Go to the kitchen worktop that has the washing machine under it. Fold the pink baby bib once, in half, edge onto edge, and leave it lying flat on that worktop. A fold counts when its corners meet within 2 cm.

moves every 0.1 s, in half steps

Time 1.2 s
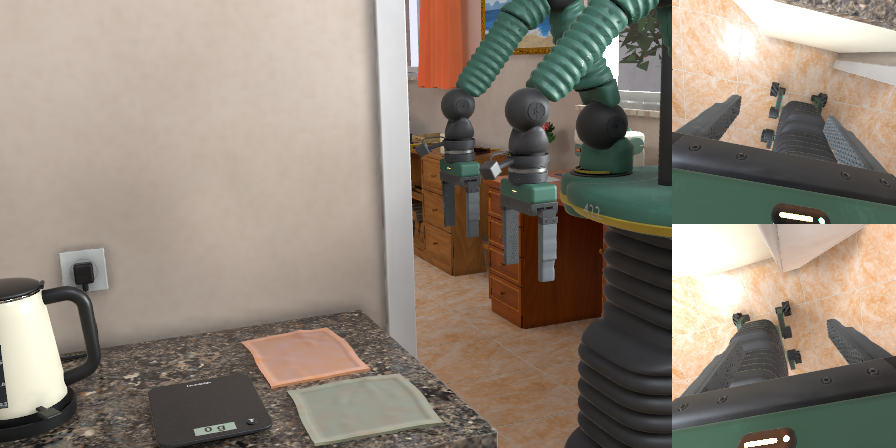C512 R565597681500600500473500596110e618472690 L579593582500600500473500596110e638475595

R502498501 L502498501
B501505500
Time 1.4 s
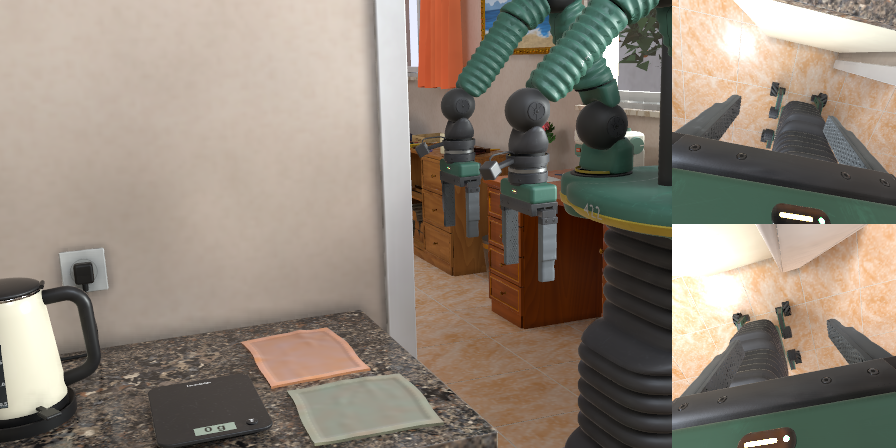C512 R565597681500600500473500596110e618472690 L579593582500600500473500596110e638475595

B503517500
B505533501
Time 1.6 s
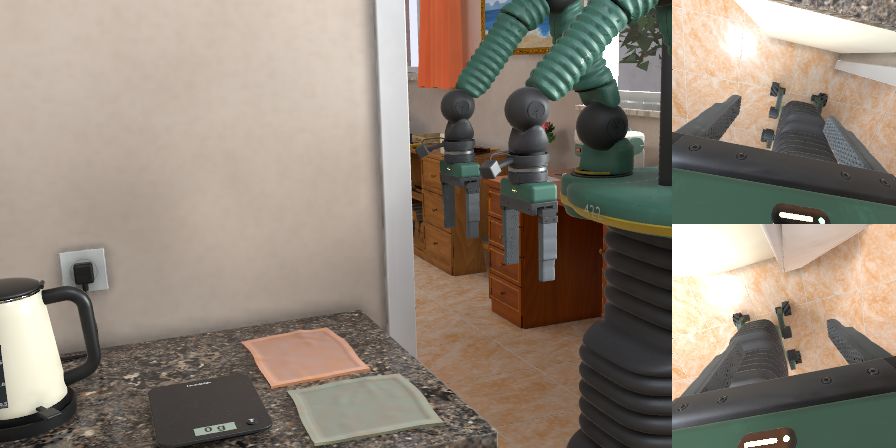C512 R565597679500600499473501596110e618472687 L579592580500600499474501596110e638475592

B507545501
B509551501
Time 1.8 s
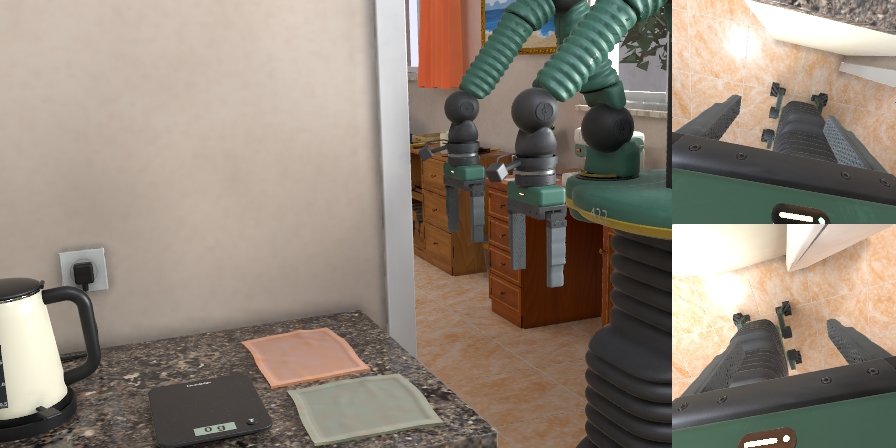C512 R566597667500600499473501596110e620472677 L580592568500600499473501596110e639475582

B509550501
B507541501
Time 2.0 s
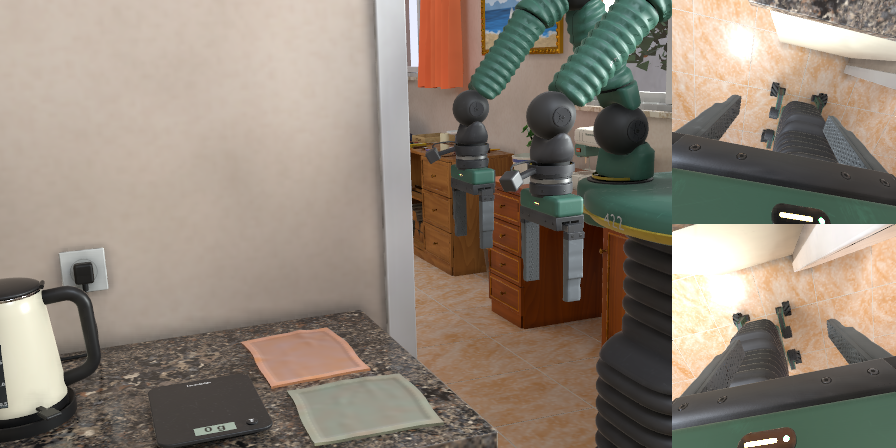C512 R568596652500600501473499596110e621472665 L582593553500600501473499596110e641475570

B504527501
B502510501
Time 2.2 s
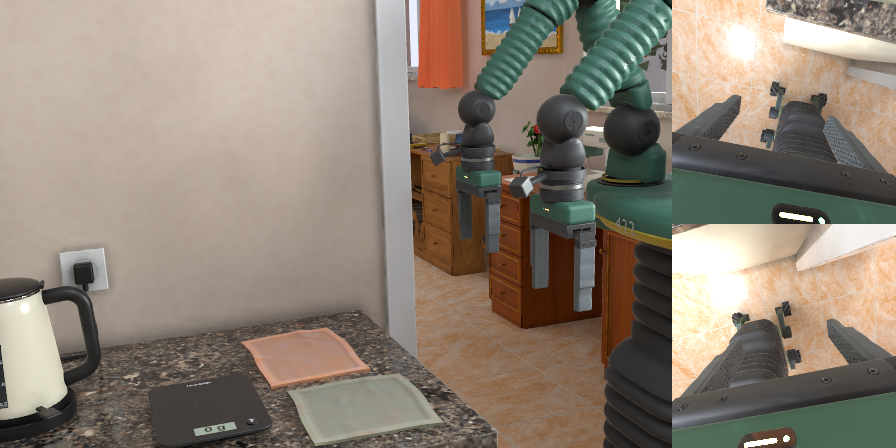C512 R569596645500600502473498596110e621472659 L583594546500600502473498596110e642475564

B507500501
L497490528 B519497501
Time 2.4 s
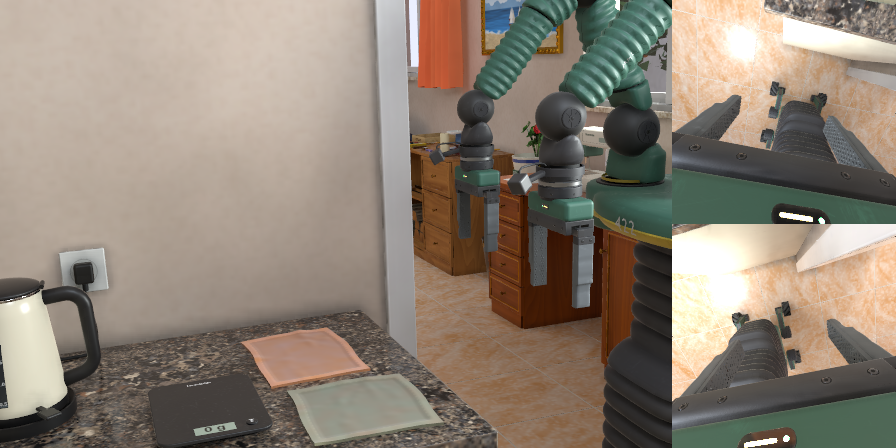C512 R567596649500600500472500596110e620472659 L582592550500600500473499596110e641475564

R494502512 B532499501
B543501501
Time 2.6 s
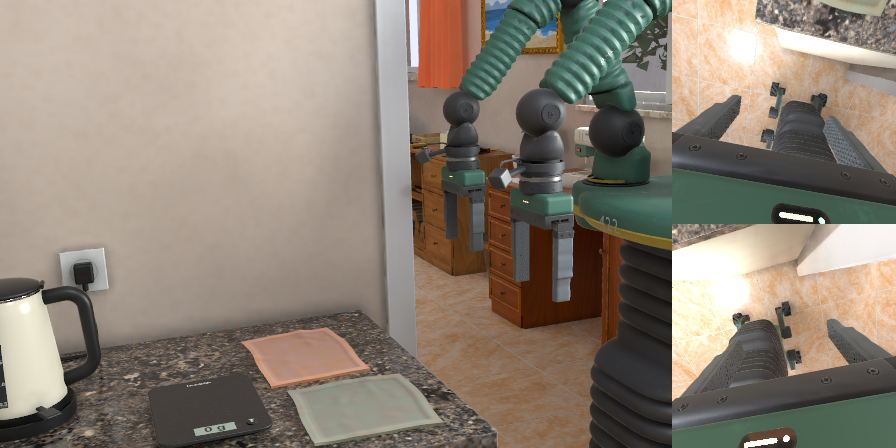C512 R559597650500600499473501596110e613472657 L574592551500600499473501596110e634475563

B552502502
B559502503
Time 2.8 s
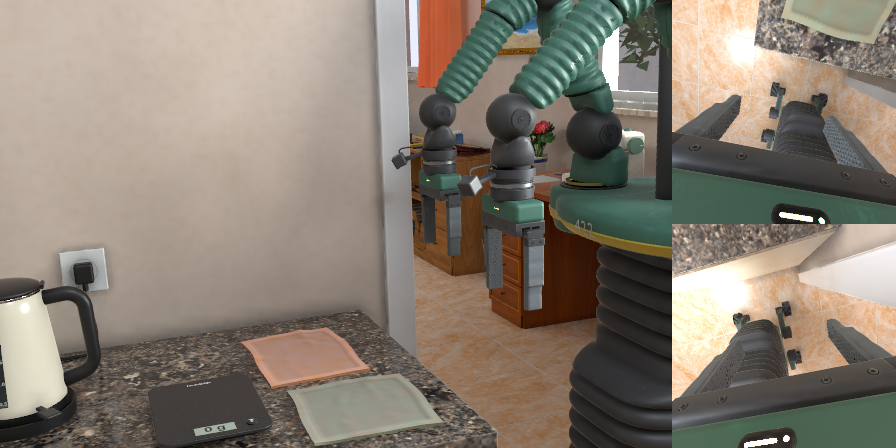C512 R546597643500600500472500596110e603472654 L562593545500600500472500596110e624475559

B562502503
B562501502
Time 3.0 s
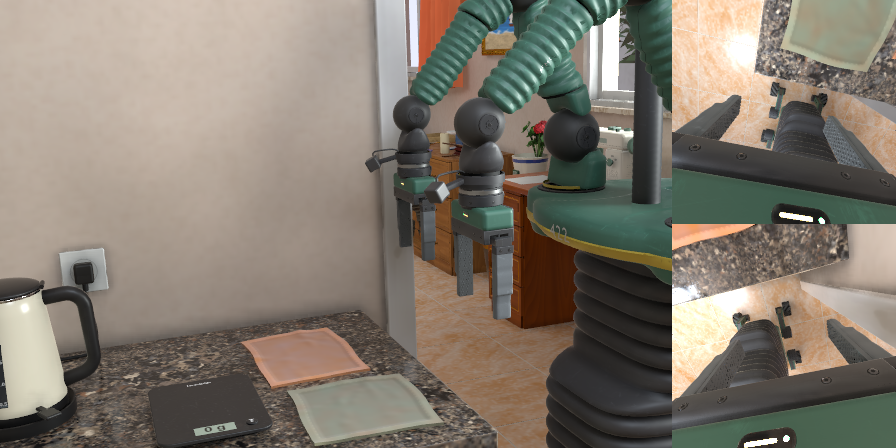C512 R533597637500600500472500596110e590472649 L549593539500600500472500596110e611475554

B559499502
B553499502
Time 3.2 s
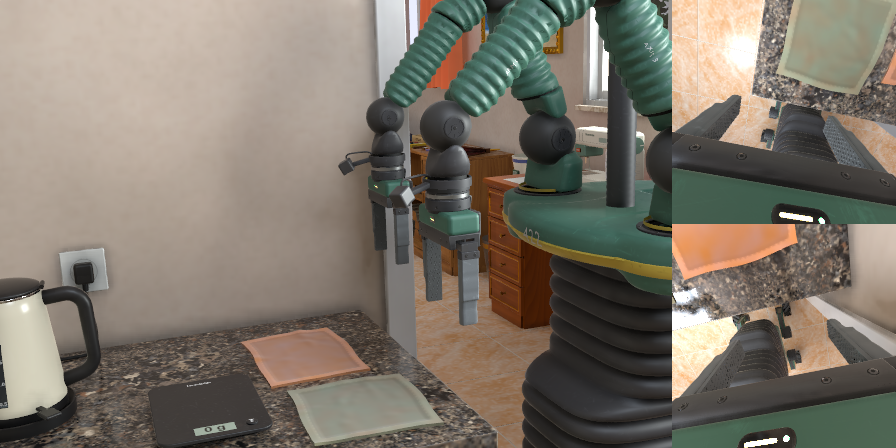C512 R521597634500600500471500596110e577472645 L537593535500600500472500596110e599475550

B544499501
B533500501
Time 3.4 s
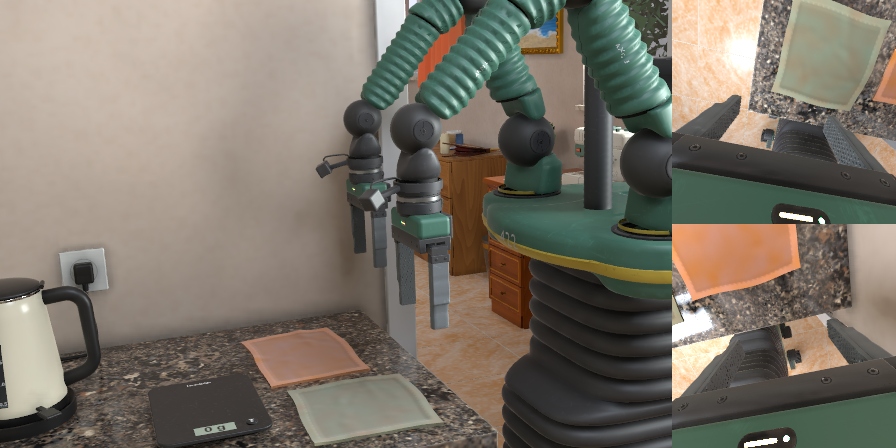C512 R511597632501600500471500596110e568472642 L527593533501600500471500596110e589475548

B521500501
hold
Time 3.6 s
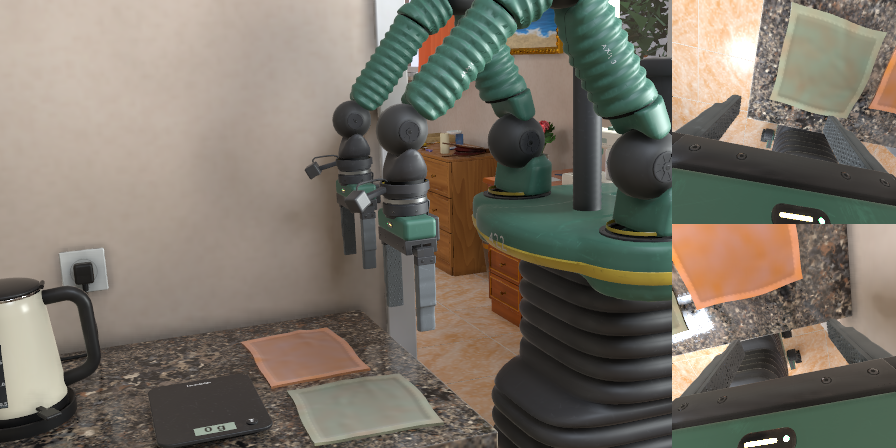C512 R508597630501600500471500596110e563471641 L524593532501600500471500596110e585474546

hold
hold
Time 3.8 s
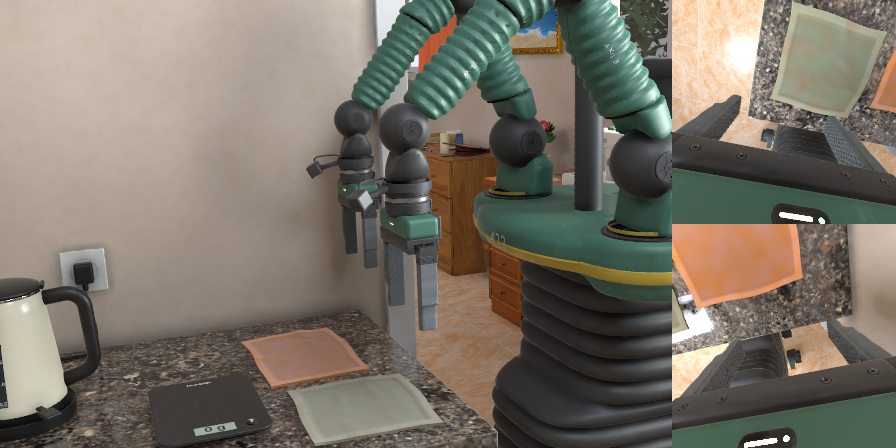C512 R509596630500600500471500596110e563471641 L525592532500600500471500596110e584474546

hold
hold
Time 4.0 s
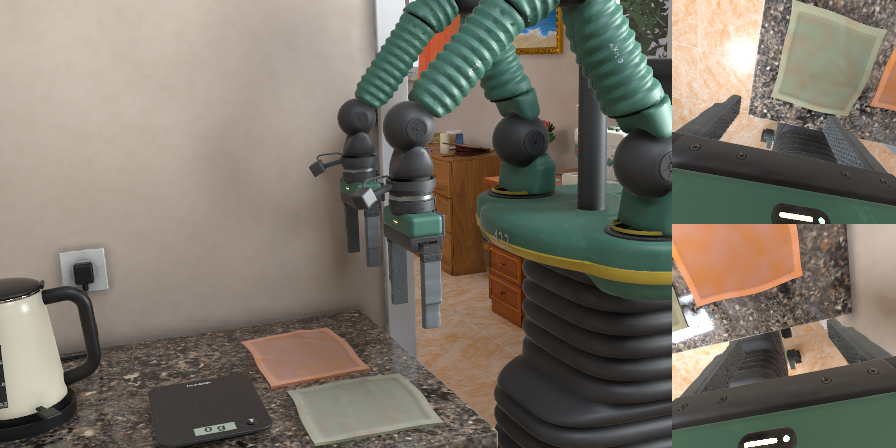C512 R510596631500600500471500596110e563471641 L526592532500600500471500596110e584474546

hold
hold
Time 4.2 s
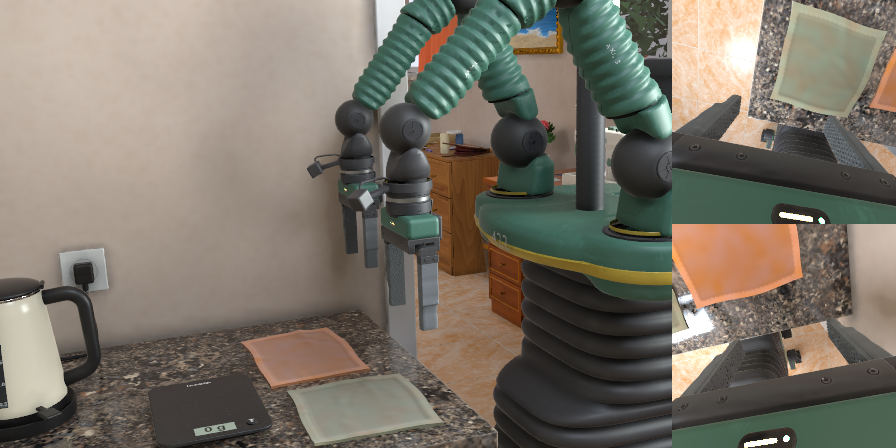C512 R509597630500600500471500596110e562472641 L525593532500600500471500596110e584475546

hold
hold
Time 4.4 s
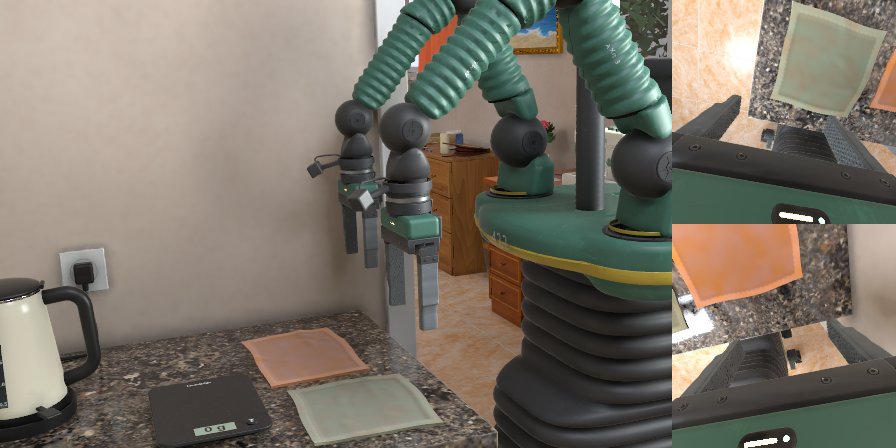C512 R509597631500600500471500596110e562472641 L525593532500600500471500596110e584475546

hold
R500498500500502500492 L501498503500502500492
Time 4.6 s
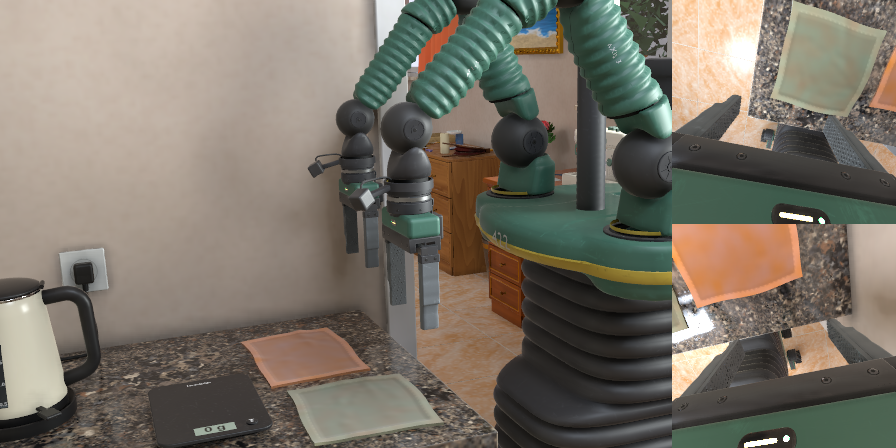C512 R509596631500600500471500596108e562472641 L525592532500600500471500596110e584475546

R495500502500516500500 L495500513500516500500
R489502503500530500492 L492502528500530500487
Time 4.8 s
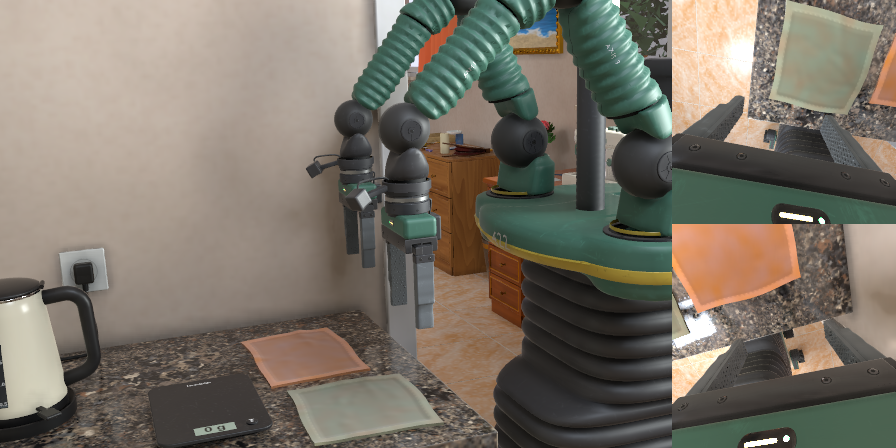C512 R508597631500600500478500598095e562472640 L524593534500600500479500598095e584475546

R484506505500536500500 L487506541500536500500
R479508505500538500492 L484508551500538500492
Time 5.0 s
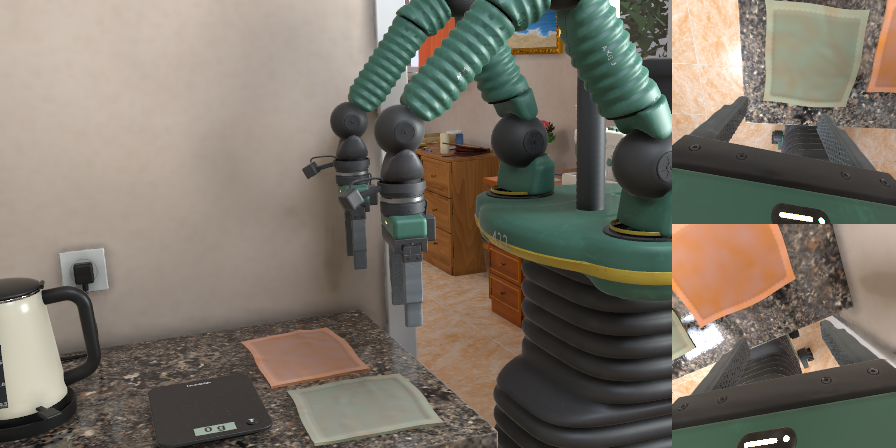C512 R506598631501600500492500600087e560473640 L523594538501600500492500600086e583475547

R479512505500538500500 L482510554500538500500
R479512505499538502491 L482512554500538500492
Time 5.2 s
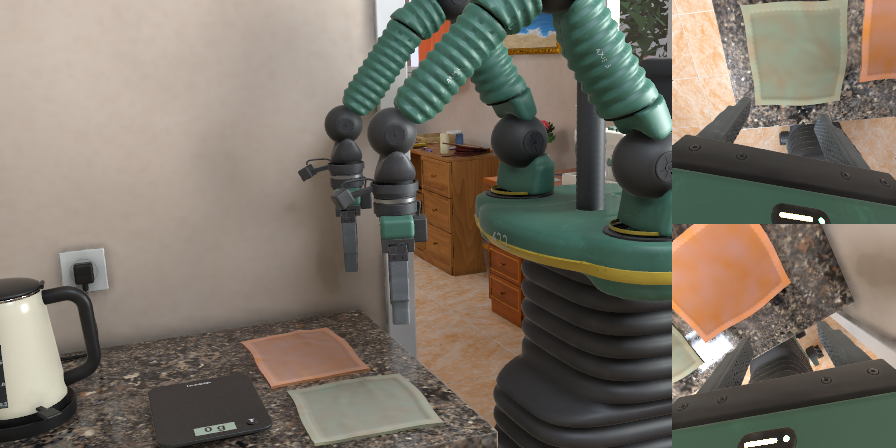C512 R504600632501600500506500600079e558474639 L521595544501600500506500600078e581476548

R479512505499536502500 L484514555502536501500
R479512505502536501492 L485512553501536503492
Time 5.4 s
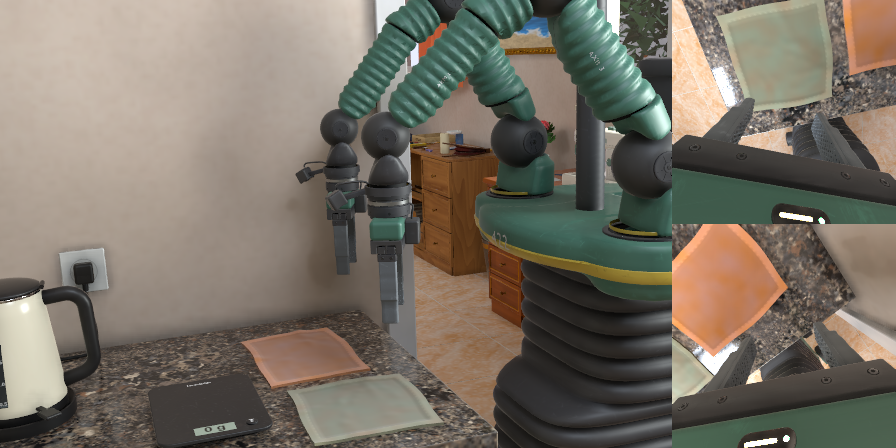C512 R501601632500600500520500598070e555475638 L519597550501600500520500598070e579477549

R481514506502538501500 L485514553499538502500
R482514504499538502492 L483516552500538500491
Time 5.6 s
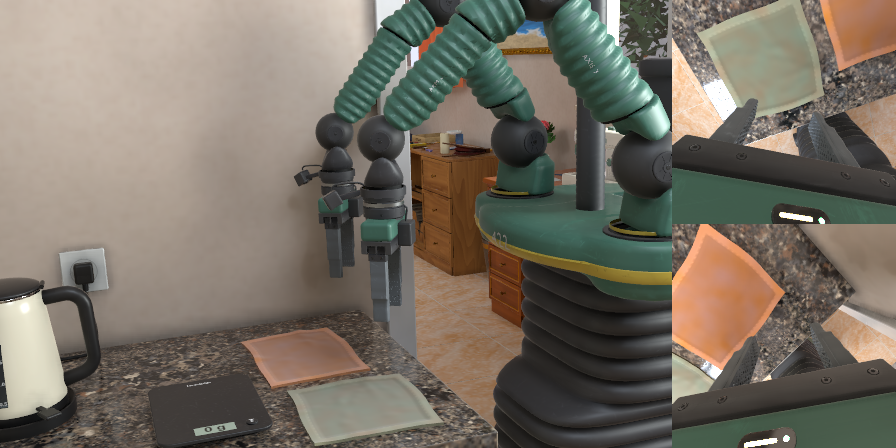C512 R499603633500600500533500594062e553477636 L517599555500600500534500594062e577479550

R482514504499536502500 L483518552500536500500
R482514504500536500492 L481516551502536501492
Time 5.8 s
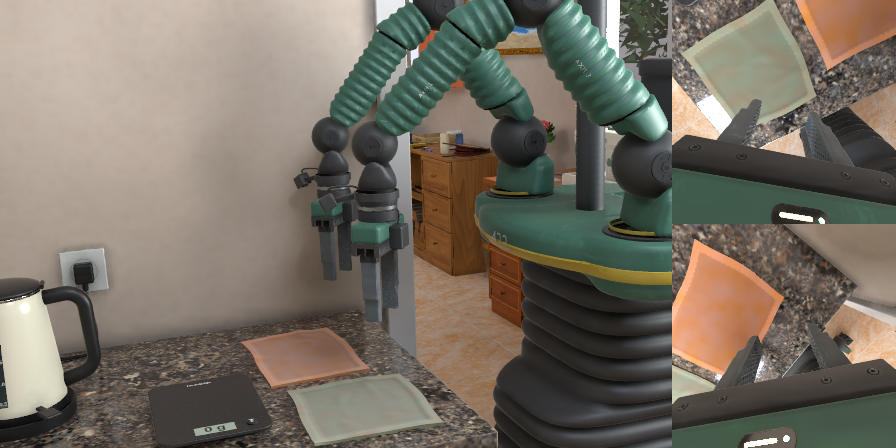C512 R497605633500600500546500589054e551478635 L515601561501600500546500589053e573481551

R483516502500538500500 L484518551502538501500
R483516502500538500491 L485520549502538501492
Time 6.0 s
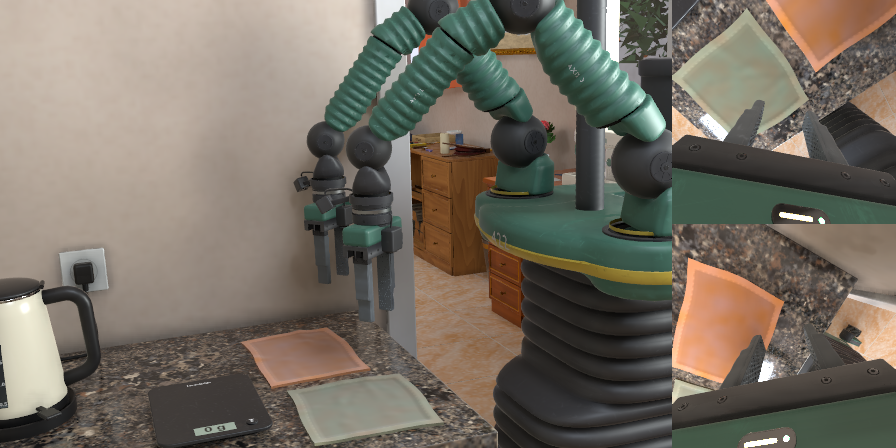C512 R495607633501600500558500581046e548480634 L513603566501600500558500581045e571483552

R485518503500536500500 L484520551499538502500
R486518504501536503492 L485522549499536502492
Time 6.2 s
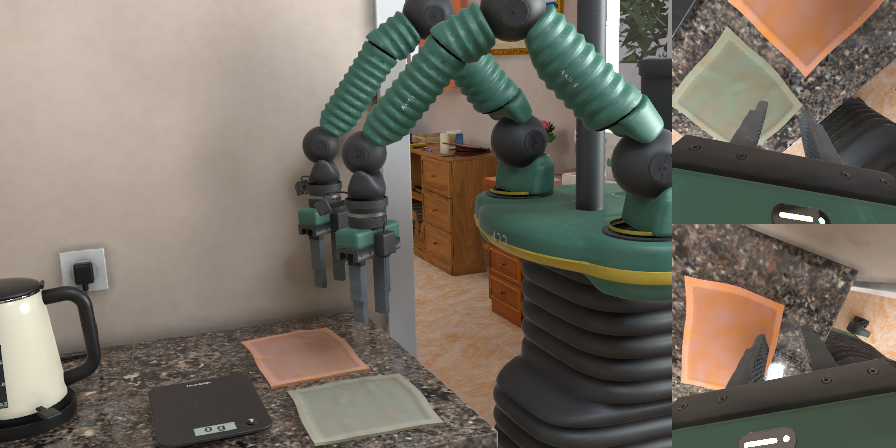C512 R493609634501600500568499573037e546482633 L511606572500600500569500573037e568485554

R486518504501538503500 L485524549502536501500
R487518502500538500500 L486526547502538501500
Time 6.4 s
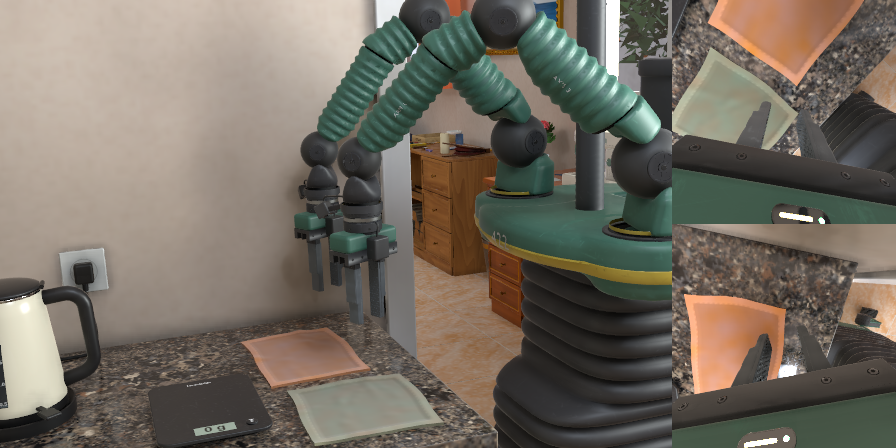C512 R491611634500600500578500563036e544484631 L509609577501600500578500563036e565488556

R487520502500538500500 L485528544500538500500
R490520501499536502500 L486530543500536500500
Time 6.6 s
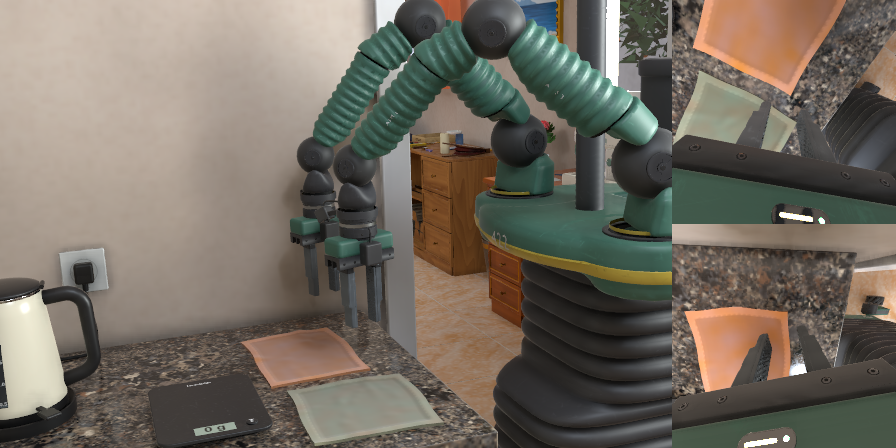C512 R490614634501600500586499551036e542486630 L507612582501600500586499551036e561491557

R493516501499536502500 L489526533501536503500
R497510501500534500500 L495520522501534503500
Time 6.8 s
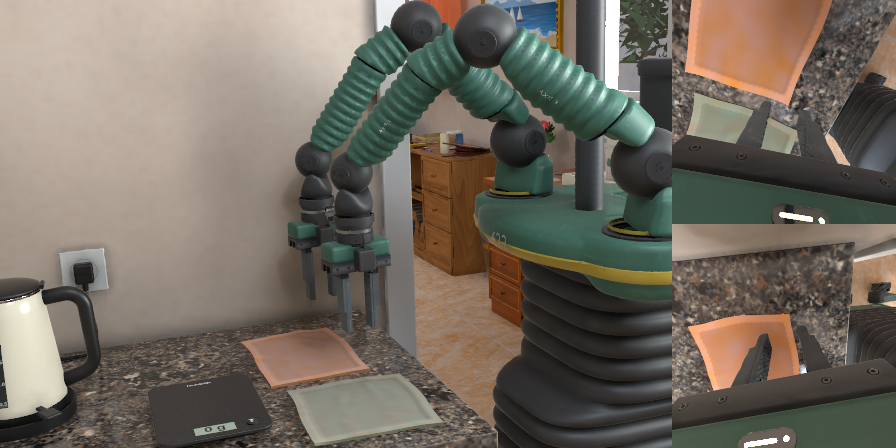C512 R489616635500600500592500539036e540488629 L506615585500600500592500539036e559494558

R501504498502522501500 L501508512502522501500
hold
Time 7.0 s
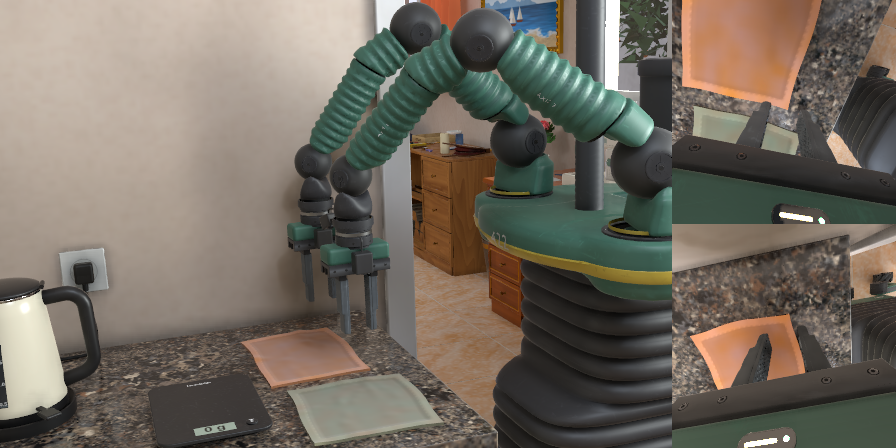C512 R488616635500600500594500533036e540488628 L506616586500600500594499533036e558496559

R503496499
hold
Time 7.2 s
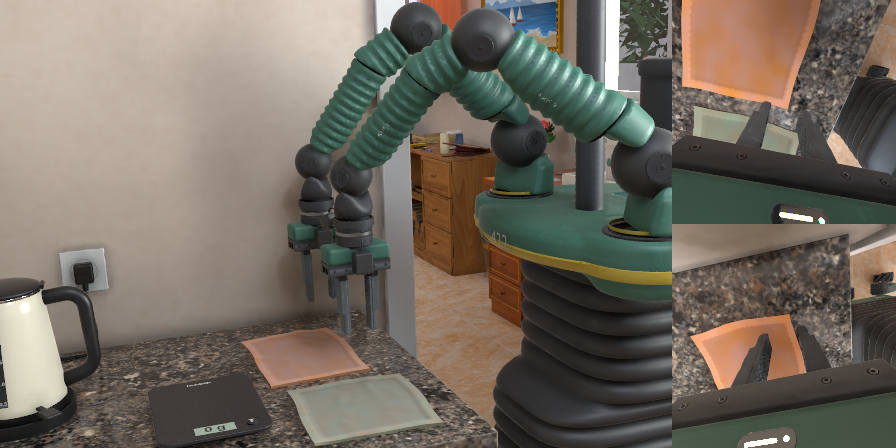C512 R489616635500600500594500533036e540488628 L506616586500600500594500533036e558496558

hold
hold
R504494497 L504496497
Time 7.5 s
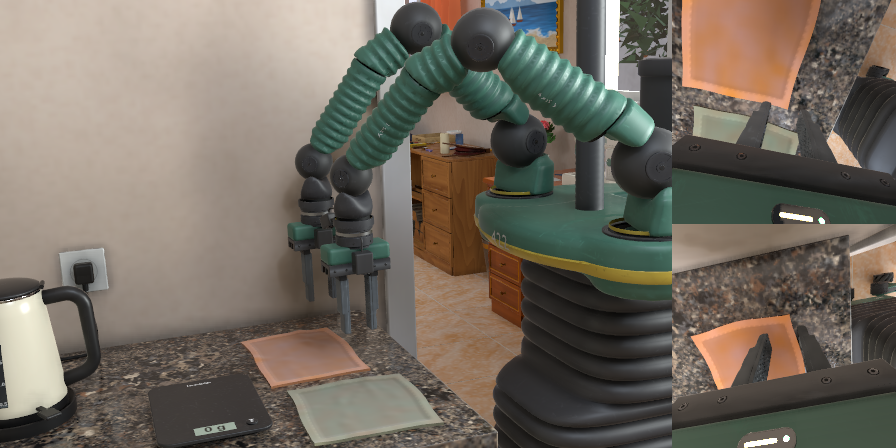C512 R489616635500600500594500533036e540488628 L506616586500600500594500533036e558496558

R505494498
hold
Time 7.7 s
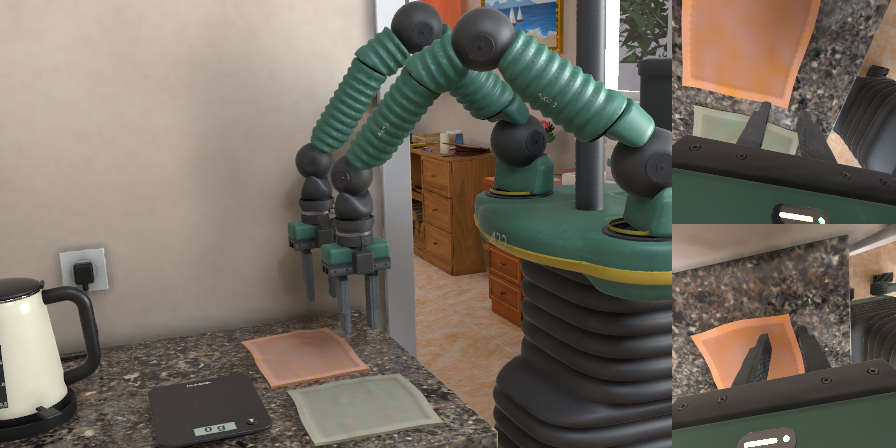C512 R489616635500600500594500533036e540488628 L506616586500600500594500533036e558495558

L503496499
L503496499
hold
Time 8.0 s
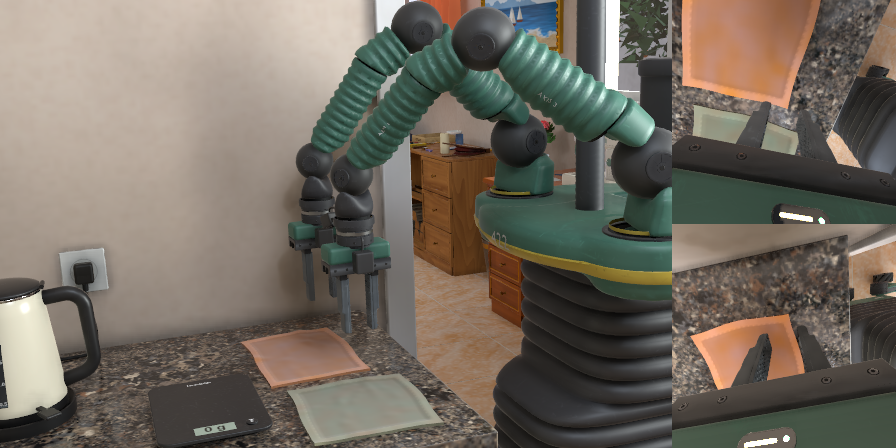C512 R489616635500600500594500533036e540488628 L506616586500600500594500533036e558495558

R503500499 L503502499
R501510498 L503510499
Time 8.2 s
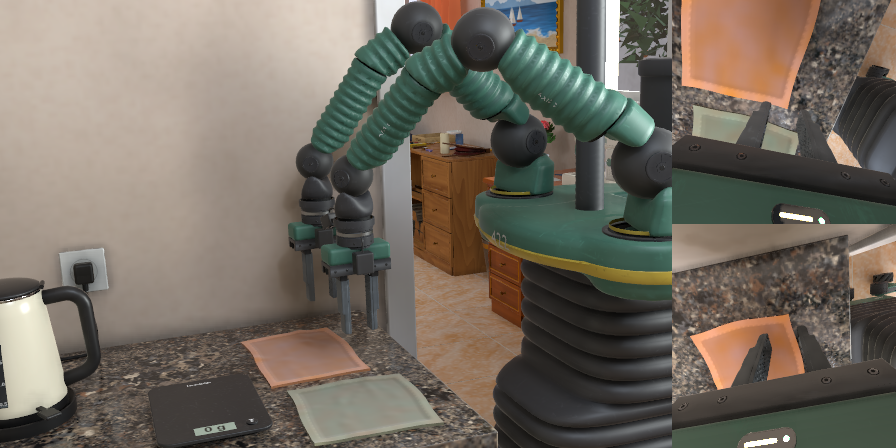C512 R489617635500600500594500533036e540488628 L506617586500600500594500533036e558495558

R501520498 L501520498
R501528498 L501528498
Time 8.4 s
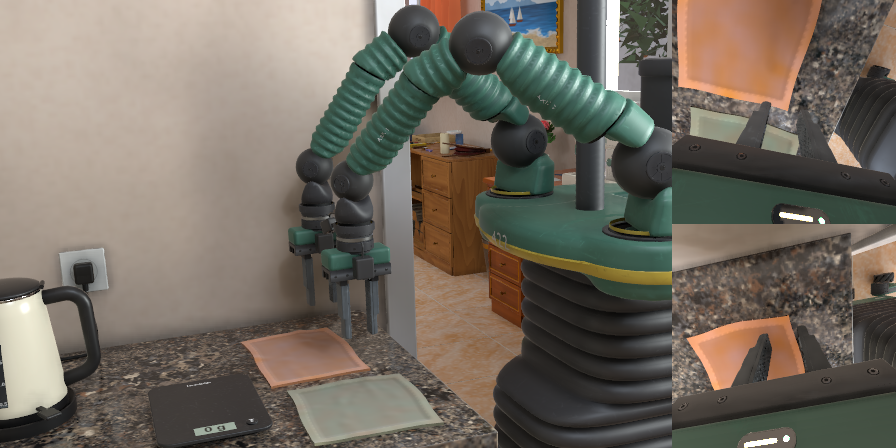C512 R489619635500600500594500533036e538490628 L506619586500600500594499533036e557497559

R501530498 L501532498
R501532498 L501532498
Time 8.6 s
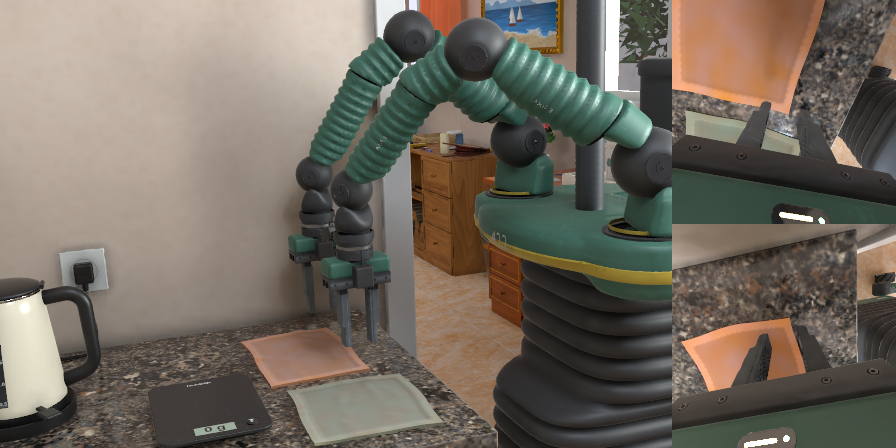C512 R489623635500600500594500533036e536492627 L506623586501600500594499533036e555499559

R501532498 L504532497
R503532499 L504532497
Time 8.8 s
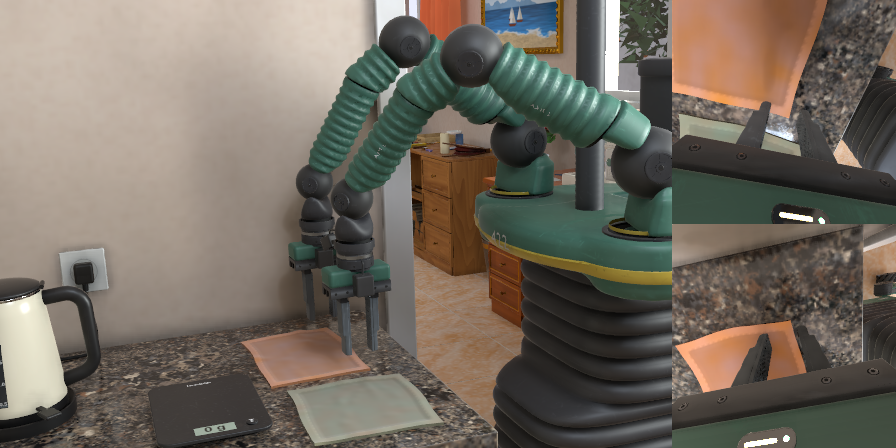C512 R488627635500600500594500533036e534494627 L506627586501600500594499533036e554501560

R503528499 L504528497
R503520499 L501522498
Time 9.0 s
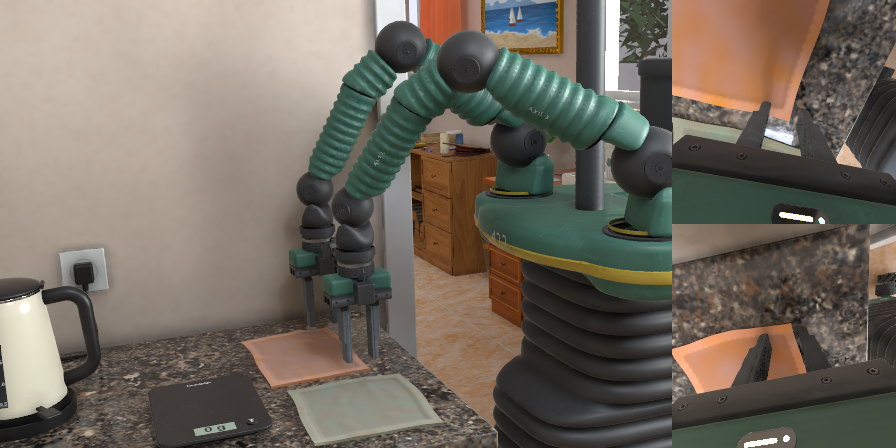C512 R488630635500600500594500533036e532496627 L506630585501600500594499533036e552503560

R503516499 L503516499
R503514499 L503514499
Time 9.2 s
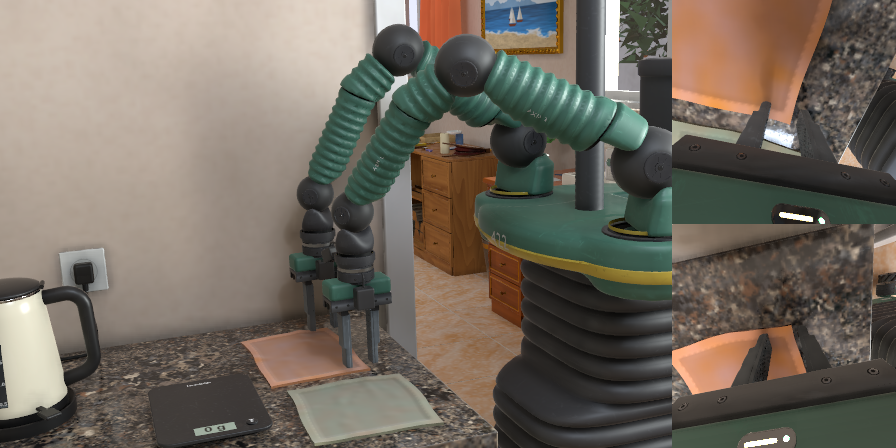C512 R488632635500600500594500533036e531498627 L506632585500600500594499533036e552505560

R503512499 L503514499
R503512499 L502512501
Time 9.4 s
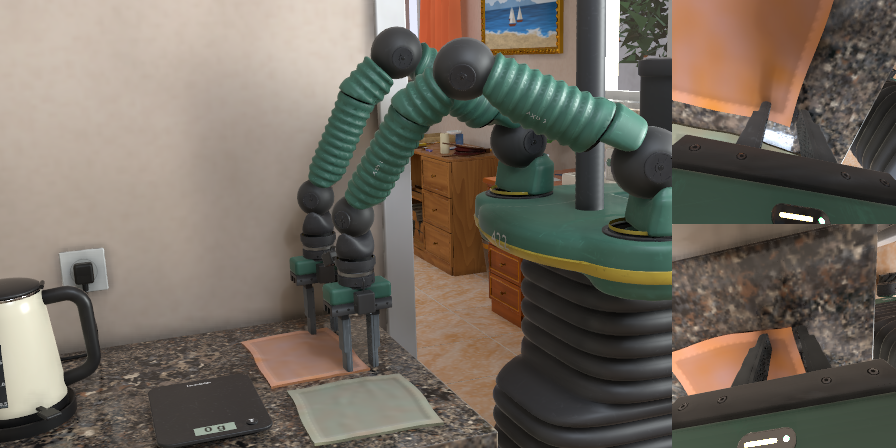C512 R488634635500600500594500533036e530499628 L506634585500600500594500533036e551506561

R501508498 L503508499
hold
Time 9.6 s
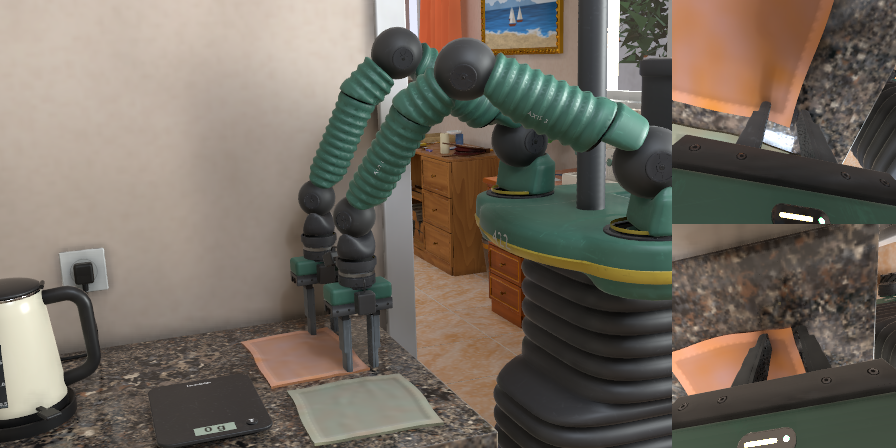C512 R488634635499600500594501533036e530499628 L506634585499600500594501533036e551506561

hold
R499504497499500497492 L499504497499500497492
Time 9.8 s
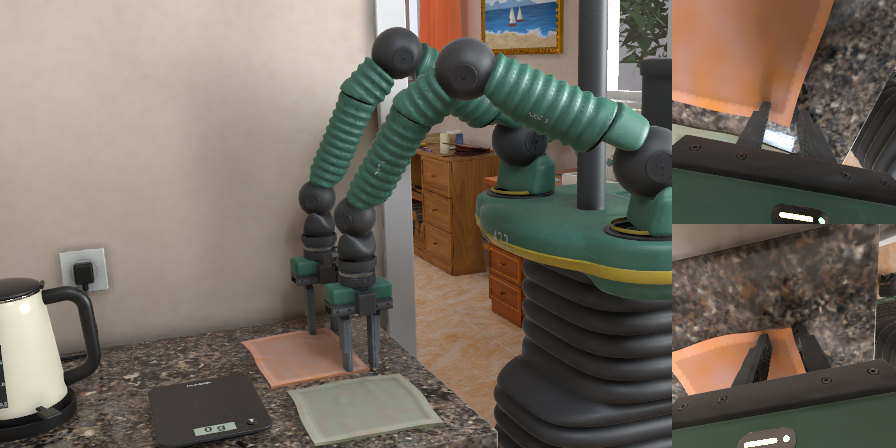C512 R488634635499600500594501533036e530499628 L506634585499600500594501533036e551506561

R496502495499500497484 L496502498499500497484
R493502496 L495502497
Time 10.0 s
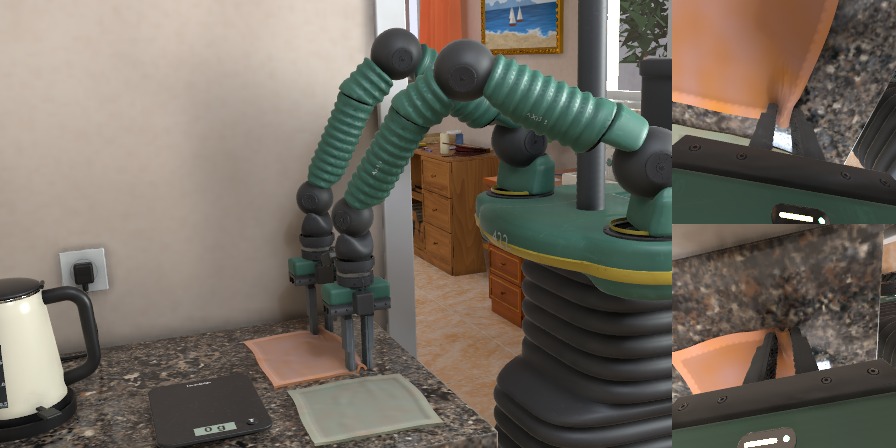C512 R487634634500600500594501533020e530499628 L505634585500600500594500534020e551506561

R496502498501500498490 L496502495501502498490
R495502497 L494502494
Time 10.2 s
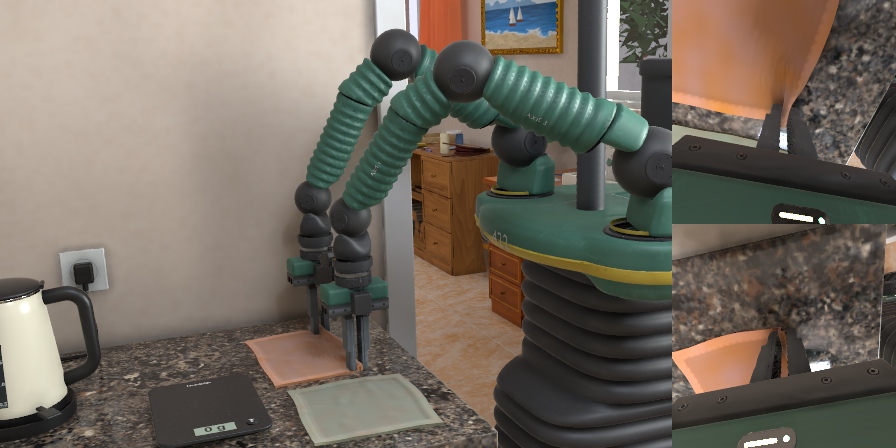C512 R487634634500600500594500533010e530500628 L504634585500600500594500533010e550507561

R495502497501500498495 L494502494500500500495
R493502496500500500495 L494502494500500500495
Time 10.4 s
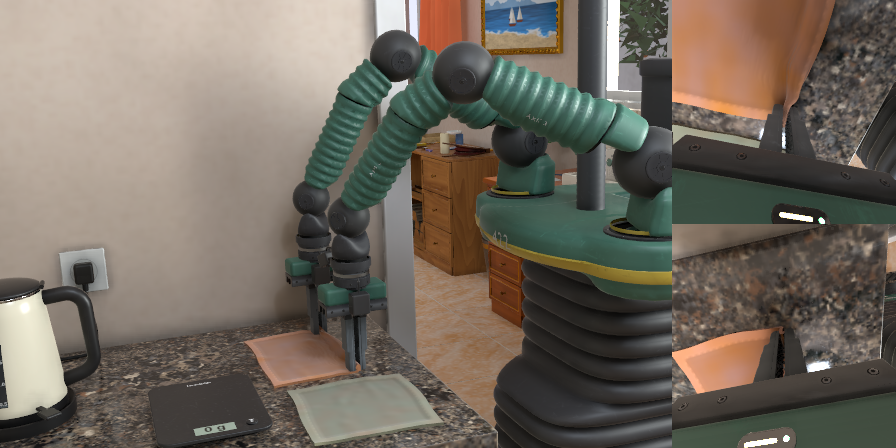C512 R486634634500600500594500533005e529500627 L503634585500600500594500533007e550507560

R493502496 L496502495
hold
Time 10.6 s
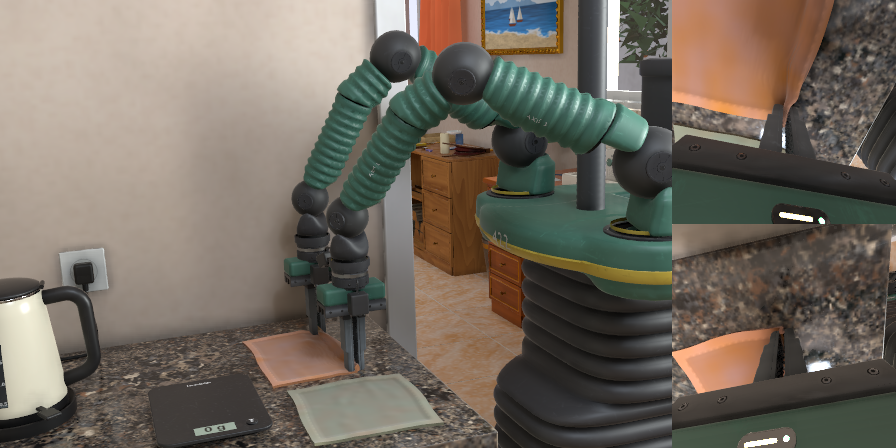C512 R485634633500600500594500533005e529501627 L503634584500600500594500533007e550508560

R498500499 L499500497
R498488499500500500490 L497488496
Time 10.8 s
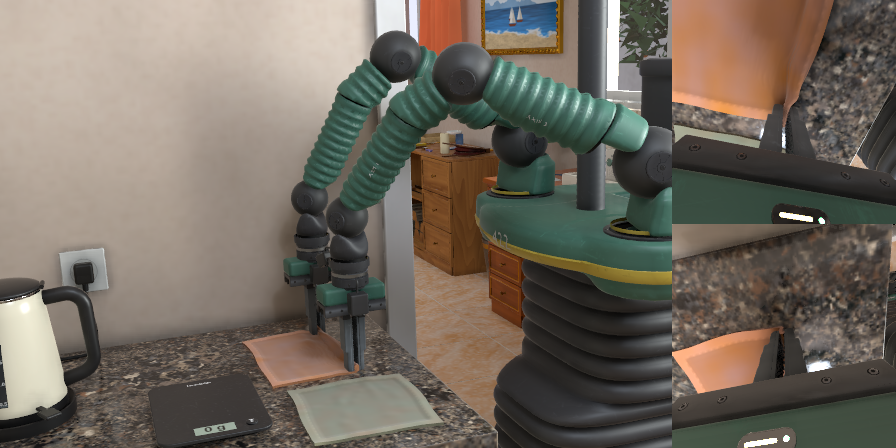C512 R485633633500600500594500533004e529501627 L503633584500600500594500533007e550508560

R495472497 L495472497
R491456495 L489456494
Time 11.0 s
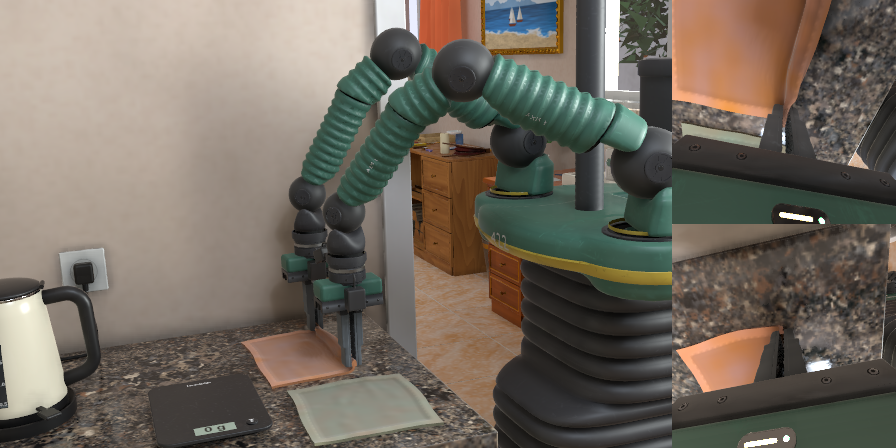C512 R484630633500600500594500533004e530499627 L502630584500600500595500533007e551506560

R488450493 L488450493
R494466494 L492466494
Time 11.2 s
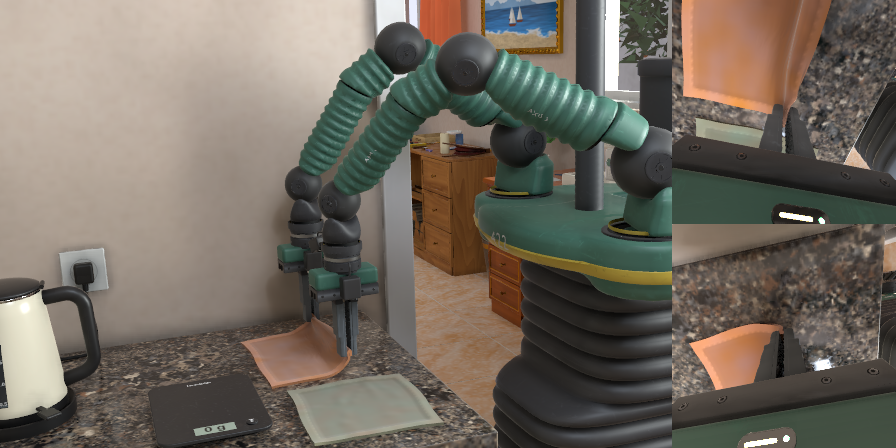C512 R483625633500600500594500533004e532497627 L500625584500600500594500533007e552504558

hold
L503496499
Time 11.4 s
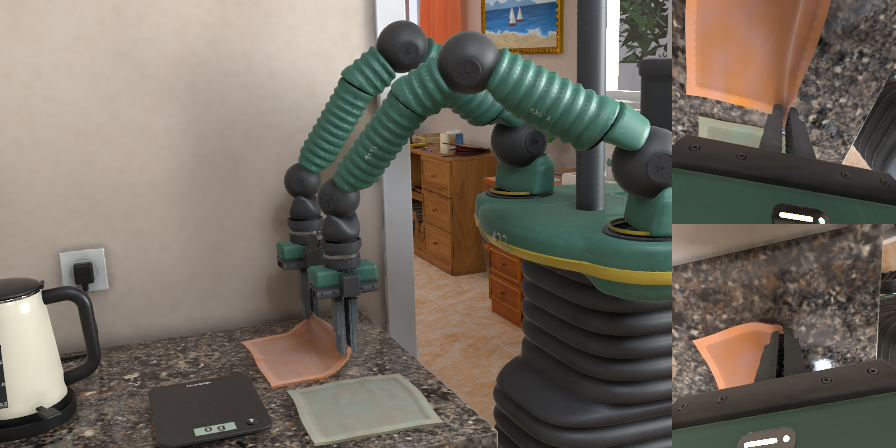C512 R483625632500600500594500533004e533496626 L500625583500600500594500533007e552504558

hold
hold
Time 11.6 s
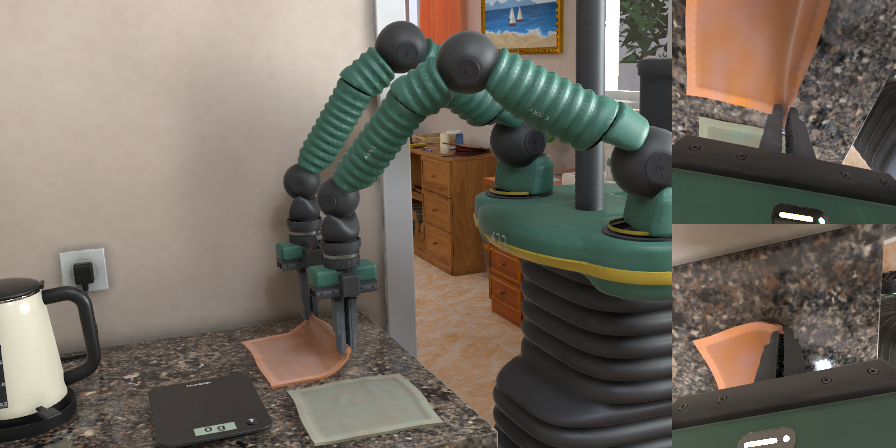C512 R482625632500600500594500533004e533496626 L500625583500600500594500533007e552503558

L503498499
R491486495 L489488494
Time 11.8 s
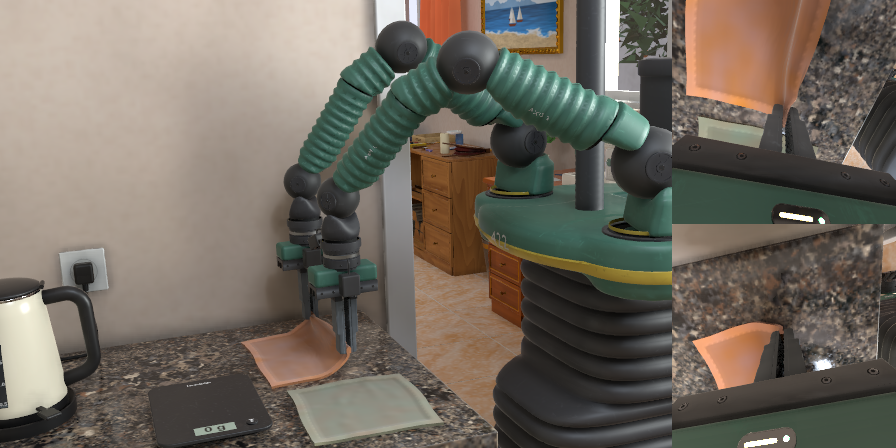C512 R482625632500600500594500533004e533496626 L500625583500600500594500533007e552503558

R468468487 L469470486
R447462481 L448462479
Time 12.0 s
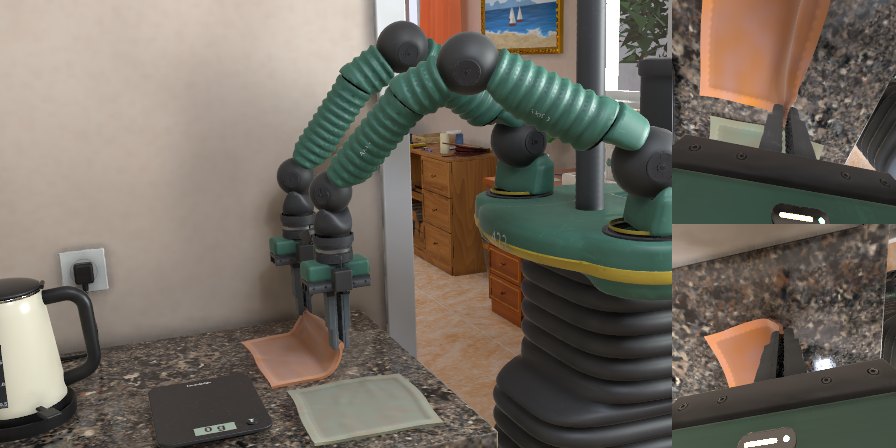C512 R478621631500600500594500533004e533496626 L495621582500600500595500533007e552504557

R436470475 L436470475
R433488473 L433490473
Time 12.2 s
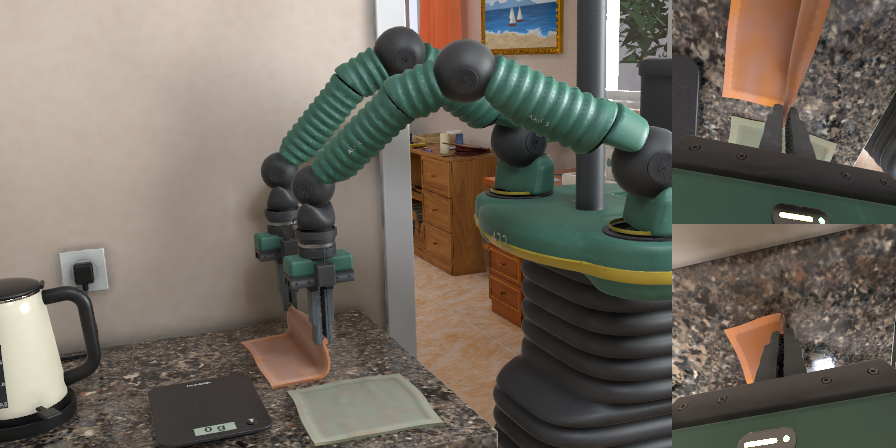C512 R471619628500600500594500533004e531499625 L488619579500600500595500533007e550506556

R434506476 L434506476
R441522479 L440522477
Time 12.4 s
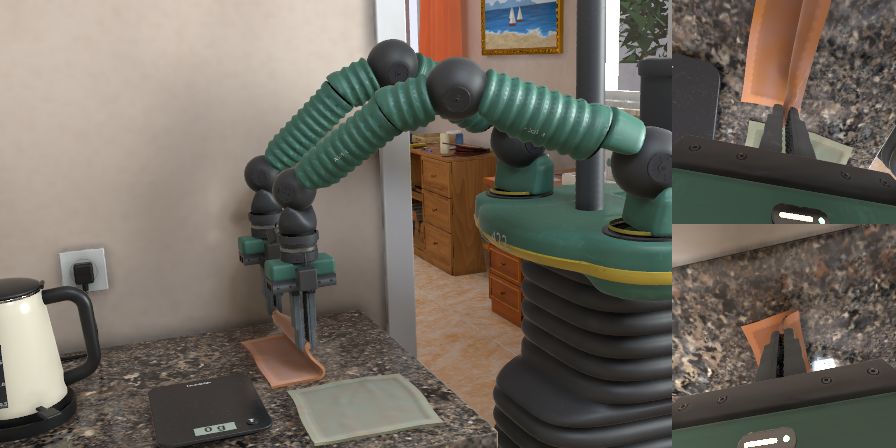C512 R464621626501600500594499533004e528504624 L481620577501600500594499533007e547513556

R452534483 L451536481
R468540487 L468542487
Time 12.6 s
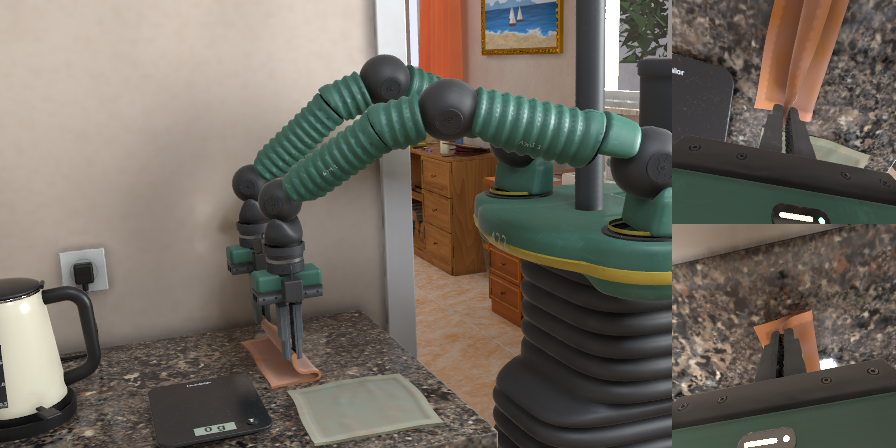C512 R459625624501600500594499533004e524511624 L476625575501600500594499533007e544520556

R484538491 L483538493
R496526495 L495526497
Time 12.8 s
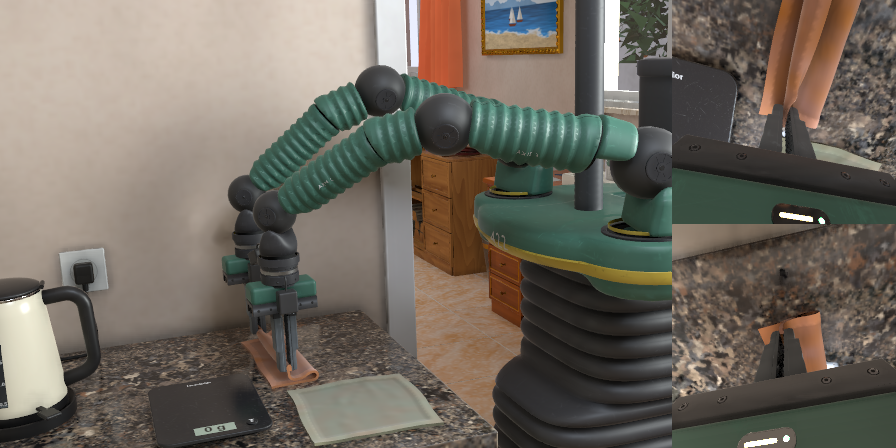C512 R457629624500600500594500533004e522515623 L474629575501600500594499533007e543525556

L501510498
hold
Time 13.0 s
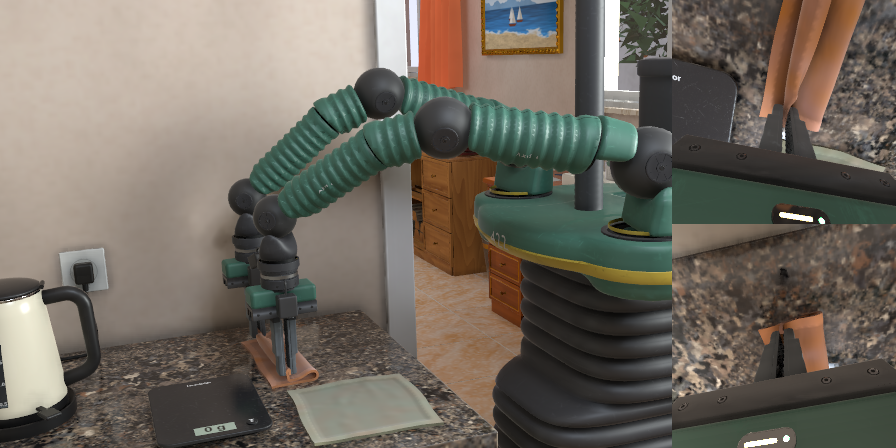C512 R457630624500600500594500533004e522516623 L474630575500600500595500533007e543527556

hold
hold
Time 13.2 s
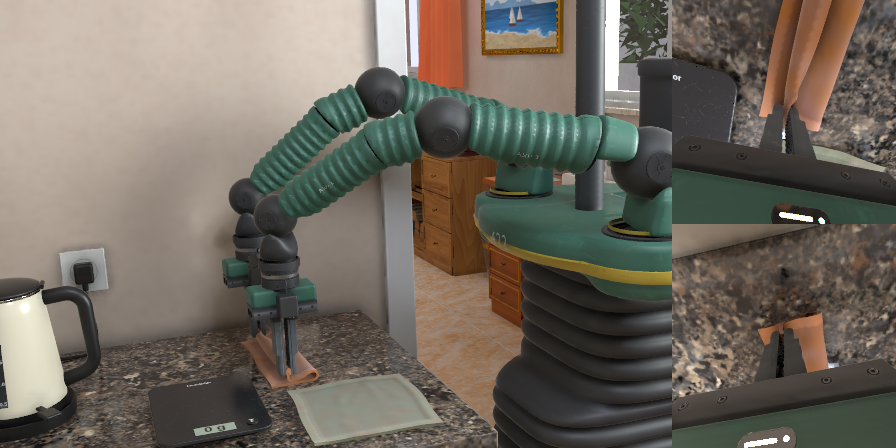C512 R457630624500600500594500533004e522516623 L474630575500600500595500533007e543527556

R499498497500500500512 L501498498500500500509
R496498498500500500526 L497498496500500500523
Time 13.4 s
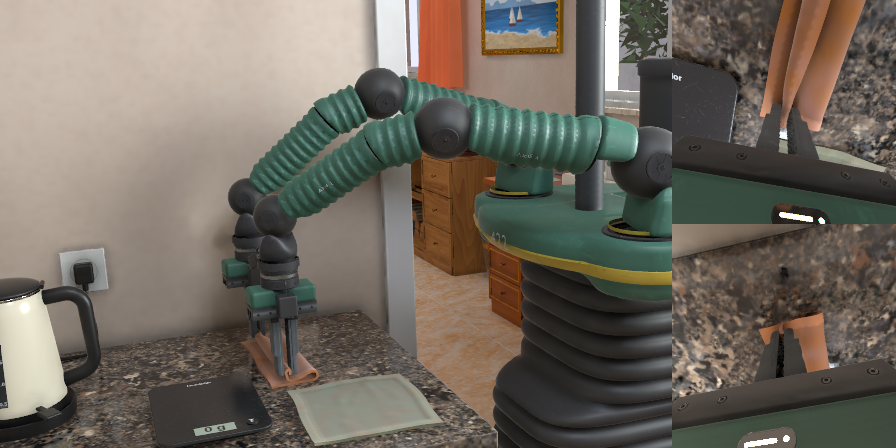C512 R457630623500600500594500533004e522516623 L474630574500600500594500533018e543527557

R495496497 L496496495
R491492495500500500538 L493494496500500500517
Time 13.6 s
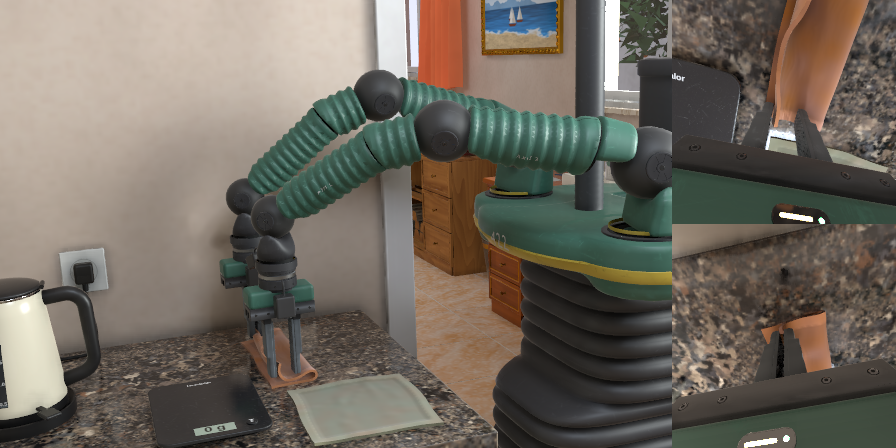C512 R456630623500600500594500533012e521517624 L473630574500600500594500533036e542528557

R488488493 L488488493
R486482492502500501530 L486480492500500500508
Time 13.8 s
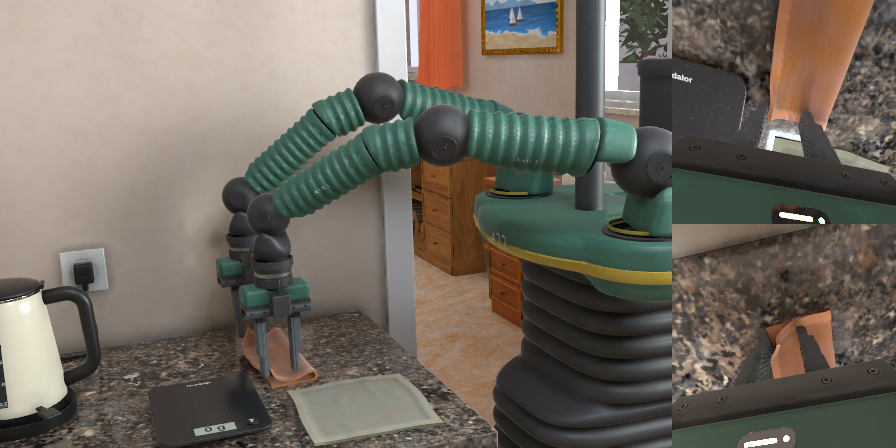C512 R454629623500600500594500533041e521518624 L471628573501600500594499533048e542530557

R486466492 L486466492
R491446495500500500508 L491448495499500502506
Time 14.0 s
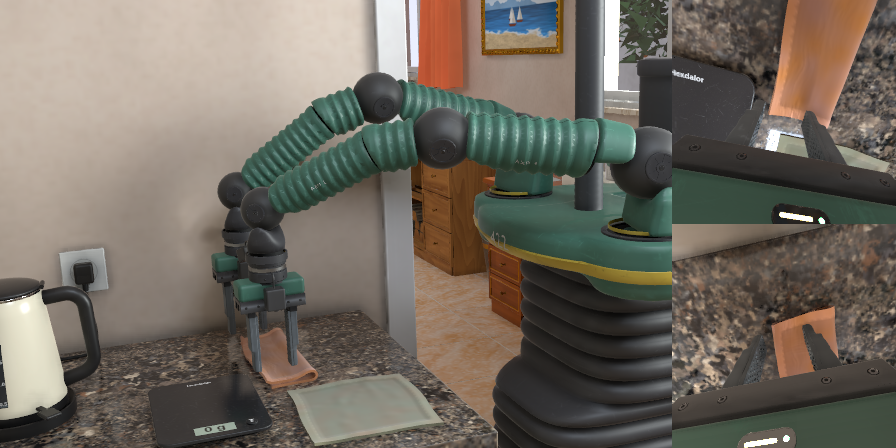C512 R452625622500600500594500533056e521518623 L469625573501600500595499533056e542531557

R503422499 L505424498
R520406506500500500504 L520406504500500500504
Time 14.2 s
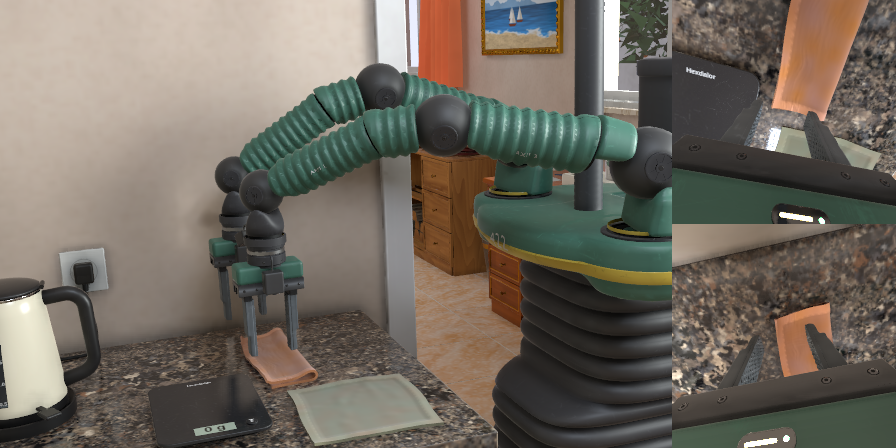C512 R452617622500600500594500533060e523514624 L470617573500600500594500533060e543526557

R537402511 L537402511
R550408513 L550408513
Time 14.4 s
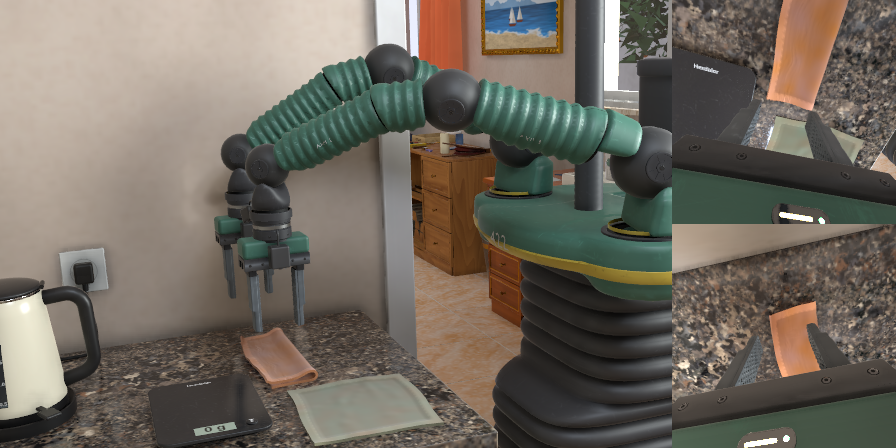C512 R456607624500600500594501533060e527506624 L474607574500600500595500533060e546517556

R548428512 L550428513
R539450512 L539450512
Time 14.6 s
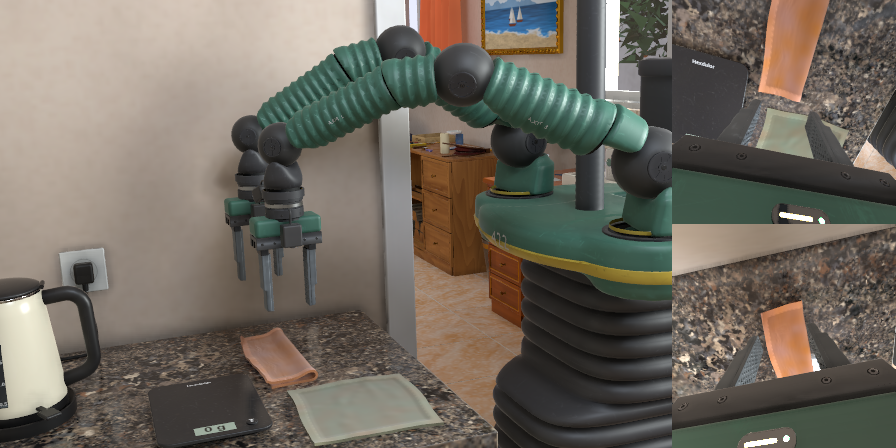C512 R461600625499600500594501533060e532498625 L478600576500600500595500533060e550508555

R522476505 L522476505
R508492502
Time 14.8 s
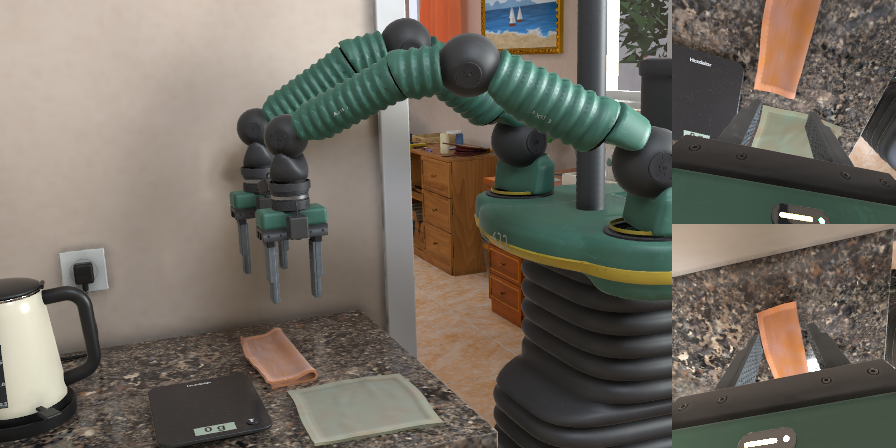C512 R463598625500600500594501533060e534495625 L480598576500600500594500533060e551504555

L501500498
hold
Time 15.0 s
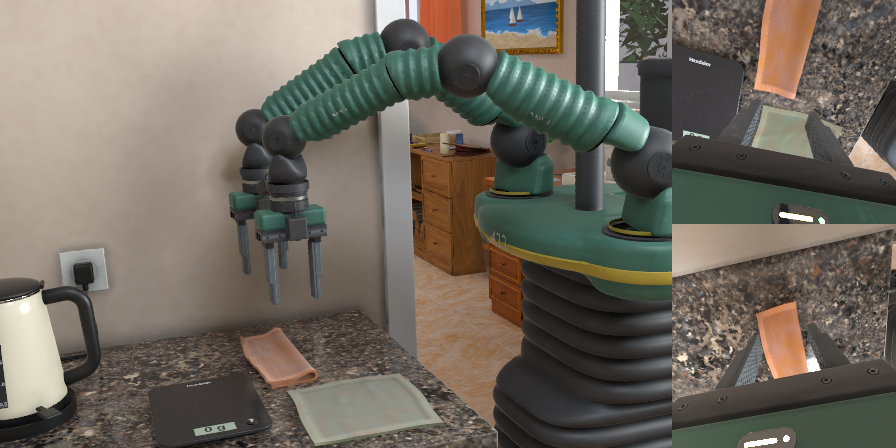C512 R463598626500600500594500533060e534495625 L480598576500600500594500533060e551505555

hold
hold
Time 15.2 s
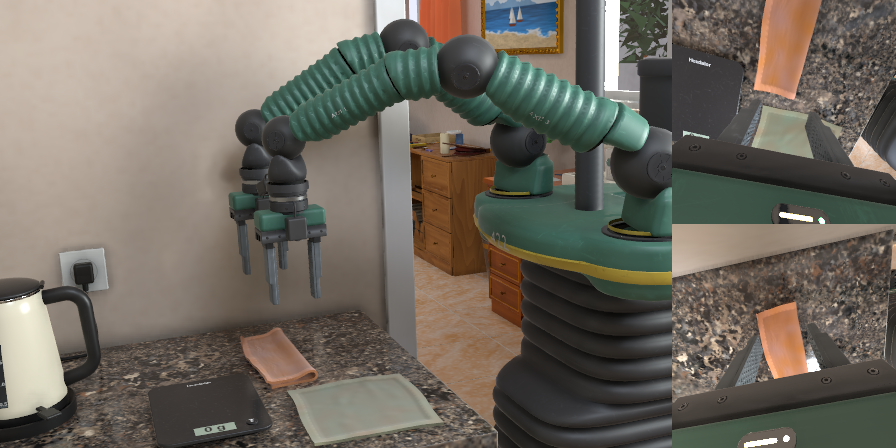C512 R463598626500600500594500533060e534495625 L480598577500600500594500533060e551505555

R504496497
hold
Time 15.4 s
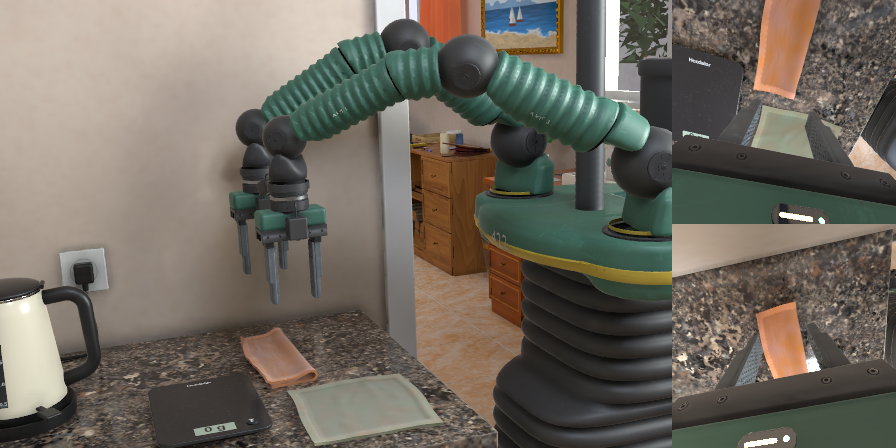C512 R463598626500600500594500533060e534495625 L480598577500600500594500533060e551505555

hold
hold
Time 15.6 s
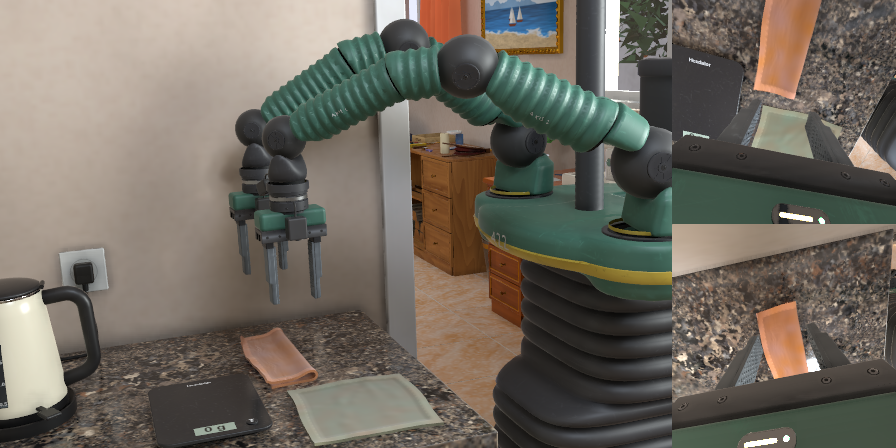C512 R463598625500600500594500533060e534496625 L480598576500600500594500533060e551505555

hold
hold
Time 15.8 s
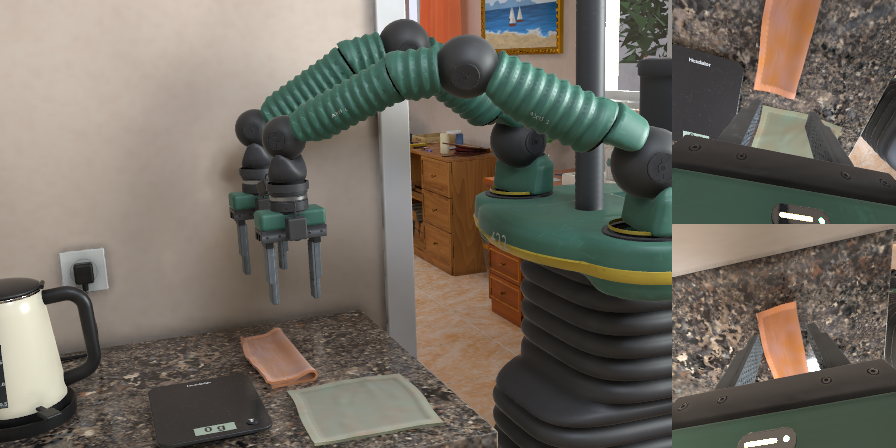C512 R463598625500600500594500533060e534496625 L480598576500600500594500533060e551505555

hold
hold
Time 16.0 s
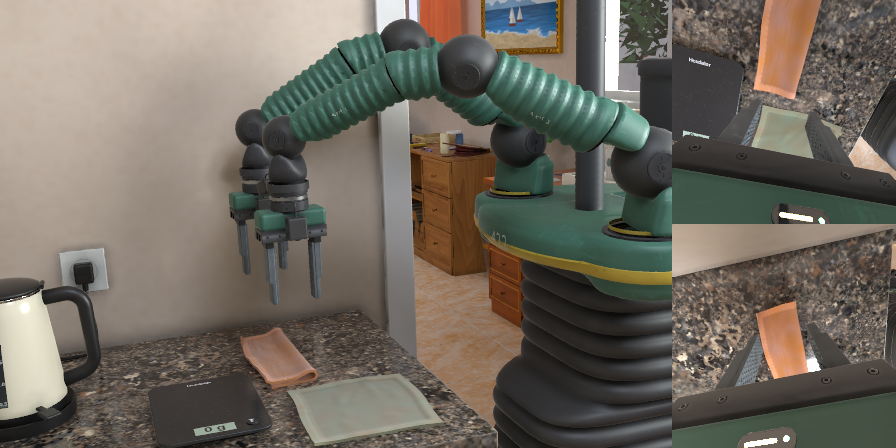C512 R463598625500600500594500533060e534496625 L480598576500600500594500533060e551505555

hold
hold
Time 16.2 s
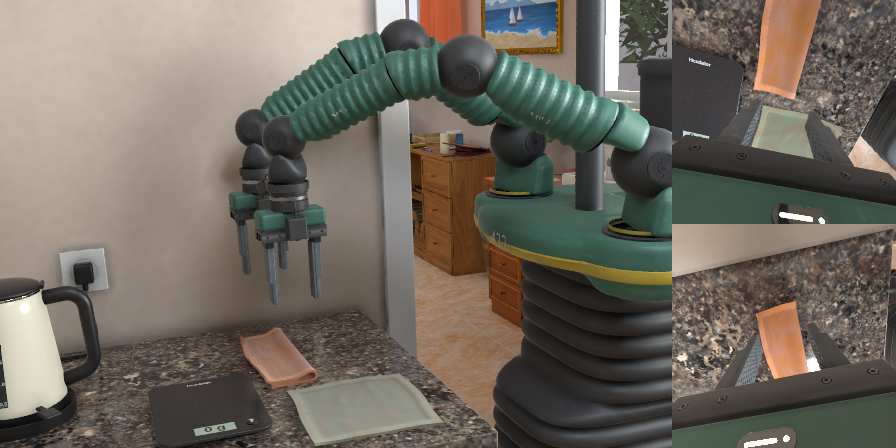C512 R463598625500600500594500533060e534496625 L480598576500600500594500533060e551505555

done
